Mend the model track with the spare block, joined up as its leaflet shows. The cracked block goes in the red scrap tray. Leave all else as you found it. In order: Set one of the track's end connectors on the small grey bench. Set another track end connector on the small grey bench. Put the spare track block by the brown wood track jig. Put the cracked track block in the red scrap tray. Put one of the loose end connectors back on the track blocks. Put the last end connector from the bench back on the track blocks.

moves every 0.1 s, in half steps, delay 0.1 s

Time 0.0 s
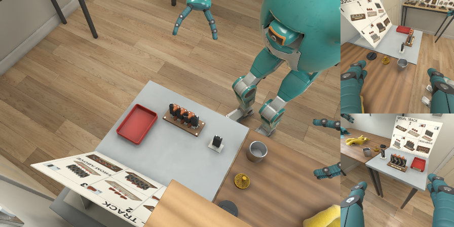C560 R517669430486550415401486508126t500425646i512574647m488574647e527631554 L592662313423562518523499597126t500575645i512426647m488426647e699654333

hold
B504498500
B514494500
B528488500
B540482500
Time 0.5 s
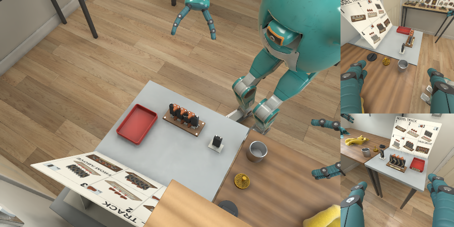C560 R514668429486550415401486509126t500425646i512574647m488574647e524631553 L589661312423561518523500597126t500575645i512426647m488426647e696654332

B549477500
B554475500
B553476500
B549478499
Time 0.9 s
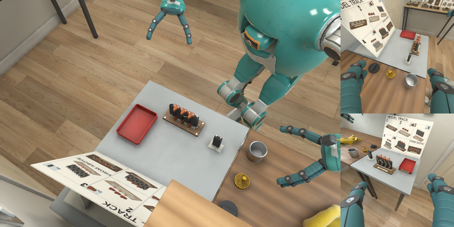C560 R489669424486550415401486509126t500425646i512574647m488574647e503631549 L565662307423562518523499597126t500575645i512426647m488426647e675654328

B541482499
B529487500
B515493500
hold
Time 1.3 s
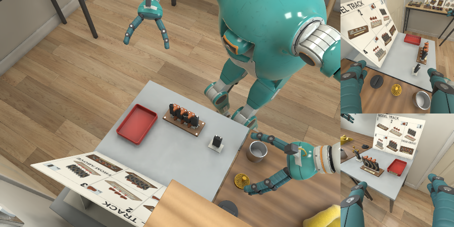C560 R471669420486551415401487508126t500425646i512574647m488574647e483631545 L547662303424562518523499597126t500575645i512426647m488426647e655654324

hold
hold
hold
hold
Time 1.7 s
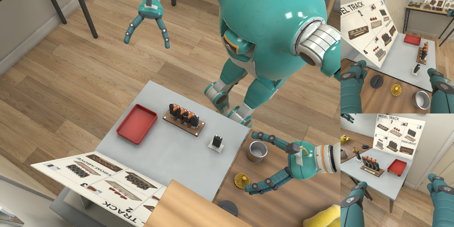C560 R473669421486551415401486509126t500425646i512574647m488574647e483631545 L548662304423562518523499597126t500575645i512426647m488426647e654654323

hold
hold
L494508506508498504500t500496500i500504500m500504500
L488516514520494508500t500488500i500512500m500512500
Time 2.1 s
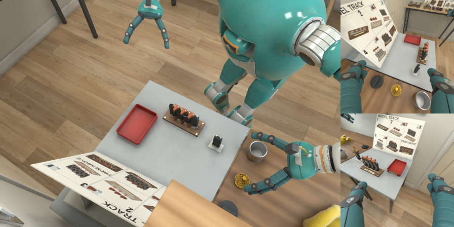C560 R472669421486550415401486509126t500425646i512574647m488574647e482631545 L547662304423561519523499597126t500575645i512426647m488426647e654654323

L480526520532492512500t500488500i500512500m500512500
L472532528542490514500t500490500i500511500m500511500
L464538534550490514500t500493500i500511500m500511500
L458542536556490512500t500494500i500511500m500511500
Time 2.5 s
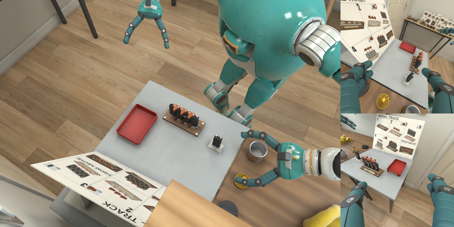C560 R472669421486551415401486509126t500425646i512574647m488574647e482631545 L542667309417548528517475595104t500561646i512440647m488440647e655659324

L452542534560492506500t500495500i500511500m500511500
L446538534560496498500t500494500i500511500m500511500
L438532534558500486500t500493500i500511500m500511500
L434528534554502476500t500492500i500511500m500511500
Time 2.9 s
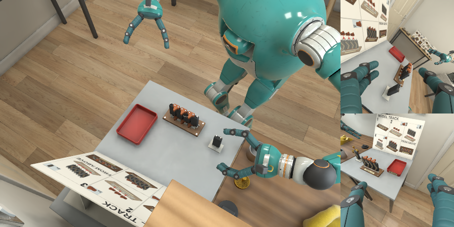C560 R472669421486551415401486509126t500425646i512574647m488574647e482631545 L529677319416532544512432572081t500553646i512456647m488456647e647666321

L436518534548502466500t500491500i500512500m500512500
L440512534542502458500t500491500i500512500m500512500
L444504534534500452500t500491500i500512500m500512500
L450498536528496448500t500491500i500506500m500506500
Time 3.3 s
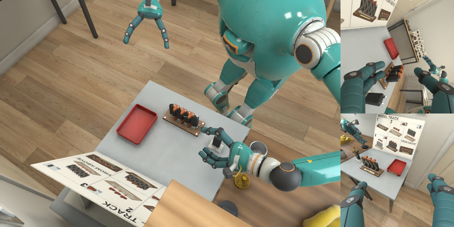C560 R472669421485551415401486509126t500425646i512574647m488574647e482631545 L517680326425537555493413549059t500544646i512468647m488468647e635660314

L458492536522492444500t500489500i500506500m500506500
L464488538518488442500t500488500
L468486540514484442500t500495499i500502499m500502499
L472486540510480444500t500493498i500507498m500507498
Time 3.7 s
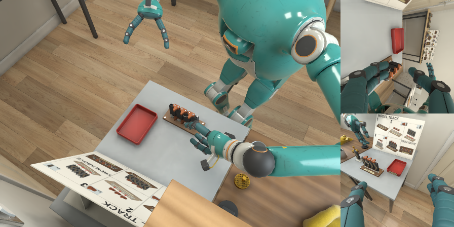C560 R472669421486551415401486509126t500425646i512574647m488574647e482631545 L509678334441557558454418534040t500531646i512474647m488474647e619652309

L478486540506476444500t500496500i500501500m500501500
L482486540504472446500t500493498i500504499m500504499
L486486540500466448500t500486496i500509498m500509498
L488490538498462452500t500499500i500498500m500498500
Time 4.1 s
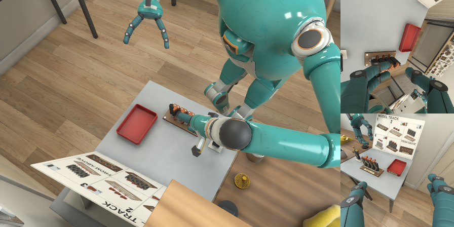C560 R472669421486551415401486509126t500425646i512574647m488574647e482631545 L505676343458575551420443519030t500525644i512478646m488478646e604647307

L490492536496458454500t500503502i500496501m500496501
L492494534496456456500
L494496532494454460500
L496500530492452464500
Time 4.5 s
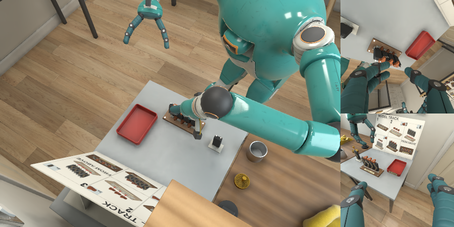C560 R472669421486551415401486509126t500425646i512574647m488574647e482631545 L503675350472589537404473493031t500525645i512477646m488477646e591640308

L496502530490450466500
L496502528490448470500
L496504524488446472500
L496508522486446474500
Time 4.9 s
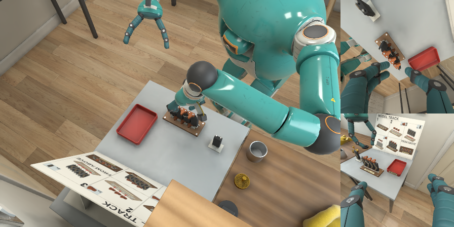C560 R472669421486551415401486509126t500425646i512574647m488574647e482631545 L503675356485597519411495454032t500525646i512476646m488476646e577634312

L496508522486446476500
L496510522486446480500
L498512518488450484500
L498516514488460486500
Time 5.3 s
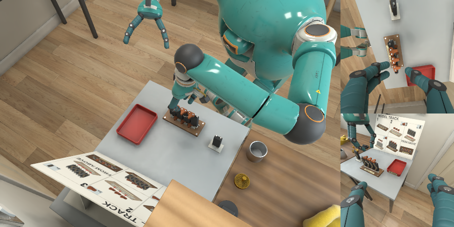C560 R472669421486551415401486509126t500425646i512574647m488574647e482631545 L502677360495600506432501426032t500525646i512476646m488476646e569631315

L498522508492474490500e478492512
L498524506496486496500e486498508
L500514502
L502506500500498500500
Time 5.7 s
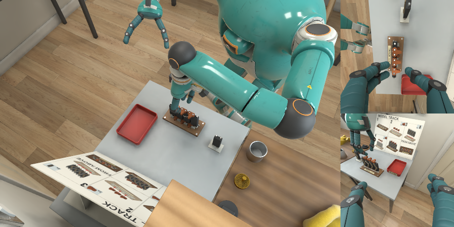C560 R472669421486550415401486509126t500425646i512574647m488574647e482631545 L502682362500600500446500416032t500525646i512476646m488476646e563630318

hold
hold
hold
L500506500
L500514500
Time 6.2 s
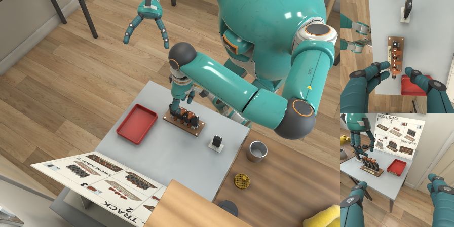C560 R472669421486551415401486509126t500425646i512574647m488574647e482631545 L502682361500600500447500415032t500525646i512476646m488476646e564630318

L500518500
L500520500
L502520502
L502520502
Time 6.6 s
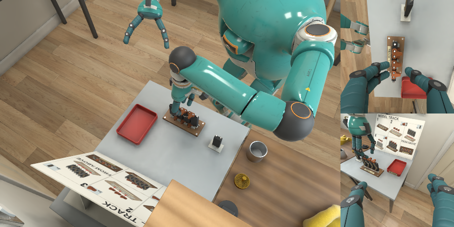C560 R472669421486551415401486509126t500425646i512574647m488574647e482631545 L503686361500600500447500415032t500525646i512476646m488476646e563632318

L500520500
L500520498
L500516500
L500514500
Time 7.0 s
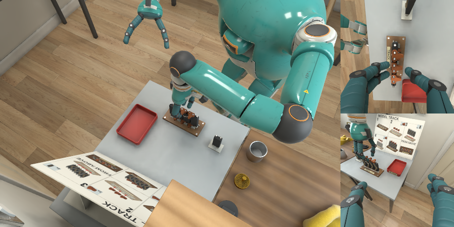C560 R472669421486551415401486509126t500425646i512574647m488574647e482631545 L503690361500600500447500415032t500525646i512476646m488476646e563634317

L500512500
L500512500
hold
hold
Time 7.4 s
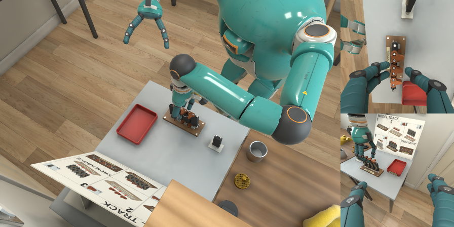C560 R472669421486551415401486509126t500425646i512574647m488574647e482631545 L503693362500600500447500415032t500525646i512476646m488476646e563636317

Lt500496500i500503500m500503500
Lt500495500i500504500m500504500
Lt500495500i500504500m500504500
Lt500495500i500504500m500504500
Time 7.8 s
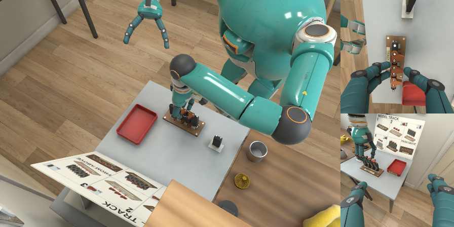C560 R472669421486551415401486509126t500425646i512574647m488574647e482631545 L503693362500600500447500415026t500521646i512479646m488479646e563636317

Lt500495500i500504500m500504500
Lt500500499i500501500m500499500
Lt500497498i500502499m500502499
Lt500493497i500504498m500504498
Lt500491497i500506498m500507498
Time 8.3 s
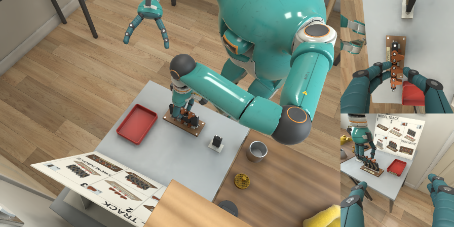C560 R472669421486551415401486509126t500425646i512574647m488574647e482631545 L503693362500600500447500415022t500519645i512480646m488480646e563636317

hold
hold
L500490500
L500480500
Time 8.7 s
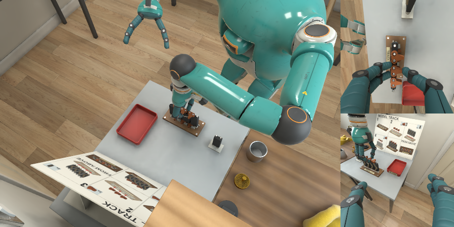C560 R472669421486551415401486509126t500425646i512574647m488574647e482631545 L503693362500600500447500415020t500518645i512481646m488481646e563635317

L500472500
L498470496
L484474478500498498500
L470482458
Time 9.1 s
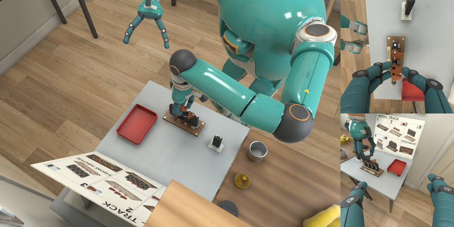C560 R472669421486550415401486509126t500425646i512574647m488574647e482631545 L503688361500600500447500415020t500518645i512481646m488481646e564633318

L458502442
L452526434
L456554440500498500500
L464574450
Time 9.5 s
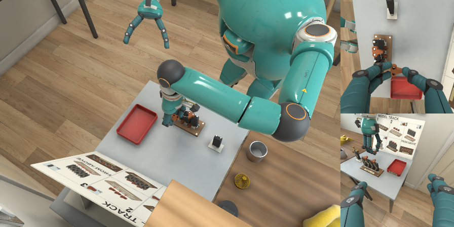C560 R472669421486551415401486509126t500425646i512574647m488574647e482631545 L494688350501600500447501415020t500518645i512481646m488481646e562635318

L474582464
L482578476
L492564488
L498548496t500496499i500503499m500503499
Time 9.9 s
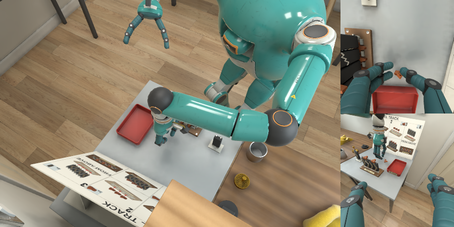C560 R472669421486551415401486509126t500425646i512574647m488574647e482631545 L488706341501600500448501415010t500512643i512485645m488486645e559645319

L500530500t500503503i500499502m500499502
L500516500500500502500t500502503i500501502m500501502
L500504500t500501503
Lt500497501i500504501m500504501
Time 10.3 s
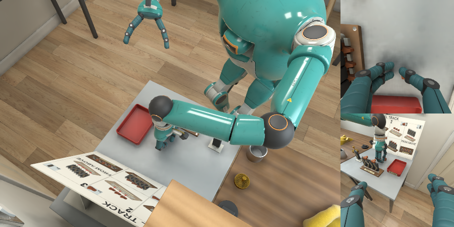C560 R472669421486551415401486509126t500425646i512574647m488574647e482631545 L488712341500600500448500415010t500513645i512486646m488486646e559647319

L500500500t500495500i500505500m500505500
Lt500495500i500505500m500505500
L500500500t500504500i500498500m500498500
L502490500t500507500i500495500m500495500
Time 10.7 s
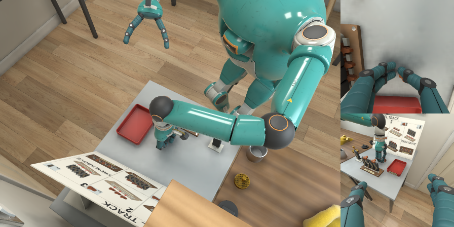C560 R472669421486551415401486509126t500425646i512574647m488574647e482631545 L488712341500600500448500415001t500509645i512490647m488490647e559647319

L502476500t500504500i500498500m500498500
L492466502t500509500i500492500m500492500
L482464508t500512500i500489500m500488500
L470478516i500489500
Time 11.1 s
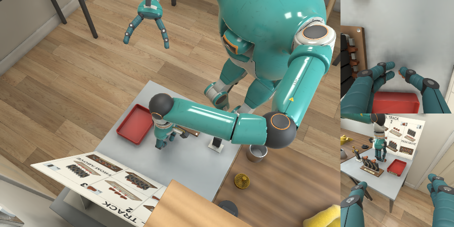C560 R472669421486550415401486509126t500425646i512574647m488574647e482631545 L487706342500600500448500415015t500517646i512485647m488485647e558644320

L462494520
L466504516
L478504512
L490502506
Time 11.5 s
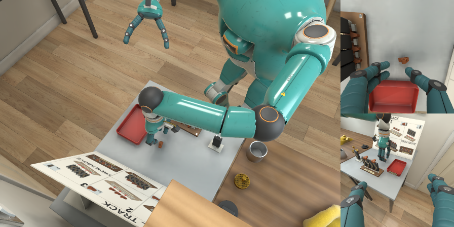C560 R472669421486551415401486509126t500425646i512574647m488574647e482631545 L480705345500600500448500415033t500526646i512476647m488476647e552644324

hold
hold
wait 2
L502506502
L506512502
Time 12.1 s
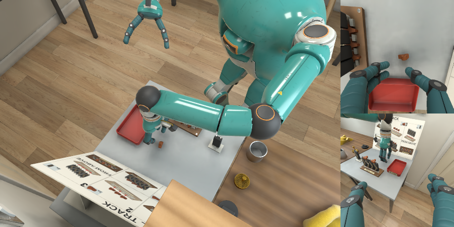C560 R472669421486551415401486509126t500425646i512574647m488574647e482631545 L479705346500600500448500415033t500526646i512475647m488475647e551645325

L508516502
L508514502
L510512500
L514508498
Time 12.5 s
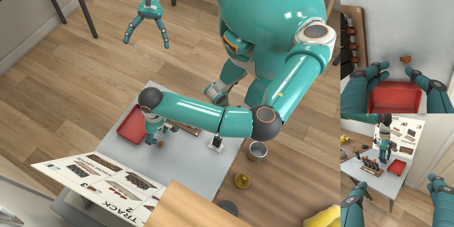C560 R472669421486551415401486509126t500425646i512574647m488574647e482631545 L481708346500600500448500415033t500526646i512475647m488475647e552646323

L516504496
L516502494
L514500494
L516500494
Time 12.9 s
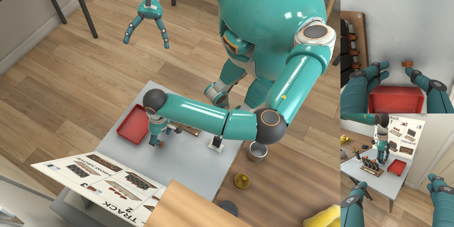C560 R472669421486550415401486509126t500425646i512574647m488574647e482631545 L484709345500600500448500415033t500526646i512475647m488475647e555646322

L516498496
L516496496
L512492498
L510488500
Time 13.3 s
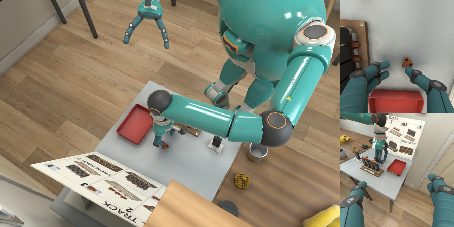C560 R472669421486550415401486509126t500425646i512574647m488574647e482631545 L487709344500600500448500415033t500526646i512475647m488475647e558646320

L508486500
L508486500
L506486502
L506486502
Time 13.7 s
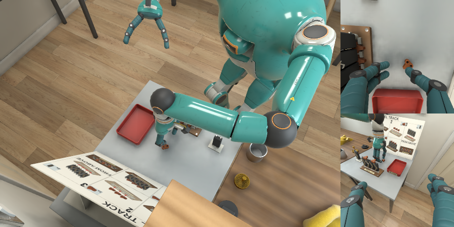C560 R472669421486550415401486509126t500425646i512574647m488574647e482631545 L489706344500600500448500415033t500526646i512475647m488475647e560644319

hold
hold
L500500500
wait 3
L500498500
L504484502
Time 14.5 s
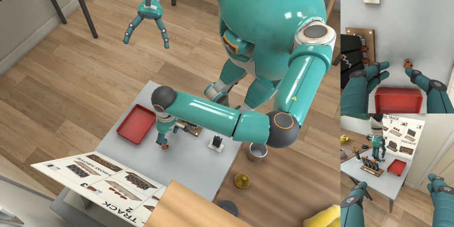C560 R472669421486551415401486509126t500425646i512574647m488574647e482631545 L490704344500600500448500415033t500526646i512475647m488475647e560644318

L508466506
L516446512
L528434520
L544436532
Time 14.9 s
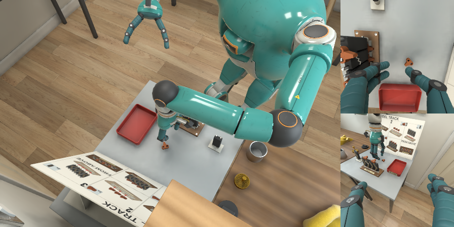C560 R472669421486550415401486509126t500425646i512574647m488574647e482631545 L492695346500600500448500415033t500526646i512475647m488475647e562638317

L560448542
L564470544
L558492540e528484490
L540508528
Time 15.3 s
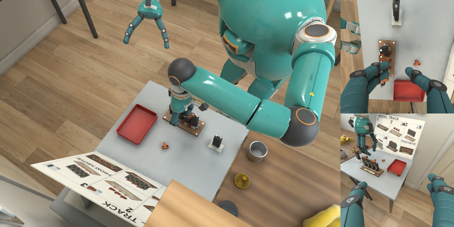C560 R472669421486550415401486509126t500425646i512574647m488574647e482631545 L505686355499600500448499415033t500526646i512475647m488475647e569634315

L520514516
L508512506
hold
hold
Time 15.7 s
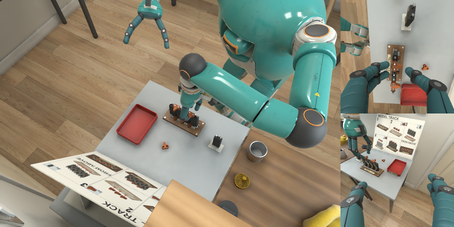C560 R472669421486551415401487509126t500425646i512574647m488574647e482631545 L509688358500600500448500415033t500526646i512475647m488475647e570634314

hold
hold
L500506500
L498512500
L498516500
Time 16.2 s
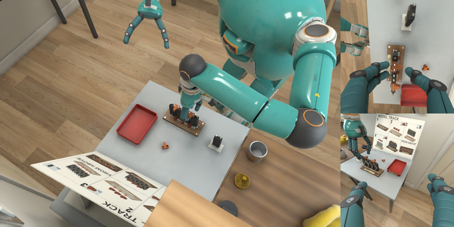C560 R472669421486550415401486509126t500425646i512574647m488574647e482631545 L509689358500600500448500415033t500526646i512475647m488475647e570635314

L500516500
L500514500498502500500
L500512500
hold
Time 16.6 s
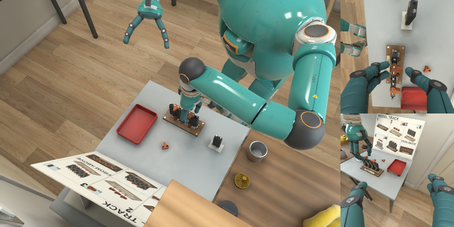C560 R472669421486551415401486509126t500425646i512574647m488574647e482631545 L509692358500600500447500415033t500526646i512475647m488475647e570636314

L500502500
Lt500496500i500505500m500505500
Lt500495500i500506500
Lt500495500m500505500
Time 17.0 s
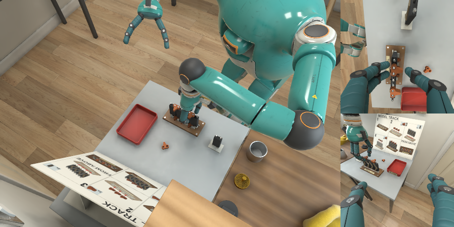C560 R472669421486551415401486509126t500425646i512574647m488574647e482631545 L509693358500600499447499415030t500524646i512477647m488477647e570636314

Lt500495500i500506500m500506500
Lt500495500i500506500m500506500
Lt500499500i500501500m500501500
Lt500495498i500503498m500503498
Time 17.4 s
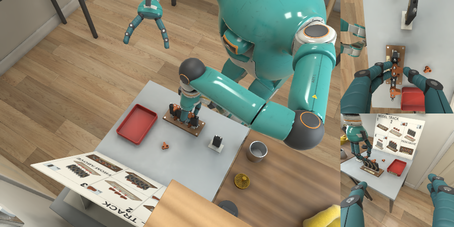C560 R472669421486550415401486509126t500425646i512574647m488574647e482631545 L509693358500600499447499415022t500521646i512482648m488482647e570636314

Lt500492497i500505498m500505498
Lt500490496i500507497m500507497
hold
Li500508498m500507498
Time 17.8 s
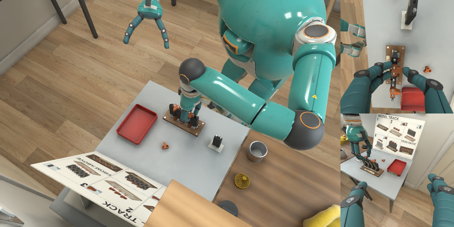C560 R472669421486551415401486509126t500425646i512574647m488574647e482631545 L509693358500600499447499415020t500519645i512482647m488482647e570636314

hold
hold
L500490500
L500478500
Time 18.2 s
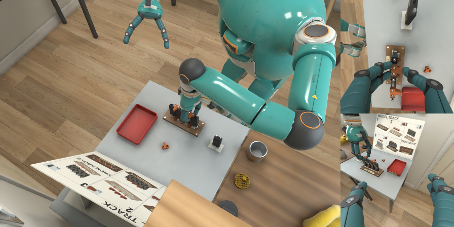C560 R472669421486551415401486509126t500425646i512574647m488574647e482631545 L509693358500600499447500415020t500519645i512482647m488482647e570636314

L500472500
L498472496
L488474478
L476482456
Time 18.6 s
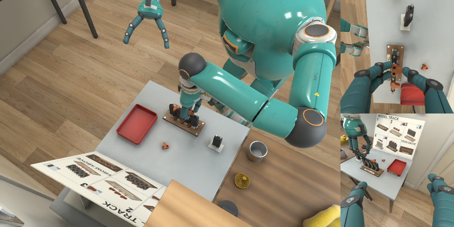C560 R472669421486550415401486509126t500425646i512574647m488574647e482631545 L508686356500600499447499415020t500519645i512482647m488482647e570633314

L466502436
L462526426
L466554432
L472574446
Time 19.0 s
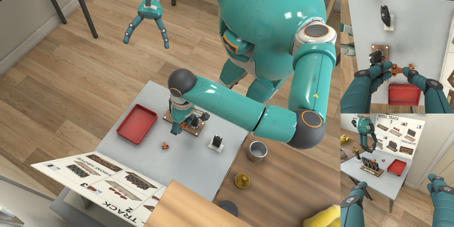C560 R472669421486551415401486509126t500425646i512574647m488574647e482631545 L501689343500600500447500415020t500519645i512482647m488482647e570635314

L480582462
L486578474
L492562488
L498546496
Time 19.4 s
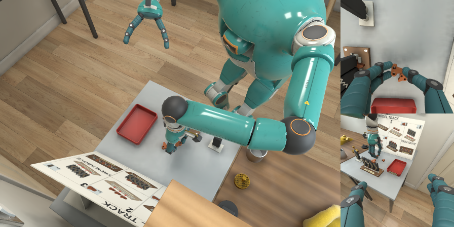C560 R472669421486551415401486509126t500425646i512574647m488574647e482631545 L497706336501600500447500415020t500519645i512482647m488482647e569644314

L500530500
L500520500
L500510500
L500504500
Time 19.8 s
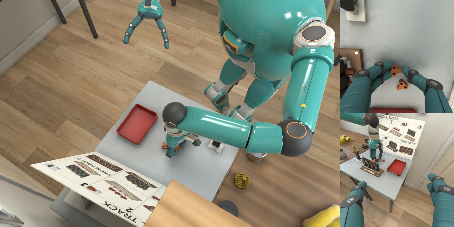C560 R472669421486550415401486509126t500425646i512574647m488574647e482631545 L497712336500600499447500415020t500519645i512482647m488482647e568647314

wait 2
Lt500496499i500504499m500504499
Lt500499500i500500501m500500501
Lt500501500i500498500m500498500
Lt500502500i500497500m500497500
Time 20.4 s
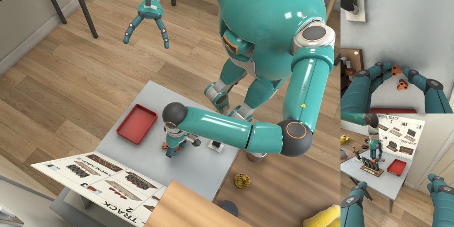C560 R472669421486550415401486509126t500425646i512574647m488574647e482631545 L497712335500600499447500415022t500520646i512482647m488481647e568647314

Lt500503500i500495500m500495500
Lt500505500i500493500m500494500
Lt500505500i500493500m500494500
Lt500505500i500494500m500495500
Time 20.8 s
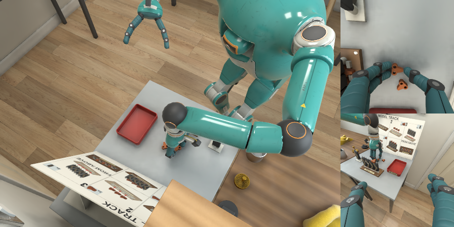C560 R472669421486551415401486509126t500425646i512574647m488574647e482631545 L497712335500600499447499415030t500524646i512478647m488477647e568647314

Li500495500
hold
R500500500496498502500t500508500i500492500m500492500 L500494500i500498500e500490500
R500500500490492506500t500512500i500488500m500488500e508502508 L500480500t500496499i500503500m500502500
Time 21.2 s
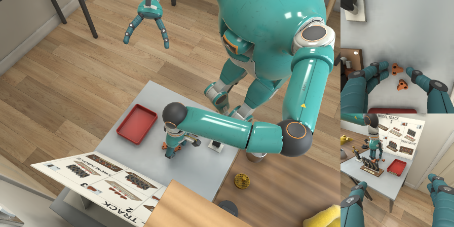C560 R472669421486550415401486509126t500425646i512573647m488573647e483631545 L497712336500600499447500415037t500528646i512473646m488474646e568647314

R498502498480486514500t500511500i500489500m500489500 L504458500t500492498i500506499m500506499
R496502496470482520500t500509499i500490499m500490499 L510440500t500490497i500508498m500507498
R500502496468480524500t500507500i500489500m500489500 L520436502t500501500i500500501m500499500
R504502496472482524500t500506500i500489500m500489500 L530446504t500505502i500498501m500497501
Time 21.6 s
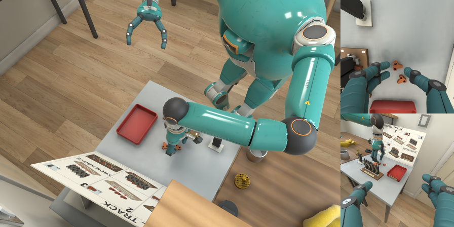C560 R472668420490534406403476501102t500440646i512558647m488558647e484635548 L498702336500600499447499415024t500520643i512479645m488479645e571641313

R506504494476484522500t500506500i500488500m500488500 L536452502502498500500
R506504490474482524500t500507500i500489500m500489500 L542454502
R508506484470480534500t500507500i500489500m500489500 L558452504i500499500
R514508478468478540500t500508500i500488500m500488500 L574456504500498498500
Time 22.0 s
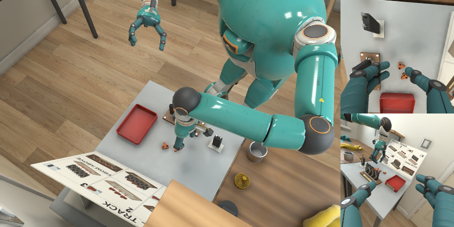C560 R473668418499513401410457495080t500447646i512545647m488545647e483651549 L507692336499600500448500414033t500526646i512476647m488476647e580636311

R520510474470476544500t500509500i500488500m500488500 L586472504
R522510470472476548500t500509500i500488500m500488500e480576466 L588490504500498500500
R524508466474476548500t500509500i500489500m500489500e476566460 L578502504500498500500
R524506464474476548500t500510500i500495500m500495500e470548452 L560504504502498498500
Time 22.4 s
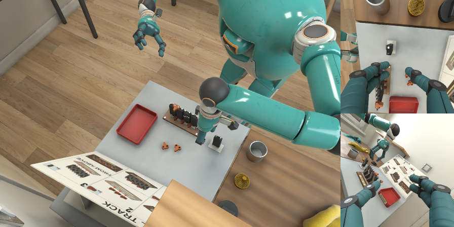C560 R478670412515493401431428494056t500457646i512531647m488531647e479668542 L525687336499600499450499414033t500526646i512476647m488476647e596632308

R524506462476478550500t500512500i500495500m500495500e466534448 L536510502502498498500
R524504460478478552500t500512500e466530444 L518512500
R524502458480476552500t500504499i500495499m500495499e462518438 L508510500
R526502458480476552500t500501500i500499500m500499500
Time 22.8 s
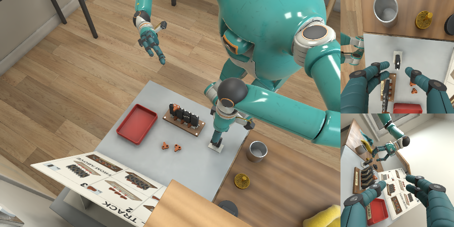C560 R484670404536486408464407500037t500471646i512525647m488525647e471675529 L532688337500600500450500413033t500526646i512475647m488476647e602632308

R524502456480476550500t500505499i500497499m500497499
R524500456480476550500t500514497i500492498m500492498
R522500456480478552500t500503500i500501500m500501500
R522500456480478552500
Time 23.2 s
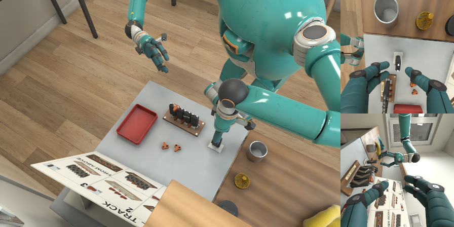C560 R489671395555490417496401510028t500476645i512521646m488521646e465676518 L532689337500600500450500413033t500526646i512475647m488476647e602632308

R522500456480476552500
R520500456482476552500
R520502458482478552500
R520502460482478552500
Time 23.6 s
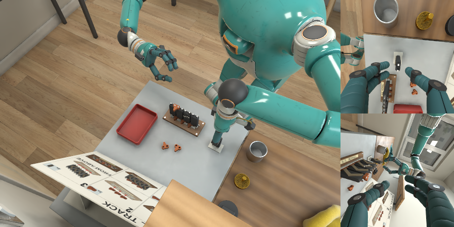C560 R494671386570503429531409527032t500475645i512524646m488524646e459675502 L532689337500600500450500413033t500526646i512475647m488476647e602632308

R520502460482476554500
R518504460484476554500
R518506462486476554500
R516506464486476554500
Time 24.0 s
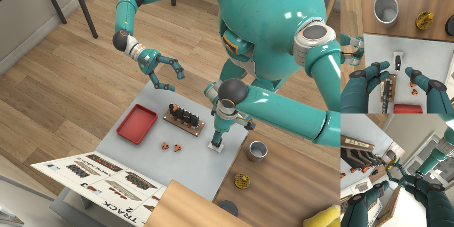C560 R498673378577524440557432546033t500474645i512524646m488524646e455669486 L532689337500600500450500413033t500526646i512475647m488476647e602632308

R516508466486476554500
R518510468488474552500
R518512468492474552500
R516512468494474554500
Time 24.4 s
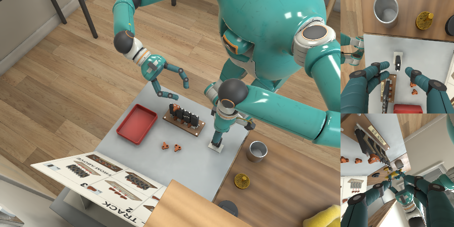C560 R501676370573549452568463564033t500474645i512524646m488524646e454660472 L532689337500600500450500413033t500526646i512475647m488476647e602632308

R516514470496472554500
R516516474498470550500
R514520478500474544500
R510522482500480534500
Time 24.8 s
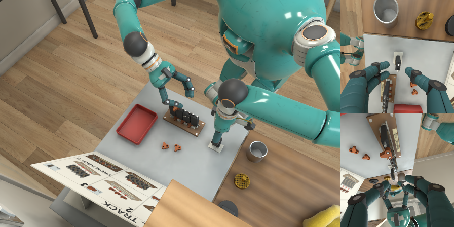C560 R505679364558573464561490579033t500474645i512524646m488524646e456650457 L532689337500600500450500413033t500526646i512475647m488476647e602632308

R506524488502486520500
R504522494502494510500
R502514498500498504500
hold
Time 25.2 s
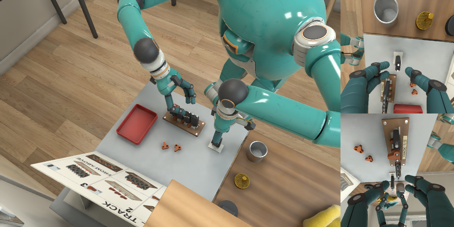C560 R506685361548583471553499585033t500474645i512524646m488524646e459647450 L532689337500600500450500413033t500526646i512475647m488476647e602632308

hold
hold
hold
R502512502 L496514498500504500500
R502526504500502500500 L494528498500506500500
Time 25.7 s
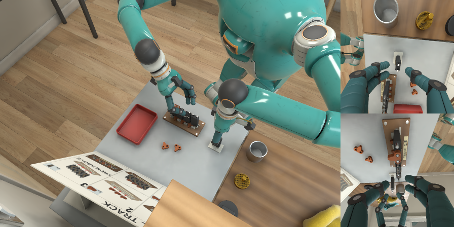C560 R506686362548583471553500585033t500474645i512524646m488524646e459647450 L532690337500600500449500414033t500526646i512475647m488476647e601632308

R502538504 L494538498
R502542502 L498538500500502500500
R502542502 L500534500
R502536500 L500526500e498504498
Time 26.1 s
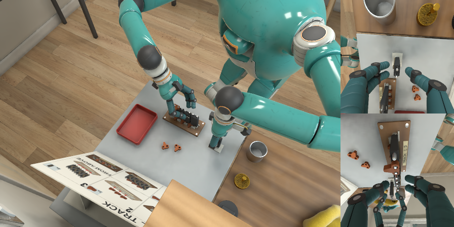C560 R506695362547583470553500585033t500474645i512524646m488524646e459652451 L531698337500600500448500415033t500526646i512475647m488476647e600636308

R500528500 L500514500e498498500
R500520500
R500510500
hold
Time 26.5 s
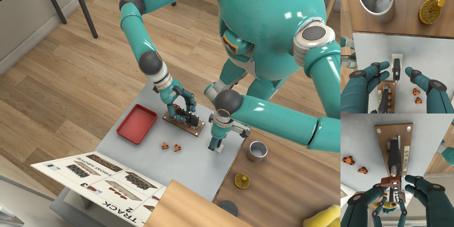C560 R507699362547583470553500585033t500474645i512524646m488524646e459654451 L531699337500600500448500415033t500526646i512475647m488476647e600636308

hold
Rt500505500i500495500m500495500 Lt500494500i500505500m500505500
hold
Rt500505500 Lt500494500i500505500m500505500
Rt500505500i500495500m500495500 Lt500494500i500505500m500505500
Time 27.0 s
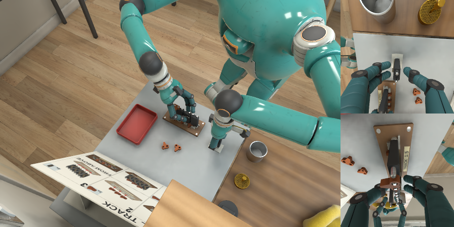C560 R507699362547583470553500585024t500479645i512520646m488520646e459654451 L531699337500600500448500415023t500520646i512480647m488480647e600636308

Rt500505500i500495500m500495500 Lt500494500i500505500m500505500
Rt500505500 Lt500494500i500505500m500505500
Rt500505500i500495500m500495500 Lt500494500i500505500m500505500
Rt500505500i500495500m500495500 Lt500494500i500505500m500505500
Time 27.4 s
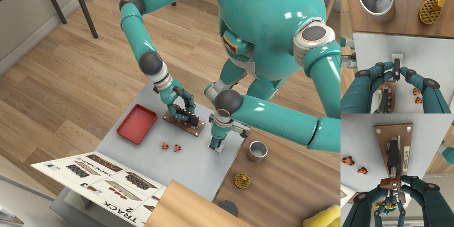C560 R507699362547583470553500585014t500484646i512516646m488516646e459654451 L531699337500600500448500415012t500514646i512485647m488485647e600636308

Rt500500499i500499500m500498500 Lt500499500i500505500m500501500
Rt500504498i500498499m500498499 Lt500495498i500503499m500503499
Rt500509496i500495497m500495497 Lt500491495i500505497m500506497
Rt500512496i500492497m500493497 Lt500487494i500508496m500509496
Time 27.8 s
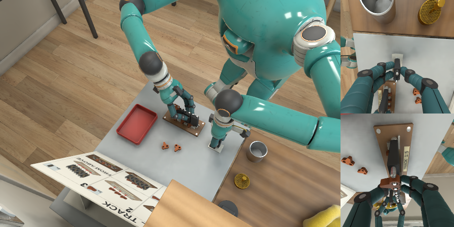C560 R507699362547583470553500585012t500485645i512515647m488514647e459654451 L531699337500600500448500415010t500513646i512486647m488486647e600636308

Rt500511496 Lt500489495
Rm500492497 Li500509497m500509497
Ri500492497
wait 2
R500486500 L500488500
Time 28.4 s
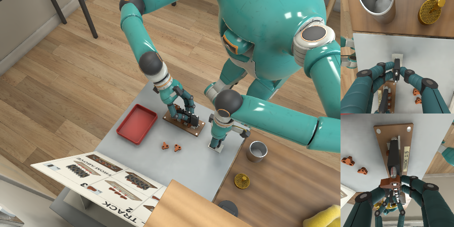C560 R507699362547583470553500585011t500486645i512514646m488514646e459654451 L531699337500600500448500415008t500512645i512486646m488486647e600636308

R500468500 L500476500
R500448500 L500466500
R500434500 L500460500
R500428500 L500466500
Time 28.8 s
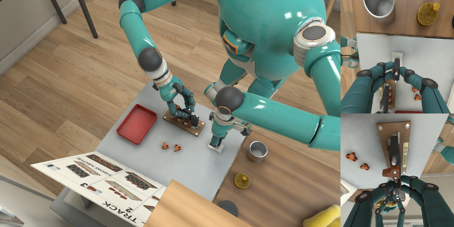C560 R507693362547583470553500585011t500486645i512514646m488514646e459651451 L531695337500600500448500415008t500512645i512486647m488486647e601634308

R500428500 L500476500
R498430500498498504500 L500486500
R490436500496492510500
R474456500494480526500
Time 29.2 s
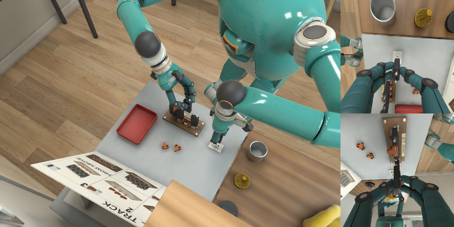C560 R506678362546583470553501585011t500486645i512514646m488514646e459643450 L531689337500600500448500415008t500512645i512486647m488486647e601632308

R458480500490468542500
R448502498490460550500
R442516498492458552500
R438524498492460552500
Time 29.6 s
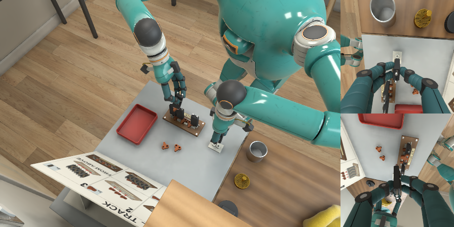C560 R498672362529592473531518593011t500486645i512514646m488514646e461635448 L531689337500600500448500415008t500512645i512486647m488486647e601632308

R436526498494460552500
R436524498494460552500
R438520498496458552500
R438520498496458550500
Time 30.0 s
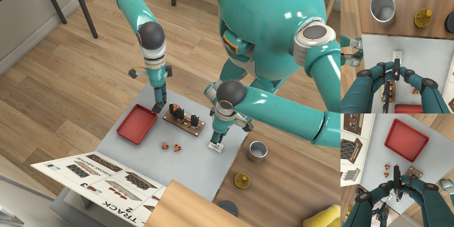C560 R483678362500596473492527596011t500486645i512514646m488514646e461632448 L531689337500600500448500415008t500512645i512486647m488486647e601632308

R440520498498458550500
R442526500500456550500
R448532500500456548500
R454540502502462542500
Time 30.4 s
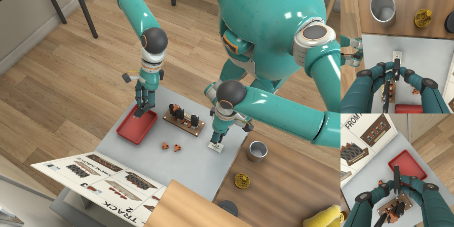C560 R470683362475591468453517586011t500486645i512514646m488514646e460632451 L531689337500600500448500415008t500512645i512486647m488486647e601632308

R464540500502468534500
R478536500502480522500e496510506
R490528500500492510500e498502504
R498516500500498504500e500506498
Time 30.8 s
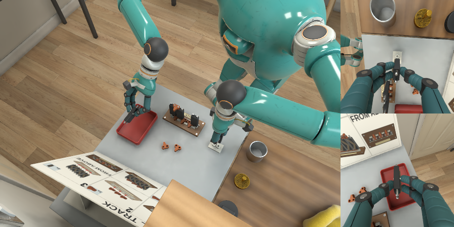C560 R461691362461584462431501573011t500486645i512514646m488514646e458634454 L531689337500600500448500415008t500512645i512486647m488486647e601632308

Re500506498
hold
hold
hold
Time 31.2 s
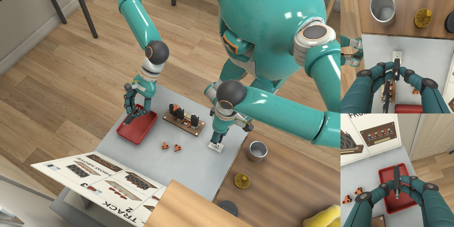C560 R461693362460583461431500572011t500486645i512514646m488514646e458635454 L531689337500600500448500415008t500512645i512486647m488486647e601632308

R506516504500498500500 L494488506
R510536506 L486472514
R508552506 L474454524
R506554504 L466444532
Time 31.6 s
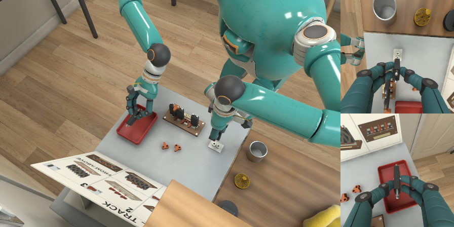C560 R462698362460583461430500571011t500486645i512514646m488514646e458637454 L529685339500600500448500415008t500512645i512486647m488486647e599631308

R504544502 L454444542502500500500
R502528500 L444452554
R500514500 L434470562502500500500e412482522
L430488564502500500500
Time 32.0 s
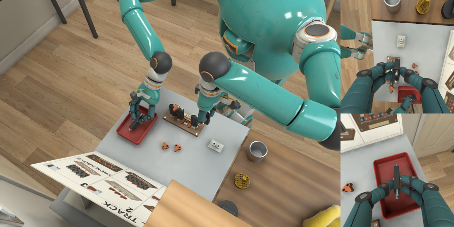C560 R463706363460583461430500571011t500486645i512514646m488514646e458642453 L519674349500600501448501415008t500512645i512487647m488486647e585629310

L438502558502500500500
L452516546
R500500500 L474530526
L492542508
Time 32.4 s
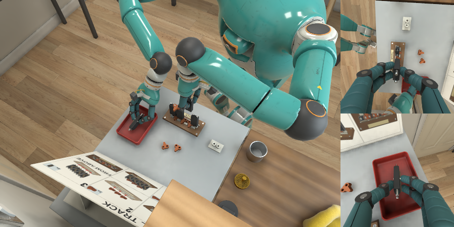C560 R463706363460583461430500571011t500486645i512514646m488514646e458643453 L507677361501600502448502415008t500512645i512486647m488486647e567629317

L500548500
L500552498
L500554500
L500552500
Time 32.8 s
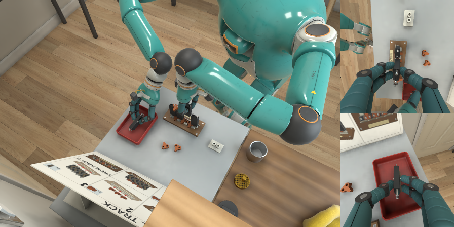C560 R463706363460583461430500571011t500486645i512514646m488514646e458643453 L506687360500600502448502415008t500512645i512487647m488486647e567633316

L500542500
L500530500
L500514500
hold
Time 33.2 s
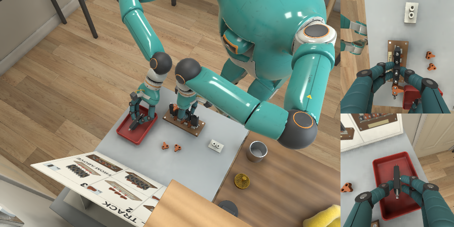C560 R463706363460583461430500571011t500486645i512514646m488514646e458643453 L507695361500600502448502415008t500512645i512487647m488486647e567638315

hold
L500500500
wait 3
L500500500
L500502500
L500504500
hold
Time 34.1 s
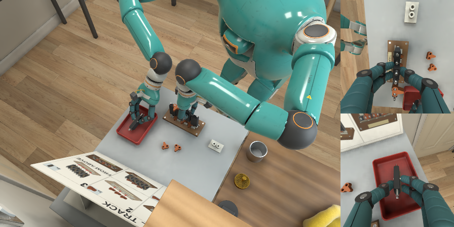C560 R463706363460583461430500571011t500486645i512514646m488514646e458643453 L507695361500600502448502415008t500512645i512487647m488486647e567638315

L500502500
L500504500
L500506500
L500506500
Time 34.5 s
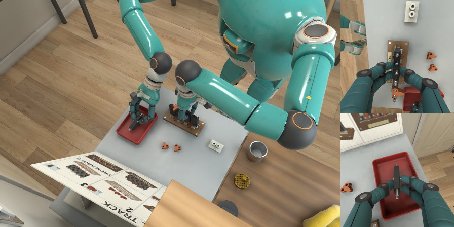C560 R463706363460583461430500571011t500486645i512514646m488514646e458643453 L507696361500600502448502415008t500512645i512487647m488486647e567638315

L500506500
L500508500
L500510500
L500510500
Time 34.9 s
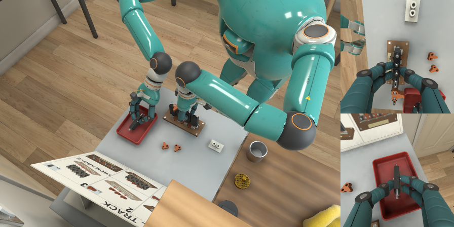C560 R463706363460583461430500571011t500486645i512514646m488514646e458643453 L507698361500600502448502415008t500512645i512487646m488486647e567639315

L500508500
L500500500
hold
hold
hold
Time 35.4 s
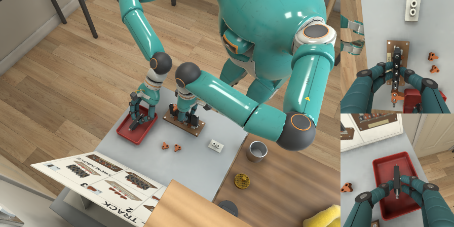C560 R463706363460583461430500571011t500486645i512514646m488514646e458643453 L506699361500600502448502415008t500512645i512487646m488486647e567640315

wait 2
Rt500508497m500493498 Lt500492497i500508497m500508497
Rt500503499i500497499m500497499 Lt500497499i500503499m500504499
Rt500499500i500501500m500501500 Lt500501500i500499500m500499500
Rt500498500i500502500m500502500 Lt500502500i500498500m500498500
Rt500497500i500503500m500503500 Lt500503500i500497500m500497500
Rt500496500i500504500m500504500 Lt500504500i500496500m500496500
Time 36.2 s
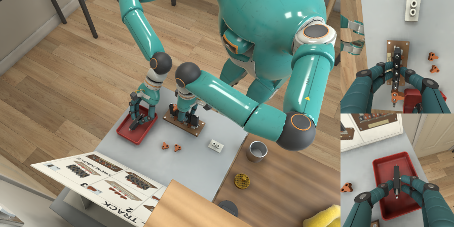C560 R463706363460583461430500571014t500484646i512516647m488515646e458643453 L507698361500600502448502415011t500514646i512485647m488485647e567640315

Rt500491500i500508500m500508500 Lt500511500i500490500m500490500
Li500492500m500492500
hold
hold
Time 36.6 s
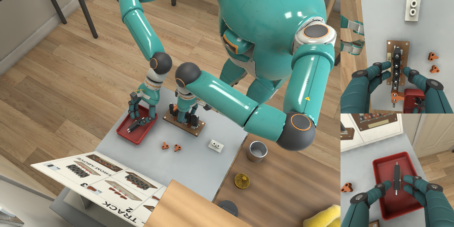C560 R463706363460583461430500571030t500476646i512523646m488523646e458643453 L506699361500600502448502415030t500524646i512477647m488477647e567640315

Rt500499500m500501500
R500488500 L500488500
R500474502 L500474500
R498454510 L500462500
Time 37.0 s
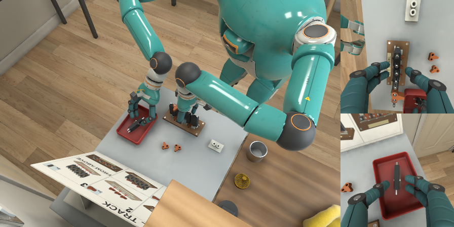C560 R463706363460583461430500571032t500475646i512524646m488524646e458642453 L507698361500600502448502415033t500525646i512476647m488475647e567639315

R496440520 L500458500
R488436540 L498456498
R482442562 L496456492
R480446572 L488468468
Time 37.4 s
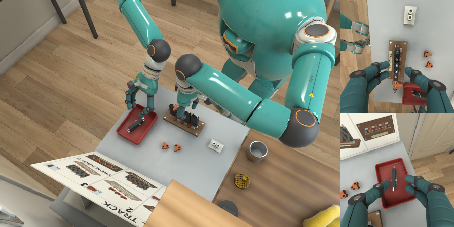C560 R461692369460583461430500571032t500475646i512524646m488524646e455634463 L506688360500600502448502415033t500525646i512476647m488475647e567634315

R480450574 L480488440498500500500
R482456566 L474514424496500500500
R484464554e498472564 L472536420496500500500
R488474540 L476558430
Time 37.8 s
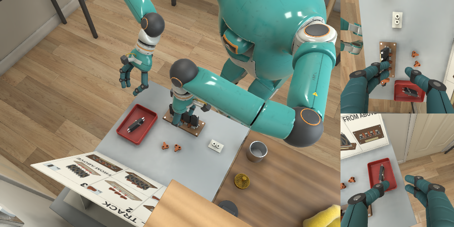C560 R458683383460583461430500571032t500475646i512524646m488524646e454630476 L502686349500600501448501415033t500525646i512476647m488475647e569634315

R492484526 L480572444498500500500
R496492512 L486576460
L492568476
L496550488
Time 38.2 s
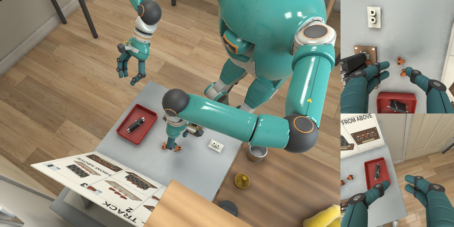C560 R456679389460583461430500571032t500475646i512524646m488524646e454627483 L498700337501600500448501415033t500525646i512476647m488475647e569642314

R500500500 L498534496
L500518500
hold
hold
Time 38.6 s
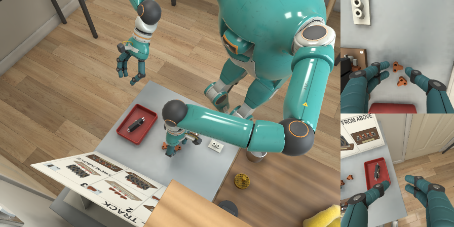C560 R456679389460583461430500571032t500475646i512524646m488524646e454626483 L497709335501600500448500415033t500525646i512476647m488475647e569646314

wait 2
L498500500
L496504498500504500500
L496506498500508500500
L498508498
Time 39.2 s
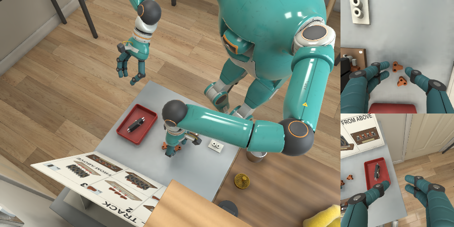C560 R456679389460583461430500571032t500475646i512524646m488524646e454626483 L497709335500600500447500415033t500525646i512476647m488475647e568646314

L500510500e500496500
L500510500
L500510500
L500510500
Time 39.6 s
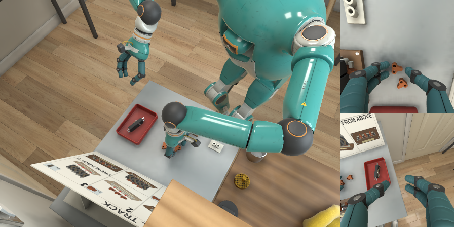C560 R456679389460583461430500571032t500475646i512524646m488524646e454627482 L497711335500600500445500417033t500525646i512476647m488475647e568646314

L500510500
L500510500
L500500500
Lt500501500
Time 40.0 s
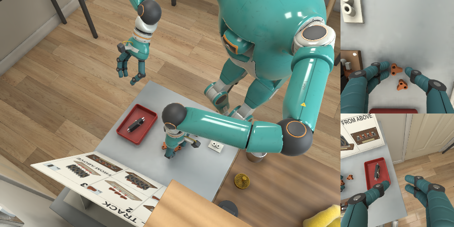C560 R456679389460583461430500571032t500475646i512524646m488524646e454626482 L497712335500600500445500417033t500525646i512476647m488475647e568647314

hold
hold
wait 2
Lt500495500i500505500m500505500
hold
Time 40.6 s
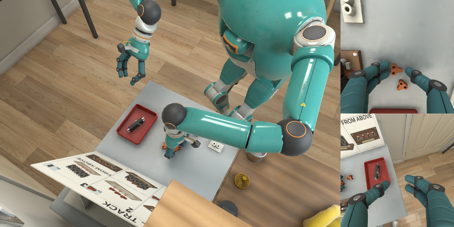C560 R456679389460583461430500571032t500475646i512524646m488524646e454627482 L497712335500600500445500417033t500526646i512476647m488475647e568647314

Lt500495500i500505500m500505500
Lt500495500i500505500m500505500
Lt500495500i500505500m500505500
Lt500499500i500502500m500501500
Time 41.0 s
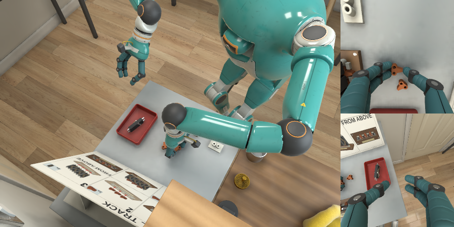C560 R456679389460583461430500571032t500475646i512524646m488524646e454626482 L497712335500600500445500417022t500520646i512481647m488481647e568646314

Lt500496498i500502499m500503499
Lt500493497i500504498m500505498
Lt500490496i500506497m500507497
Lt500491497i500507498
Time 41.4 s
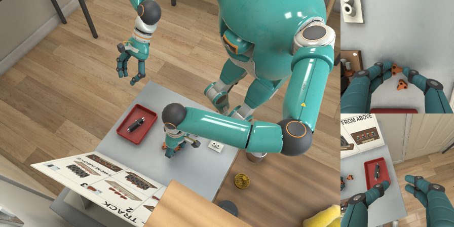C560 R456679389460583461430500571032t500475646i512524646m488524646e454627482 L497712335500600500445500417020t500519645i512482646m488482647e568646314

Lm500507498
hold
Lt500493498i500505499m500506499
L500496500t500494499i500504499m500505499
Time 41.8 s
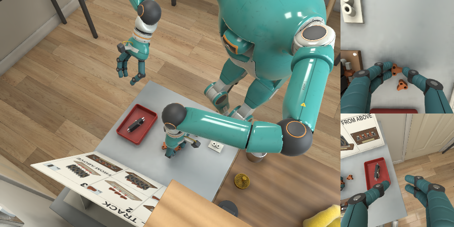C560 R456679389460583461430500571032t500475646i512524646m488524646e454627482 L497712335500600500445500417020t500519645i512482647m488482647e568647314

L500482500t500494498
L500464502
L504444506
L510430516
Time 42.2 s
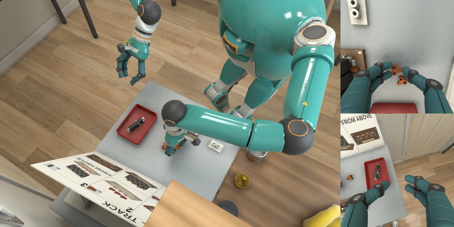C560 R456679389460583461430500571032t500475646i512524646m488524646e454627482 L497707335500600500445500417021t500519645i512482647m488482647e568645314

L516422530500498500500
L524422546
L532436560500498500500
L536454570500498500500
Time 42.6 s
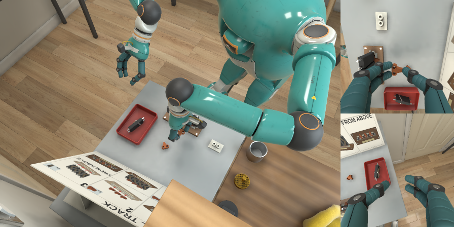C560 R456679389460583461430500571032t500475646i512524646m488524646e454627482 L501690343500600499446499416021t500519645i512482647m488482647e570637314

L536478568m500505498
L530496556500498500500t500493498i500505498m500506498
L520512538t500494498m500505498
L510514520502498498500
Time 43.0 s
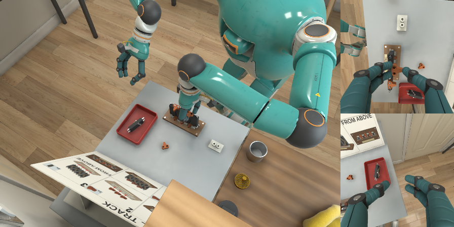C560 R456679389460583461430500571032t500475646i512524646m488524646e454627483 L508687356499600499447498415020t500519645i512482647m488482647e570634314

L504510508
Li500504499
hold
hold
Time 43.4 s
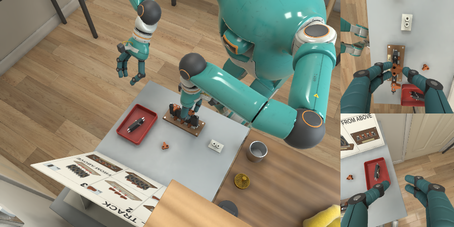C560 R456679389460583461430500571032t500475646i512524646m488524646e454627482 L509688358500600500447500415021t500519645i512482646m488482647e570635314

hold
hold
L500502498500506500500
L500504498500508500500
L500506500
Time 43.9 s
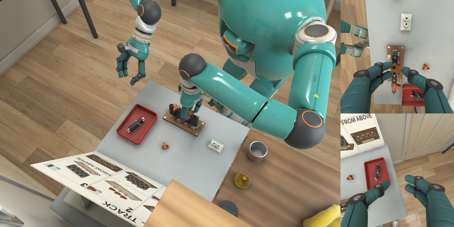C560 R456679389460583461430500571032t500475646i512524646m488524646e454627482 L509689358500600500445500416021t500519645i512482646m488482647e570635314

L500508500500502500500
L500508500
L500506500
L500504500
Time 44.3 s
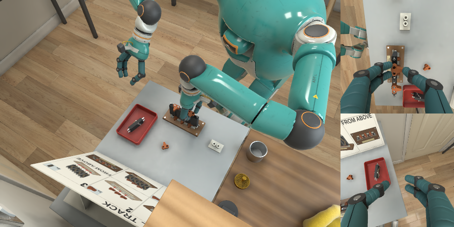C560 R456679389460583461430500571032t500475646i512524646m488524646e454627482 L509690358500600500444500417021t500519645i512482646m488482647e570636314

L500504500
L500508500e502494500
L500510500e504498498
L500508500
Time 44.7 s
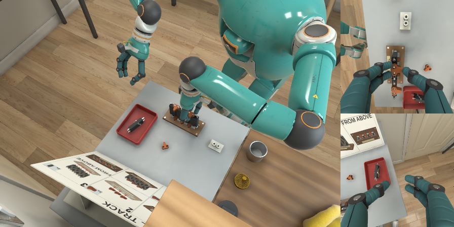C560 R456679389460583461430500571032t500475646i512524646m488524646e454626483 L509691358500600500444500417021t500519645i512482646m488482647e570636314

L500508500
L500506500
L500500500t500492497i500506498m500506498
hold
hold
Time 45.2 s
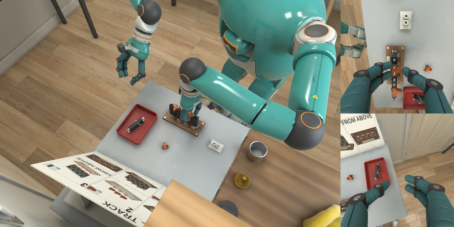C560 R456679389460583461430500571032t500475646i512524646m488524646e454627482 L509692358500600500444500417020t500519645i512482646m488482646e570636314

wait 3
Lt500494498i500505499m500505499
Lt500497499i500502499m500502499
Lt500501500i500499500m500499500
Lt500502500i500498500m500498500
Lt500503500i500497500m500497500
Lt500504500i500496500m500496500
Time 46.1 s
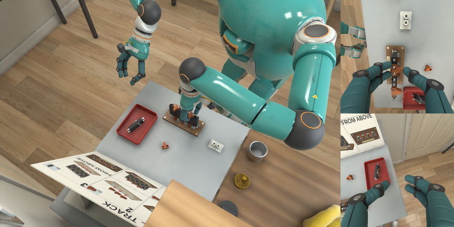C560 R456679389460583461430500571032t500475646i512524646m488524646e454627482 L509692358500600500444500417025t500521645i512480646m488480647e570636314

Li500496500
Lt500503500m500497500
L500498500
L500486500i500499500
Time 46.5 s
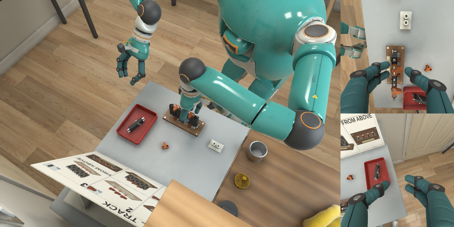C560 R456679389460583461430500571032t500475646i512524646m488524646e454627482 L509692358500600500444500417032t500525645i512476647m488476647e570636314

L500468500
L496454496500514500500
L490450492500532500500
L486462488500548500500
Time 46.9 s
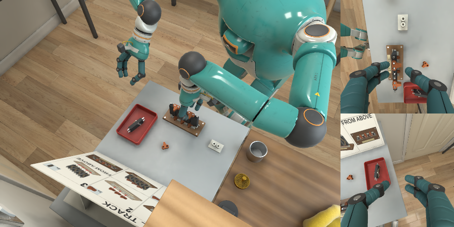C560 R456679389460583461430500571032t500475646i512524646m488524646e454627482 L508685357500600500438500421033t500525645i512476647m488476647e570634314

L482480484502560500500
L478496480502566500500
L476506480500568502500
L474514478500568502500
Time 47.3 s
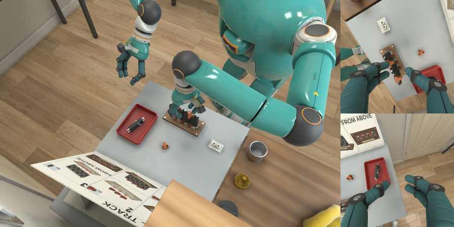C560 R456679389460583461430500571032t500475646i512524646m488524646e454627482 L504681353500600501410501456033t500526645i512476647m488476647e568633315

L472520476500568502500
L472522476500568502500e488512504
L472520476500568502500e490506504
L472518476500568502500e484512506
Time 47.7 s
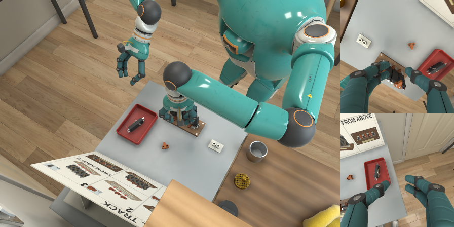C560 R456679389460583461430500571032t500475646i512524646m488524646e454626482 L497686348500600501401500512033t500526645i512476647m488476647e565637316

L472518478500568502500e484514506
L474518478498568502500
L476520478498568502500
L478524480498568502500
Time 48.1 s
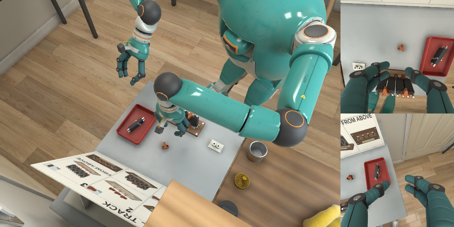C560 R456679389460583461430500571032t500475646i512524646m488524646e454627482 L492689344500600501415500553033t500526645i512476647m488476647e563639317

L478528482498568502500
L480534484498568502500
L482540484500566500500
L486548488500554500500
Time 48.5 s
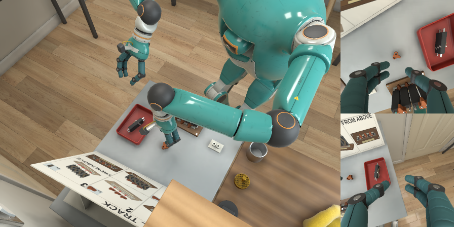C560 R456679389460583461430500571032t500475646i512524646m488524646e454627482 L488696340500600500452500588033t500526645i512476647m488476647e560643318

L490556492498540502500
L494552494498524502500
L498536498
L500520500500502500500
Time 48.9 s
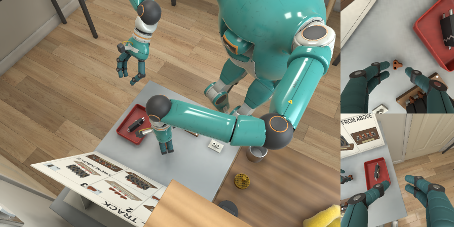C560 R456679389460583461430500571032t500475646i512524646m488524646e454627482 L486707338500600500476500597033t500526645i512476647m488476647e559649319

hold
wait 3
L500500500
L498504502500498500500
L498506504
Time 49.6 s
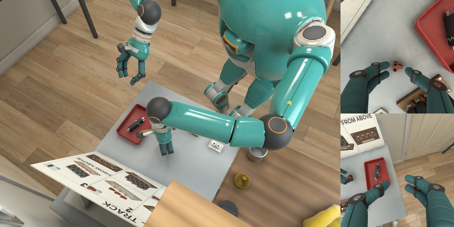C560 R456679389460583461430500571032t500475646i512524646m488524646e454627483 L486709338500600500476500597033t500526645i512476647m488476647e558650319

L500510504
L500510500
L500510500
L500510500
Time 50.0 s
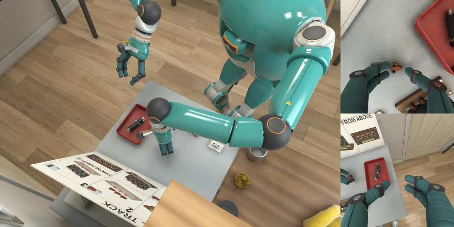C560 R456679389460583461430500571032t500475646i512524646m488524646e454627483 L486710339500600500475500597033t500526645i512476647m488476647e558650320

L500512500
L500510500
L500510500
L500500500
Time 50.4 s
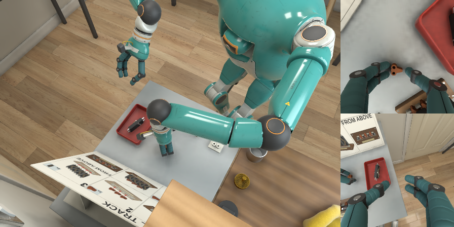C560 R456679389460583461430500571032t500475646i512524646m488524646e454627483 L486712339500600500475500597033t500526645i512476646m488476646e558651320

hold
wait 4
Lt500495500i500505500m500504500
hold
Lt500495500m500505500
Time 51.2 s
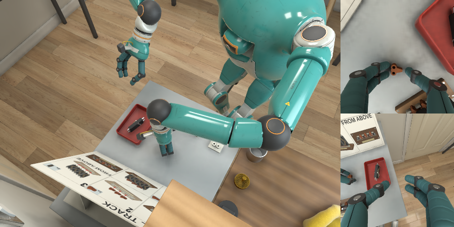C560 R456679389460583461430500571032t500475646i512524646m488524646e454627483 L486712339500600500475500597031t500525645i512476646m488476646e558651320

Lt500495500i500505500m500505500
Lt500495500i500505500
Lt500499500i500501500m500501500
Lt500497498i500502499m500502499
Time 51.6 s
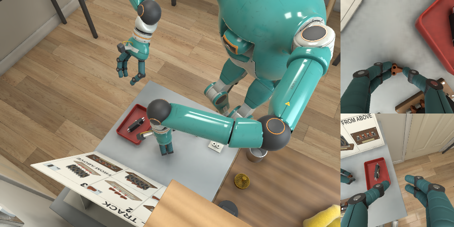C560 R456679389460583461430500571032t500475646i512524646m488524646e454627483 L486712339500600500475500597022t500520646i512481647m488480647e558651320

Lt500493497i500504498m500505498
Lt500491497i500506498m500506498
Lm500506498
Li500506498
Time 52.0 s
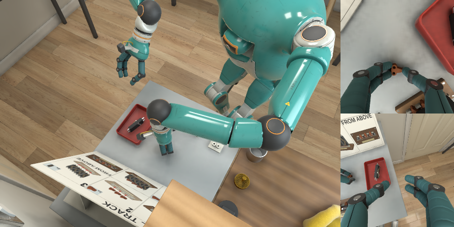C560 R456679389460583461430500571032t500475646i512524646m488524646e454627483 L486712339500600500475500597021t500519645i512481646m488481646e558651320

Lm500507498
hold
L500494500
L500478500
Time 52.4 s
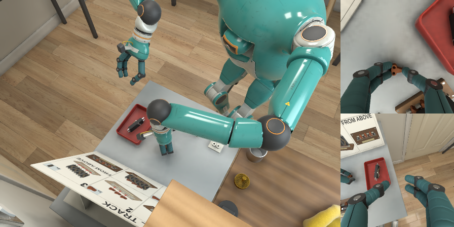C560 R456679389460583461430500571032t500475646i512524646m488524646e454627483 L486712339500600500475500597020t500519645i512481646m488481646e558651320

L500460500500494500500
L504444504500478500500
L508438510502462498500
L510444516502446498500
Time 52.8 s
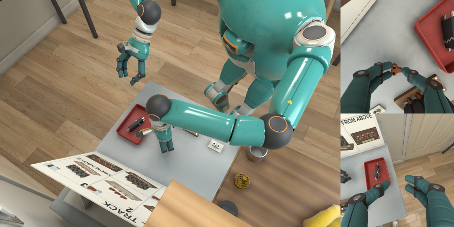C560 R456679389460583461430500571032t500475646i512524646m488524646e454627483 L486702339499600500465500594020t500519645i512482646m488481646e559646319

L512454518500436498500
L514462520500432498500
L514466520502432498500
L516472522502432498500
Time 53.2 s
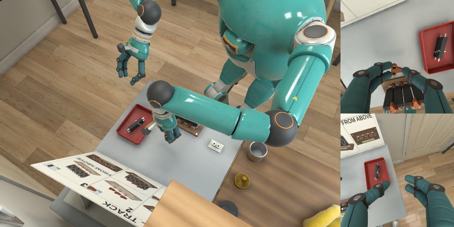C560 R456679389460583461430500571032t500475646i512524646m488524646e454627483 L488694343500600500430500572020t500519645i512482646m488481646e559643319

L518476524500432498500
L518478526500432498500
L518478526500432500500
L520476528500430500500
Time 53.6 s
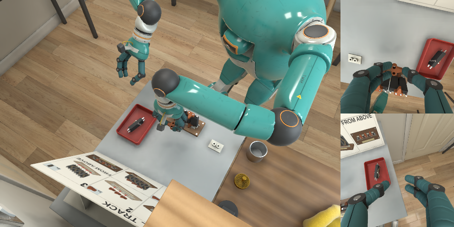C560 R456679389460583461430500571032t500475646i512524646m488524646e454627483 L492688348501600501404500529020t500519645i512482646m488481646e560640318

L520472530500430498500
L520472528500432498500
L520472526500432498500
L518478524500432498500e506478500
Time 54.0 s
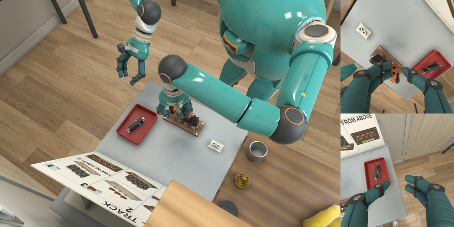C560 R456679389460583461430500571032t500475646i512524646m488524646e454627483 L497682354500600501402500478020t500519645i512482646m488481646e562636318

L516486524500432498500e502480502
L516496522500430498500e504488500
L514508520500436498500
L512528516500450500500
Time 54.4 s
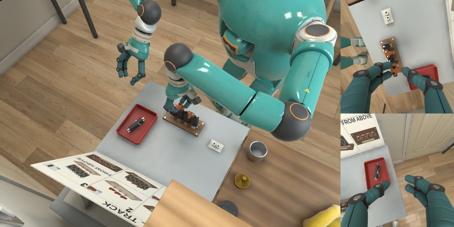C560 R456679389460583461430500571032t500475646i512524646m488524646e454626483 L501679359500600500430500428020t500519645i512482646m488481646e563633318

L508542510500464500500
L504540504500482498500
L500528502500494500500
L500514500
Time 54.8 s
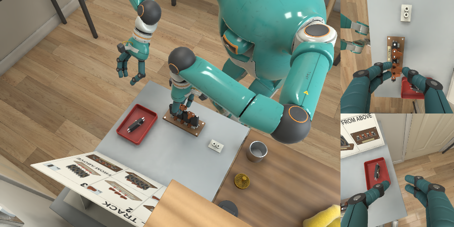C560 R456679389460583461430500571032t500475646i512524646m488524646e454627482 L502687361501600500447501415020t500519645i512482646m488481646e563636318

hold
L500500500
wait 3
L500502500
L500504502500502500500
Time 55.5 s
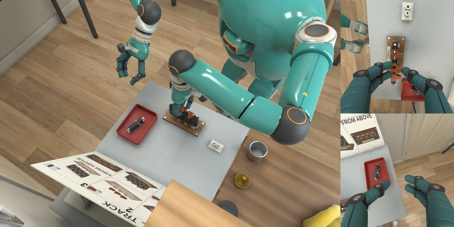C560 R456679389460583461430500571032t500475646i512524646m488524646e454626482 L502688361500600500448500415020t500519645i512482646m488481646e563636317

L502508502
L500508500
L500506498
L500504500
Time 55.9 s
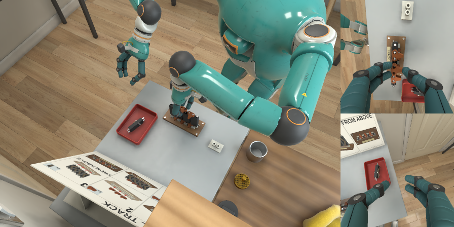C560 R456679389460583461430500571032t500475646i512524646m488524646e454626482 L502690361500600500447500415020t500519645i512482646m488481646e563637317

L500504500
L500506500
L500508500
L500508500
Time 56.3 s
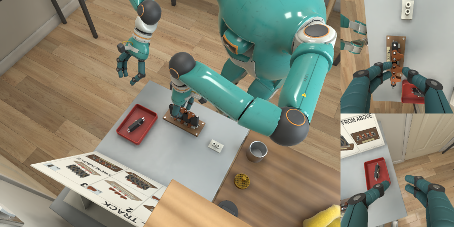C560 R456679389460583461430500571032t500475646i512524646m488524646e454626482 L503691361500600500447500415020t500519645i512482646m488481646e563638317

L500510500
L500510500
hold
L500500500
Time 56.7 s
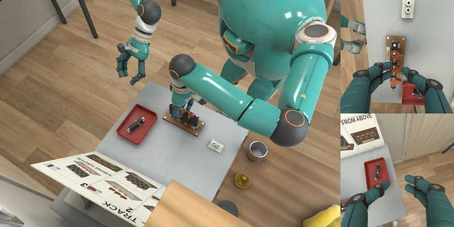C560 R456679389460583461430500571032t500475646i512524646m488524646e454626482 L503692361500600500447500415020t500519645i512482646m488481646e563638317

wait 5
Lt500495498i500504499m500504499
Lt500499500i500501500m500501500
Lt500501500i500499500m500499500
Lt500502500i500497500m500497500
Lt500504500i500496500m500496500
Lt500504500i500496500m500496500
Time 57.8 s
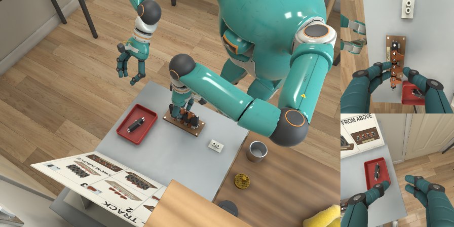C560 R456679389460583461430500571032t500475646i512524646m488524646e454626482 L503692361500600500447500415024t500520645i512480646m488480646e563638317

Lt500504500
hold
L500494500i500499500
L500478500
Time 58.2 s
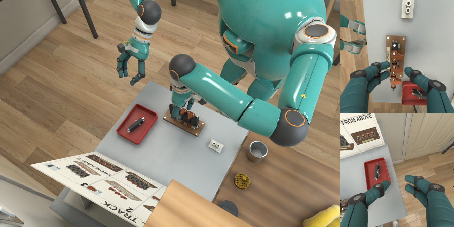C560 R456679389460583461430500571032t500475646i512524646m488524646e454626482 L503692361500600500447500415032t500525645i512476646m488476646e563638317

L500462500
L502450502498500504500
L502440502496500514500
L504430502492500528500
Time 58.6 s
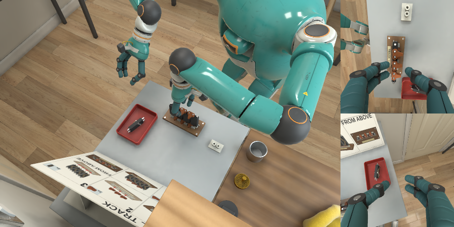C560 R456679389460583461430500571032t500475646i512524646m488524646e454626482 L503685362499600500447499415032t500525645i512476646m488476646e563635317

L504428500488500538500
L504434500488500538500
L504448500492500530500
L502464502494500522500
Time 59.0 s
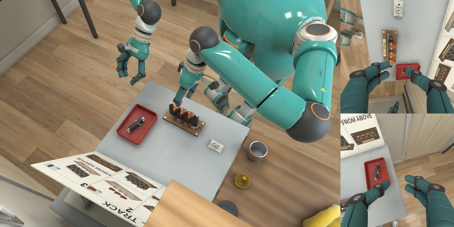C560 R456679389460583461430500571032t500475646i512524646m488524646e454626483 L503670362475596493449480416032t500525645i512476646m488476646e571628315

L500480500496500512500
L500492500
L500498500500500502500
hold
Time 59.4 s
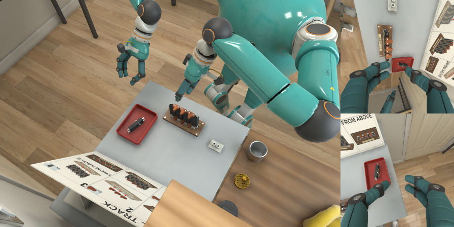C560 R456679389460583461430500571032t500475646i512524646m488524646e454626483 L503665362464593490452473417032t500525645i512476646m488476646e574626314

hold
hold
hold
hold
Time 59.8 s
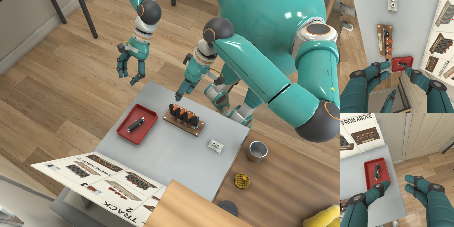C560 R456679389460583461430500571032t500475646i512524646m488524646e454626483 L503665362464593490452472417032t500525645i512476646m488476646e574626314

hold
hold
hold
hold
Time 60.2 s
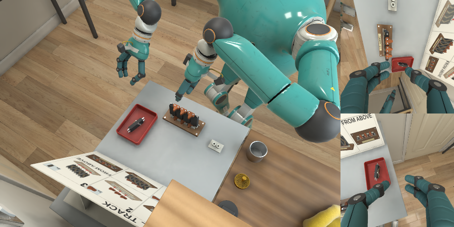C560 R456679389460583461430500571032t500475646i512524646m488524646e454626482 L503665362464593490452472417032t500525645i512476646m488476646e574626314

done
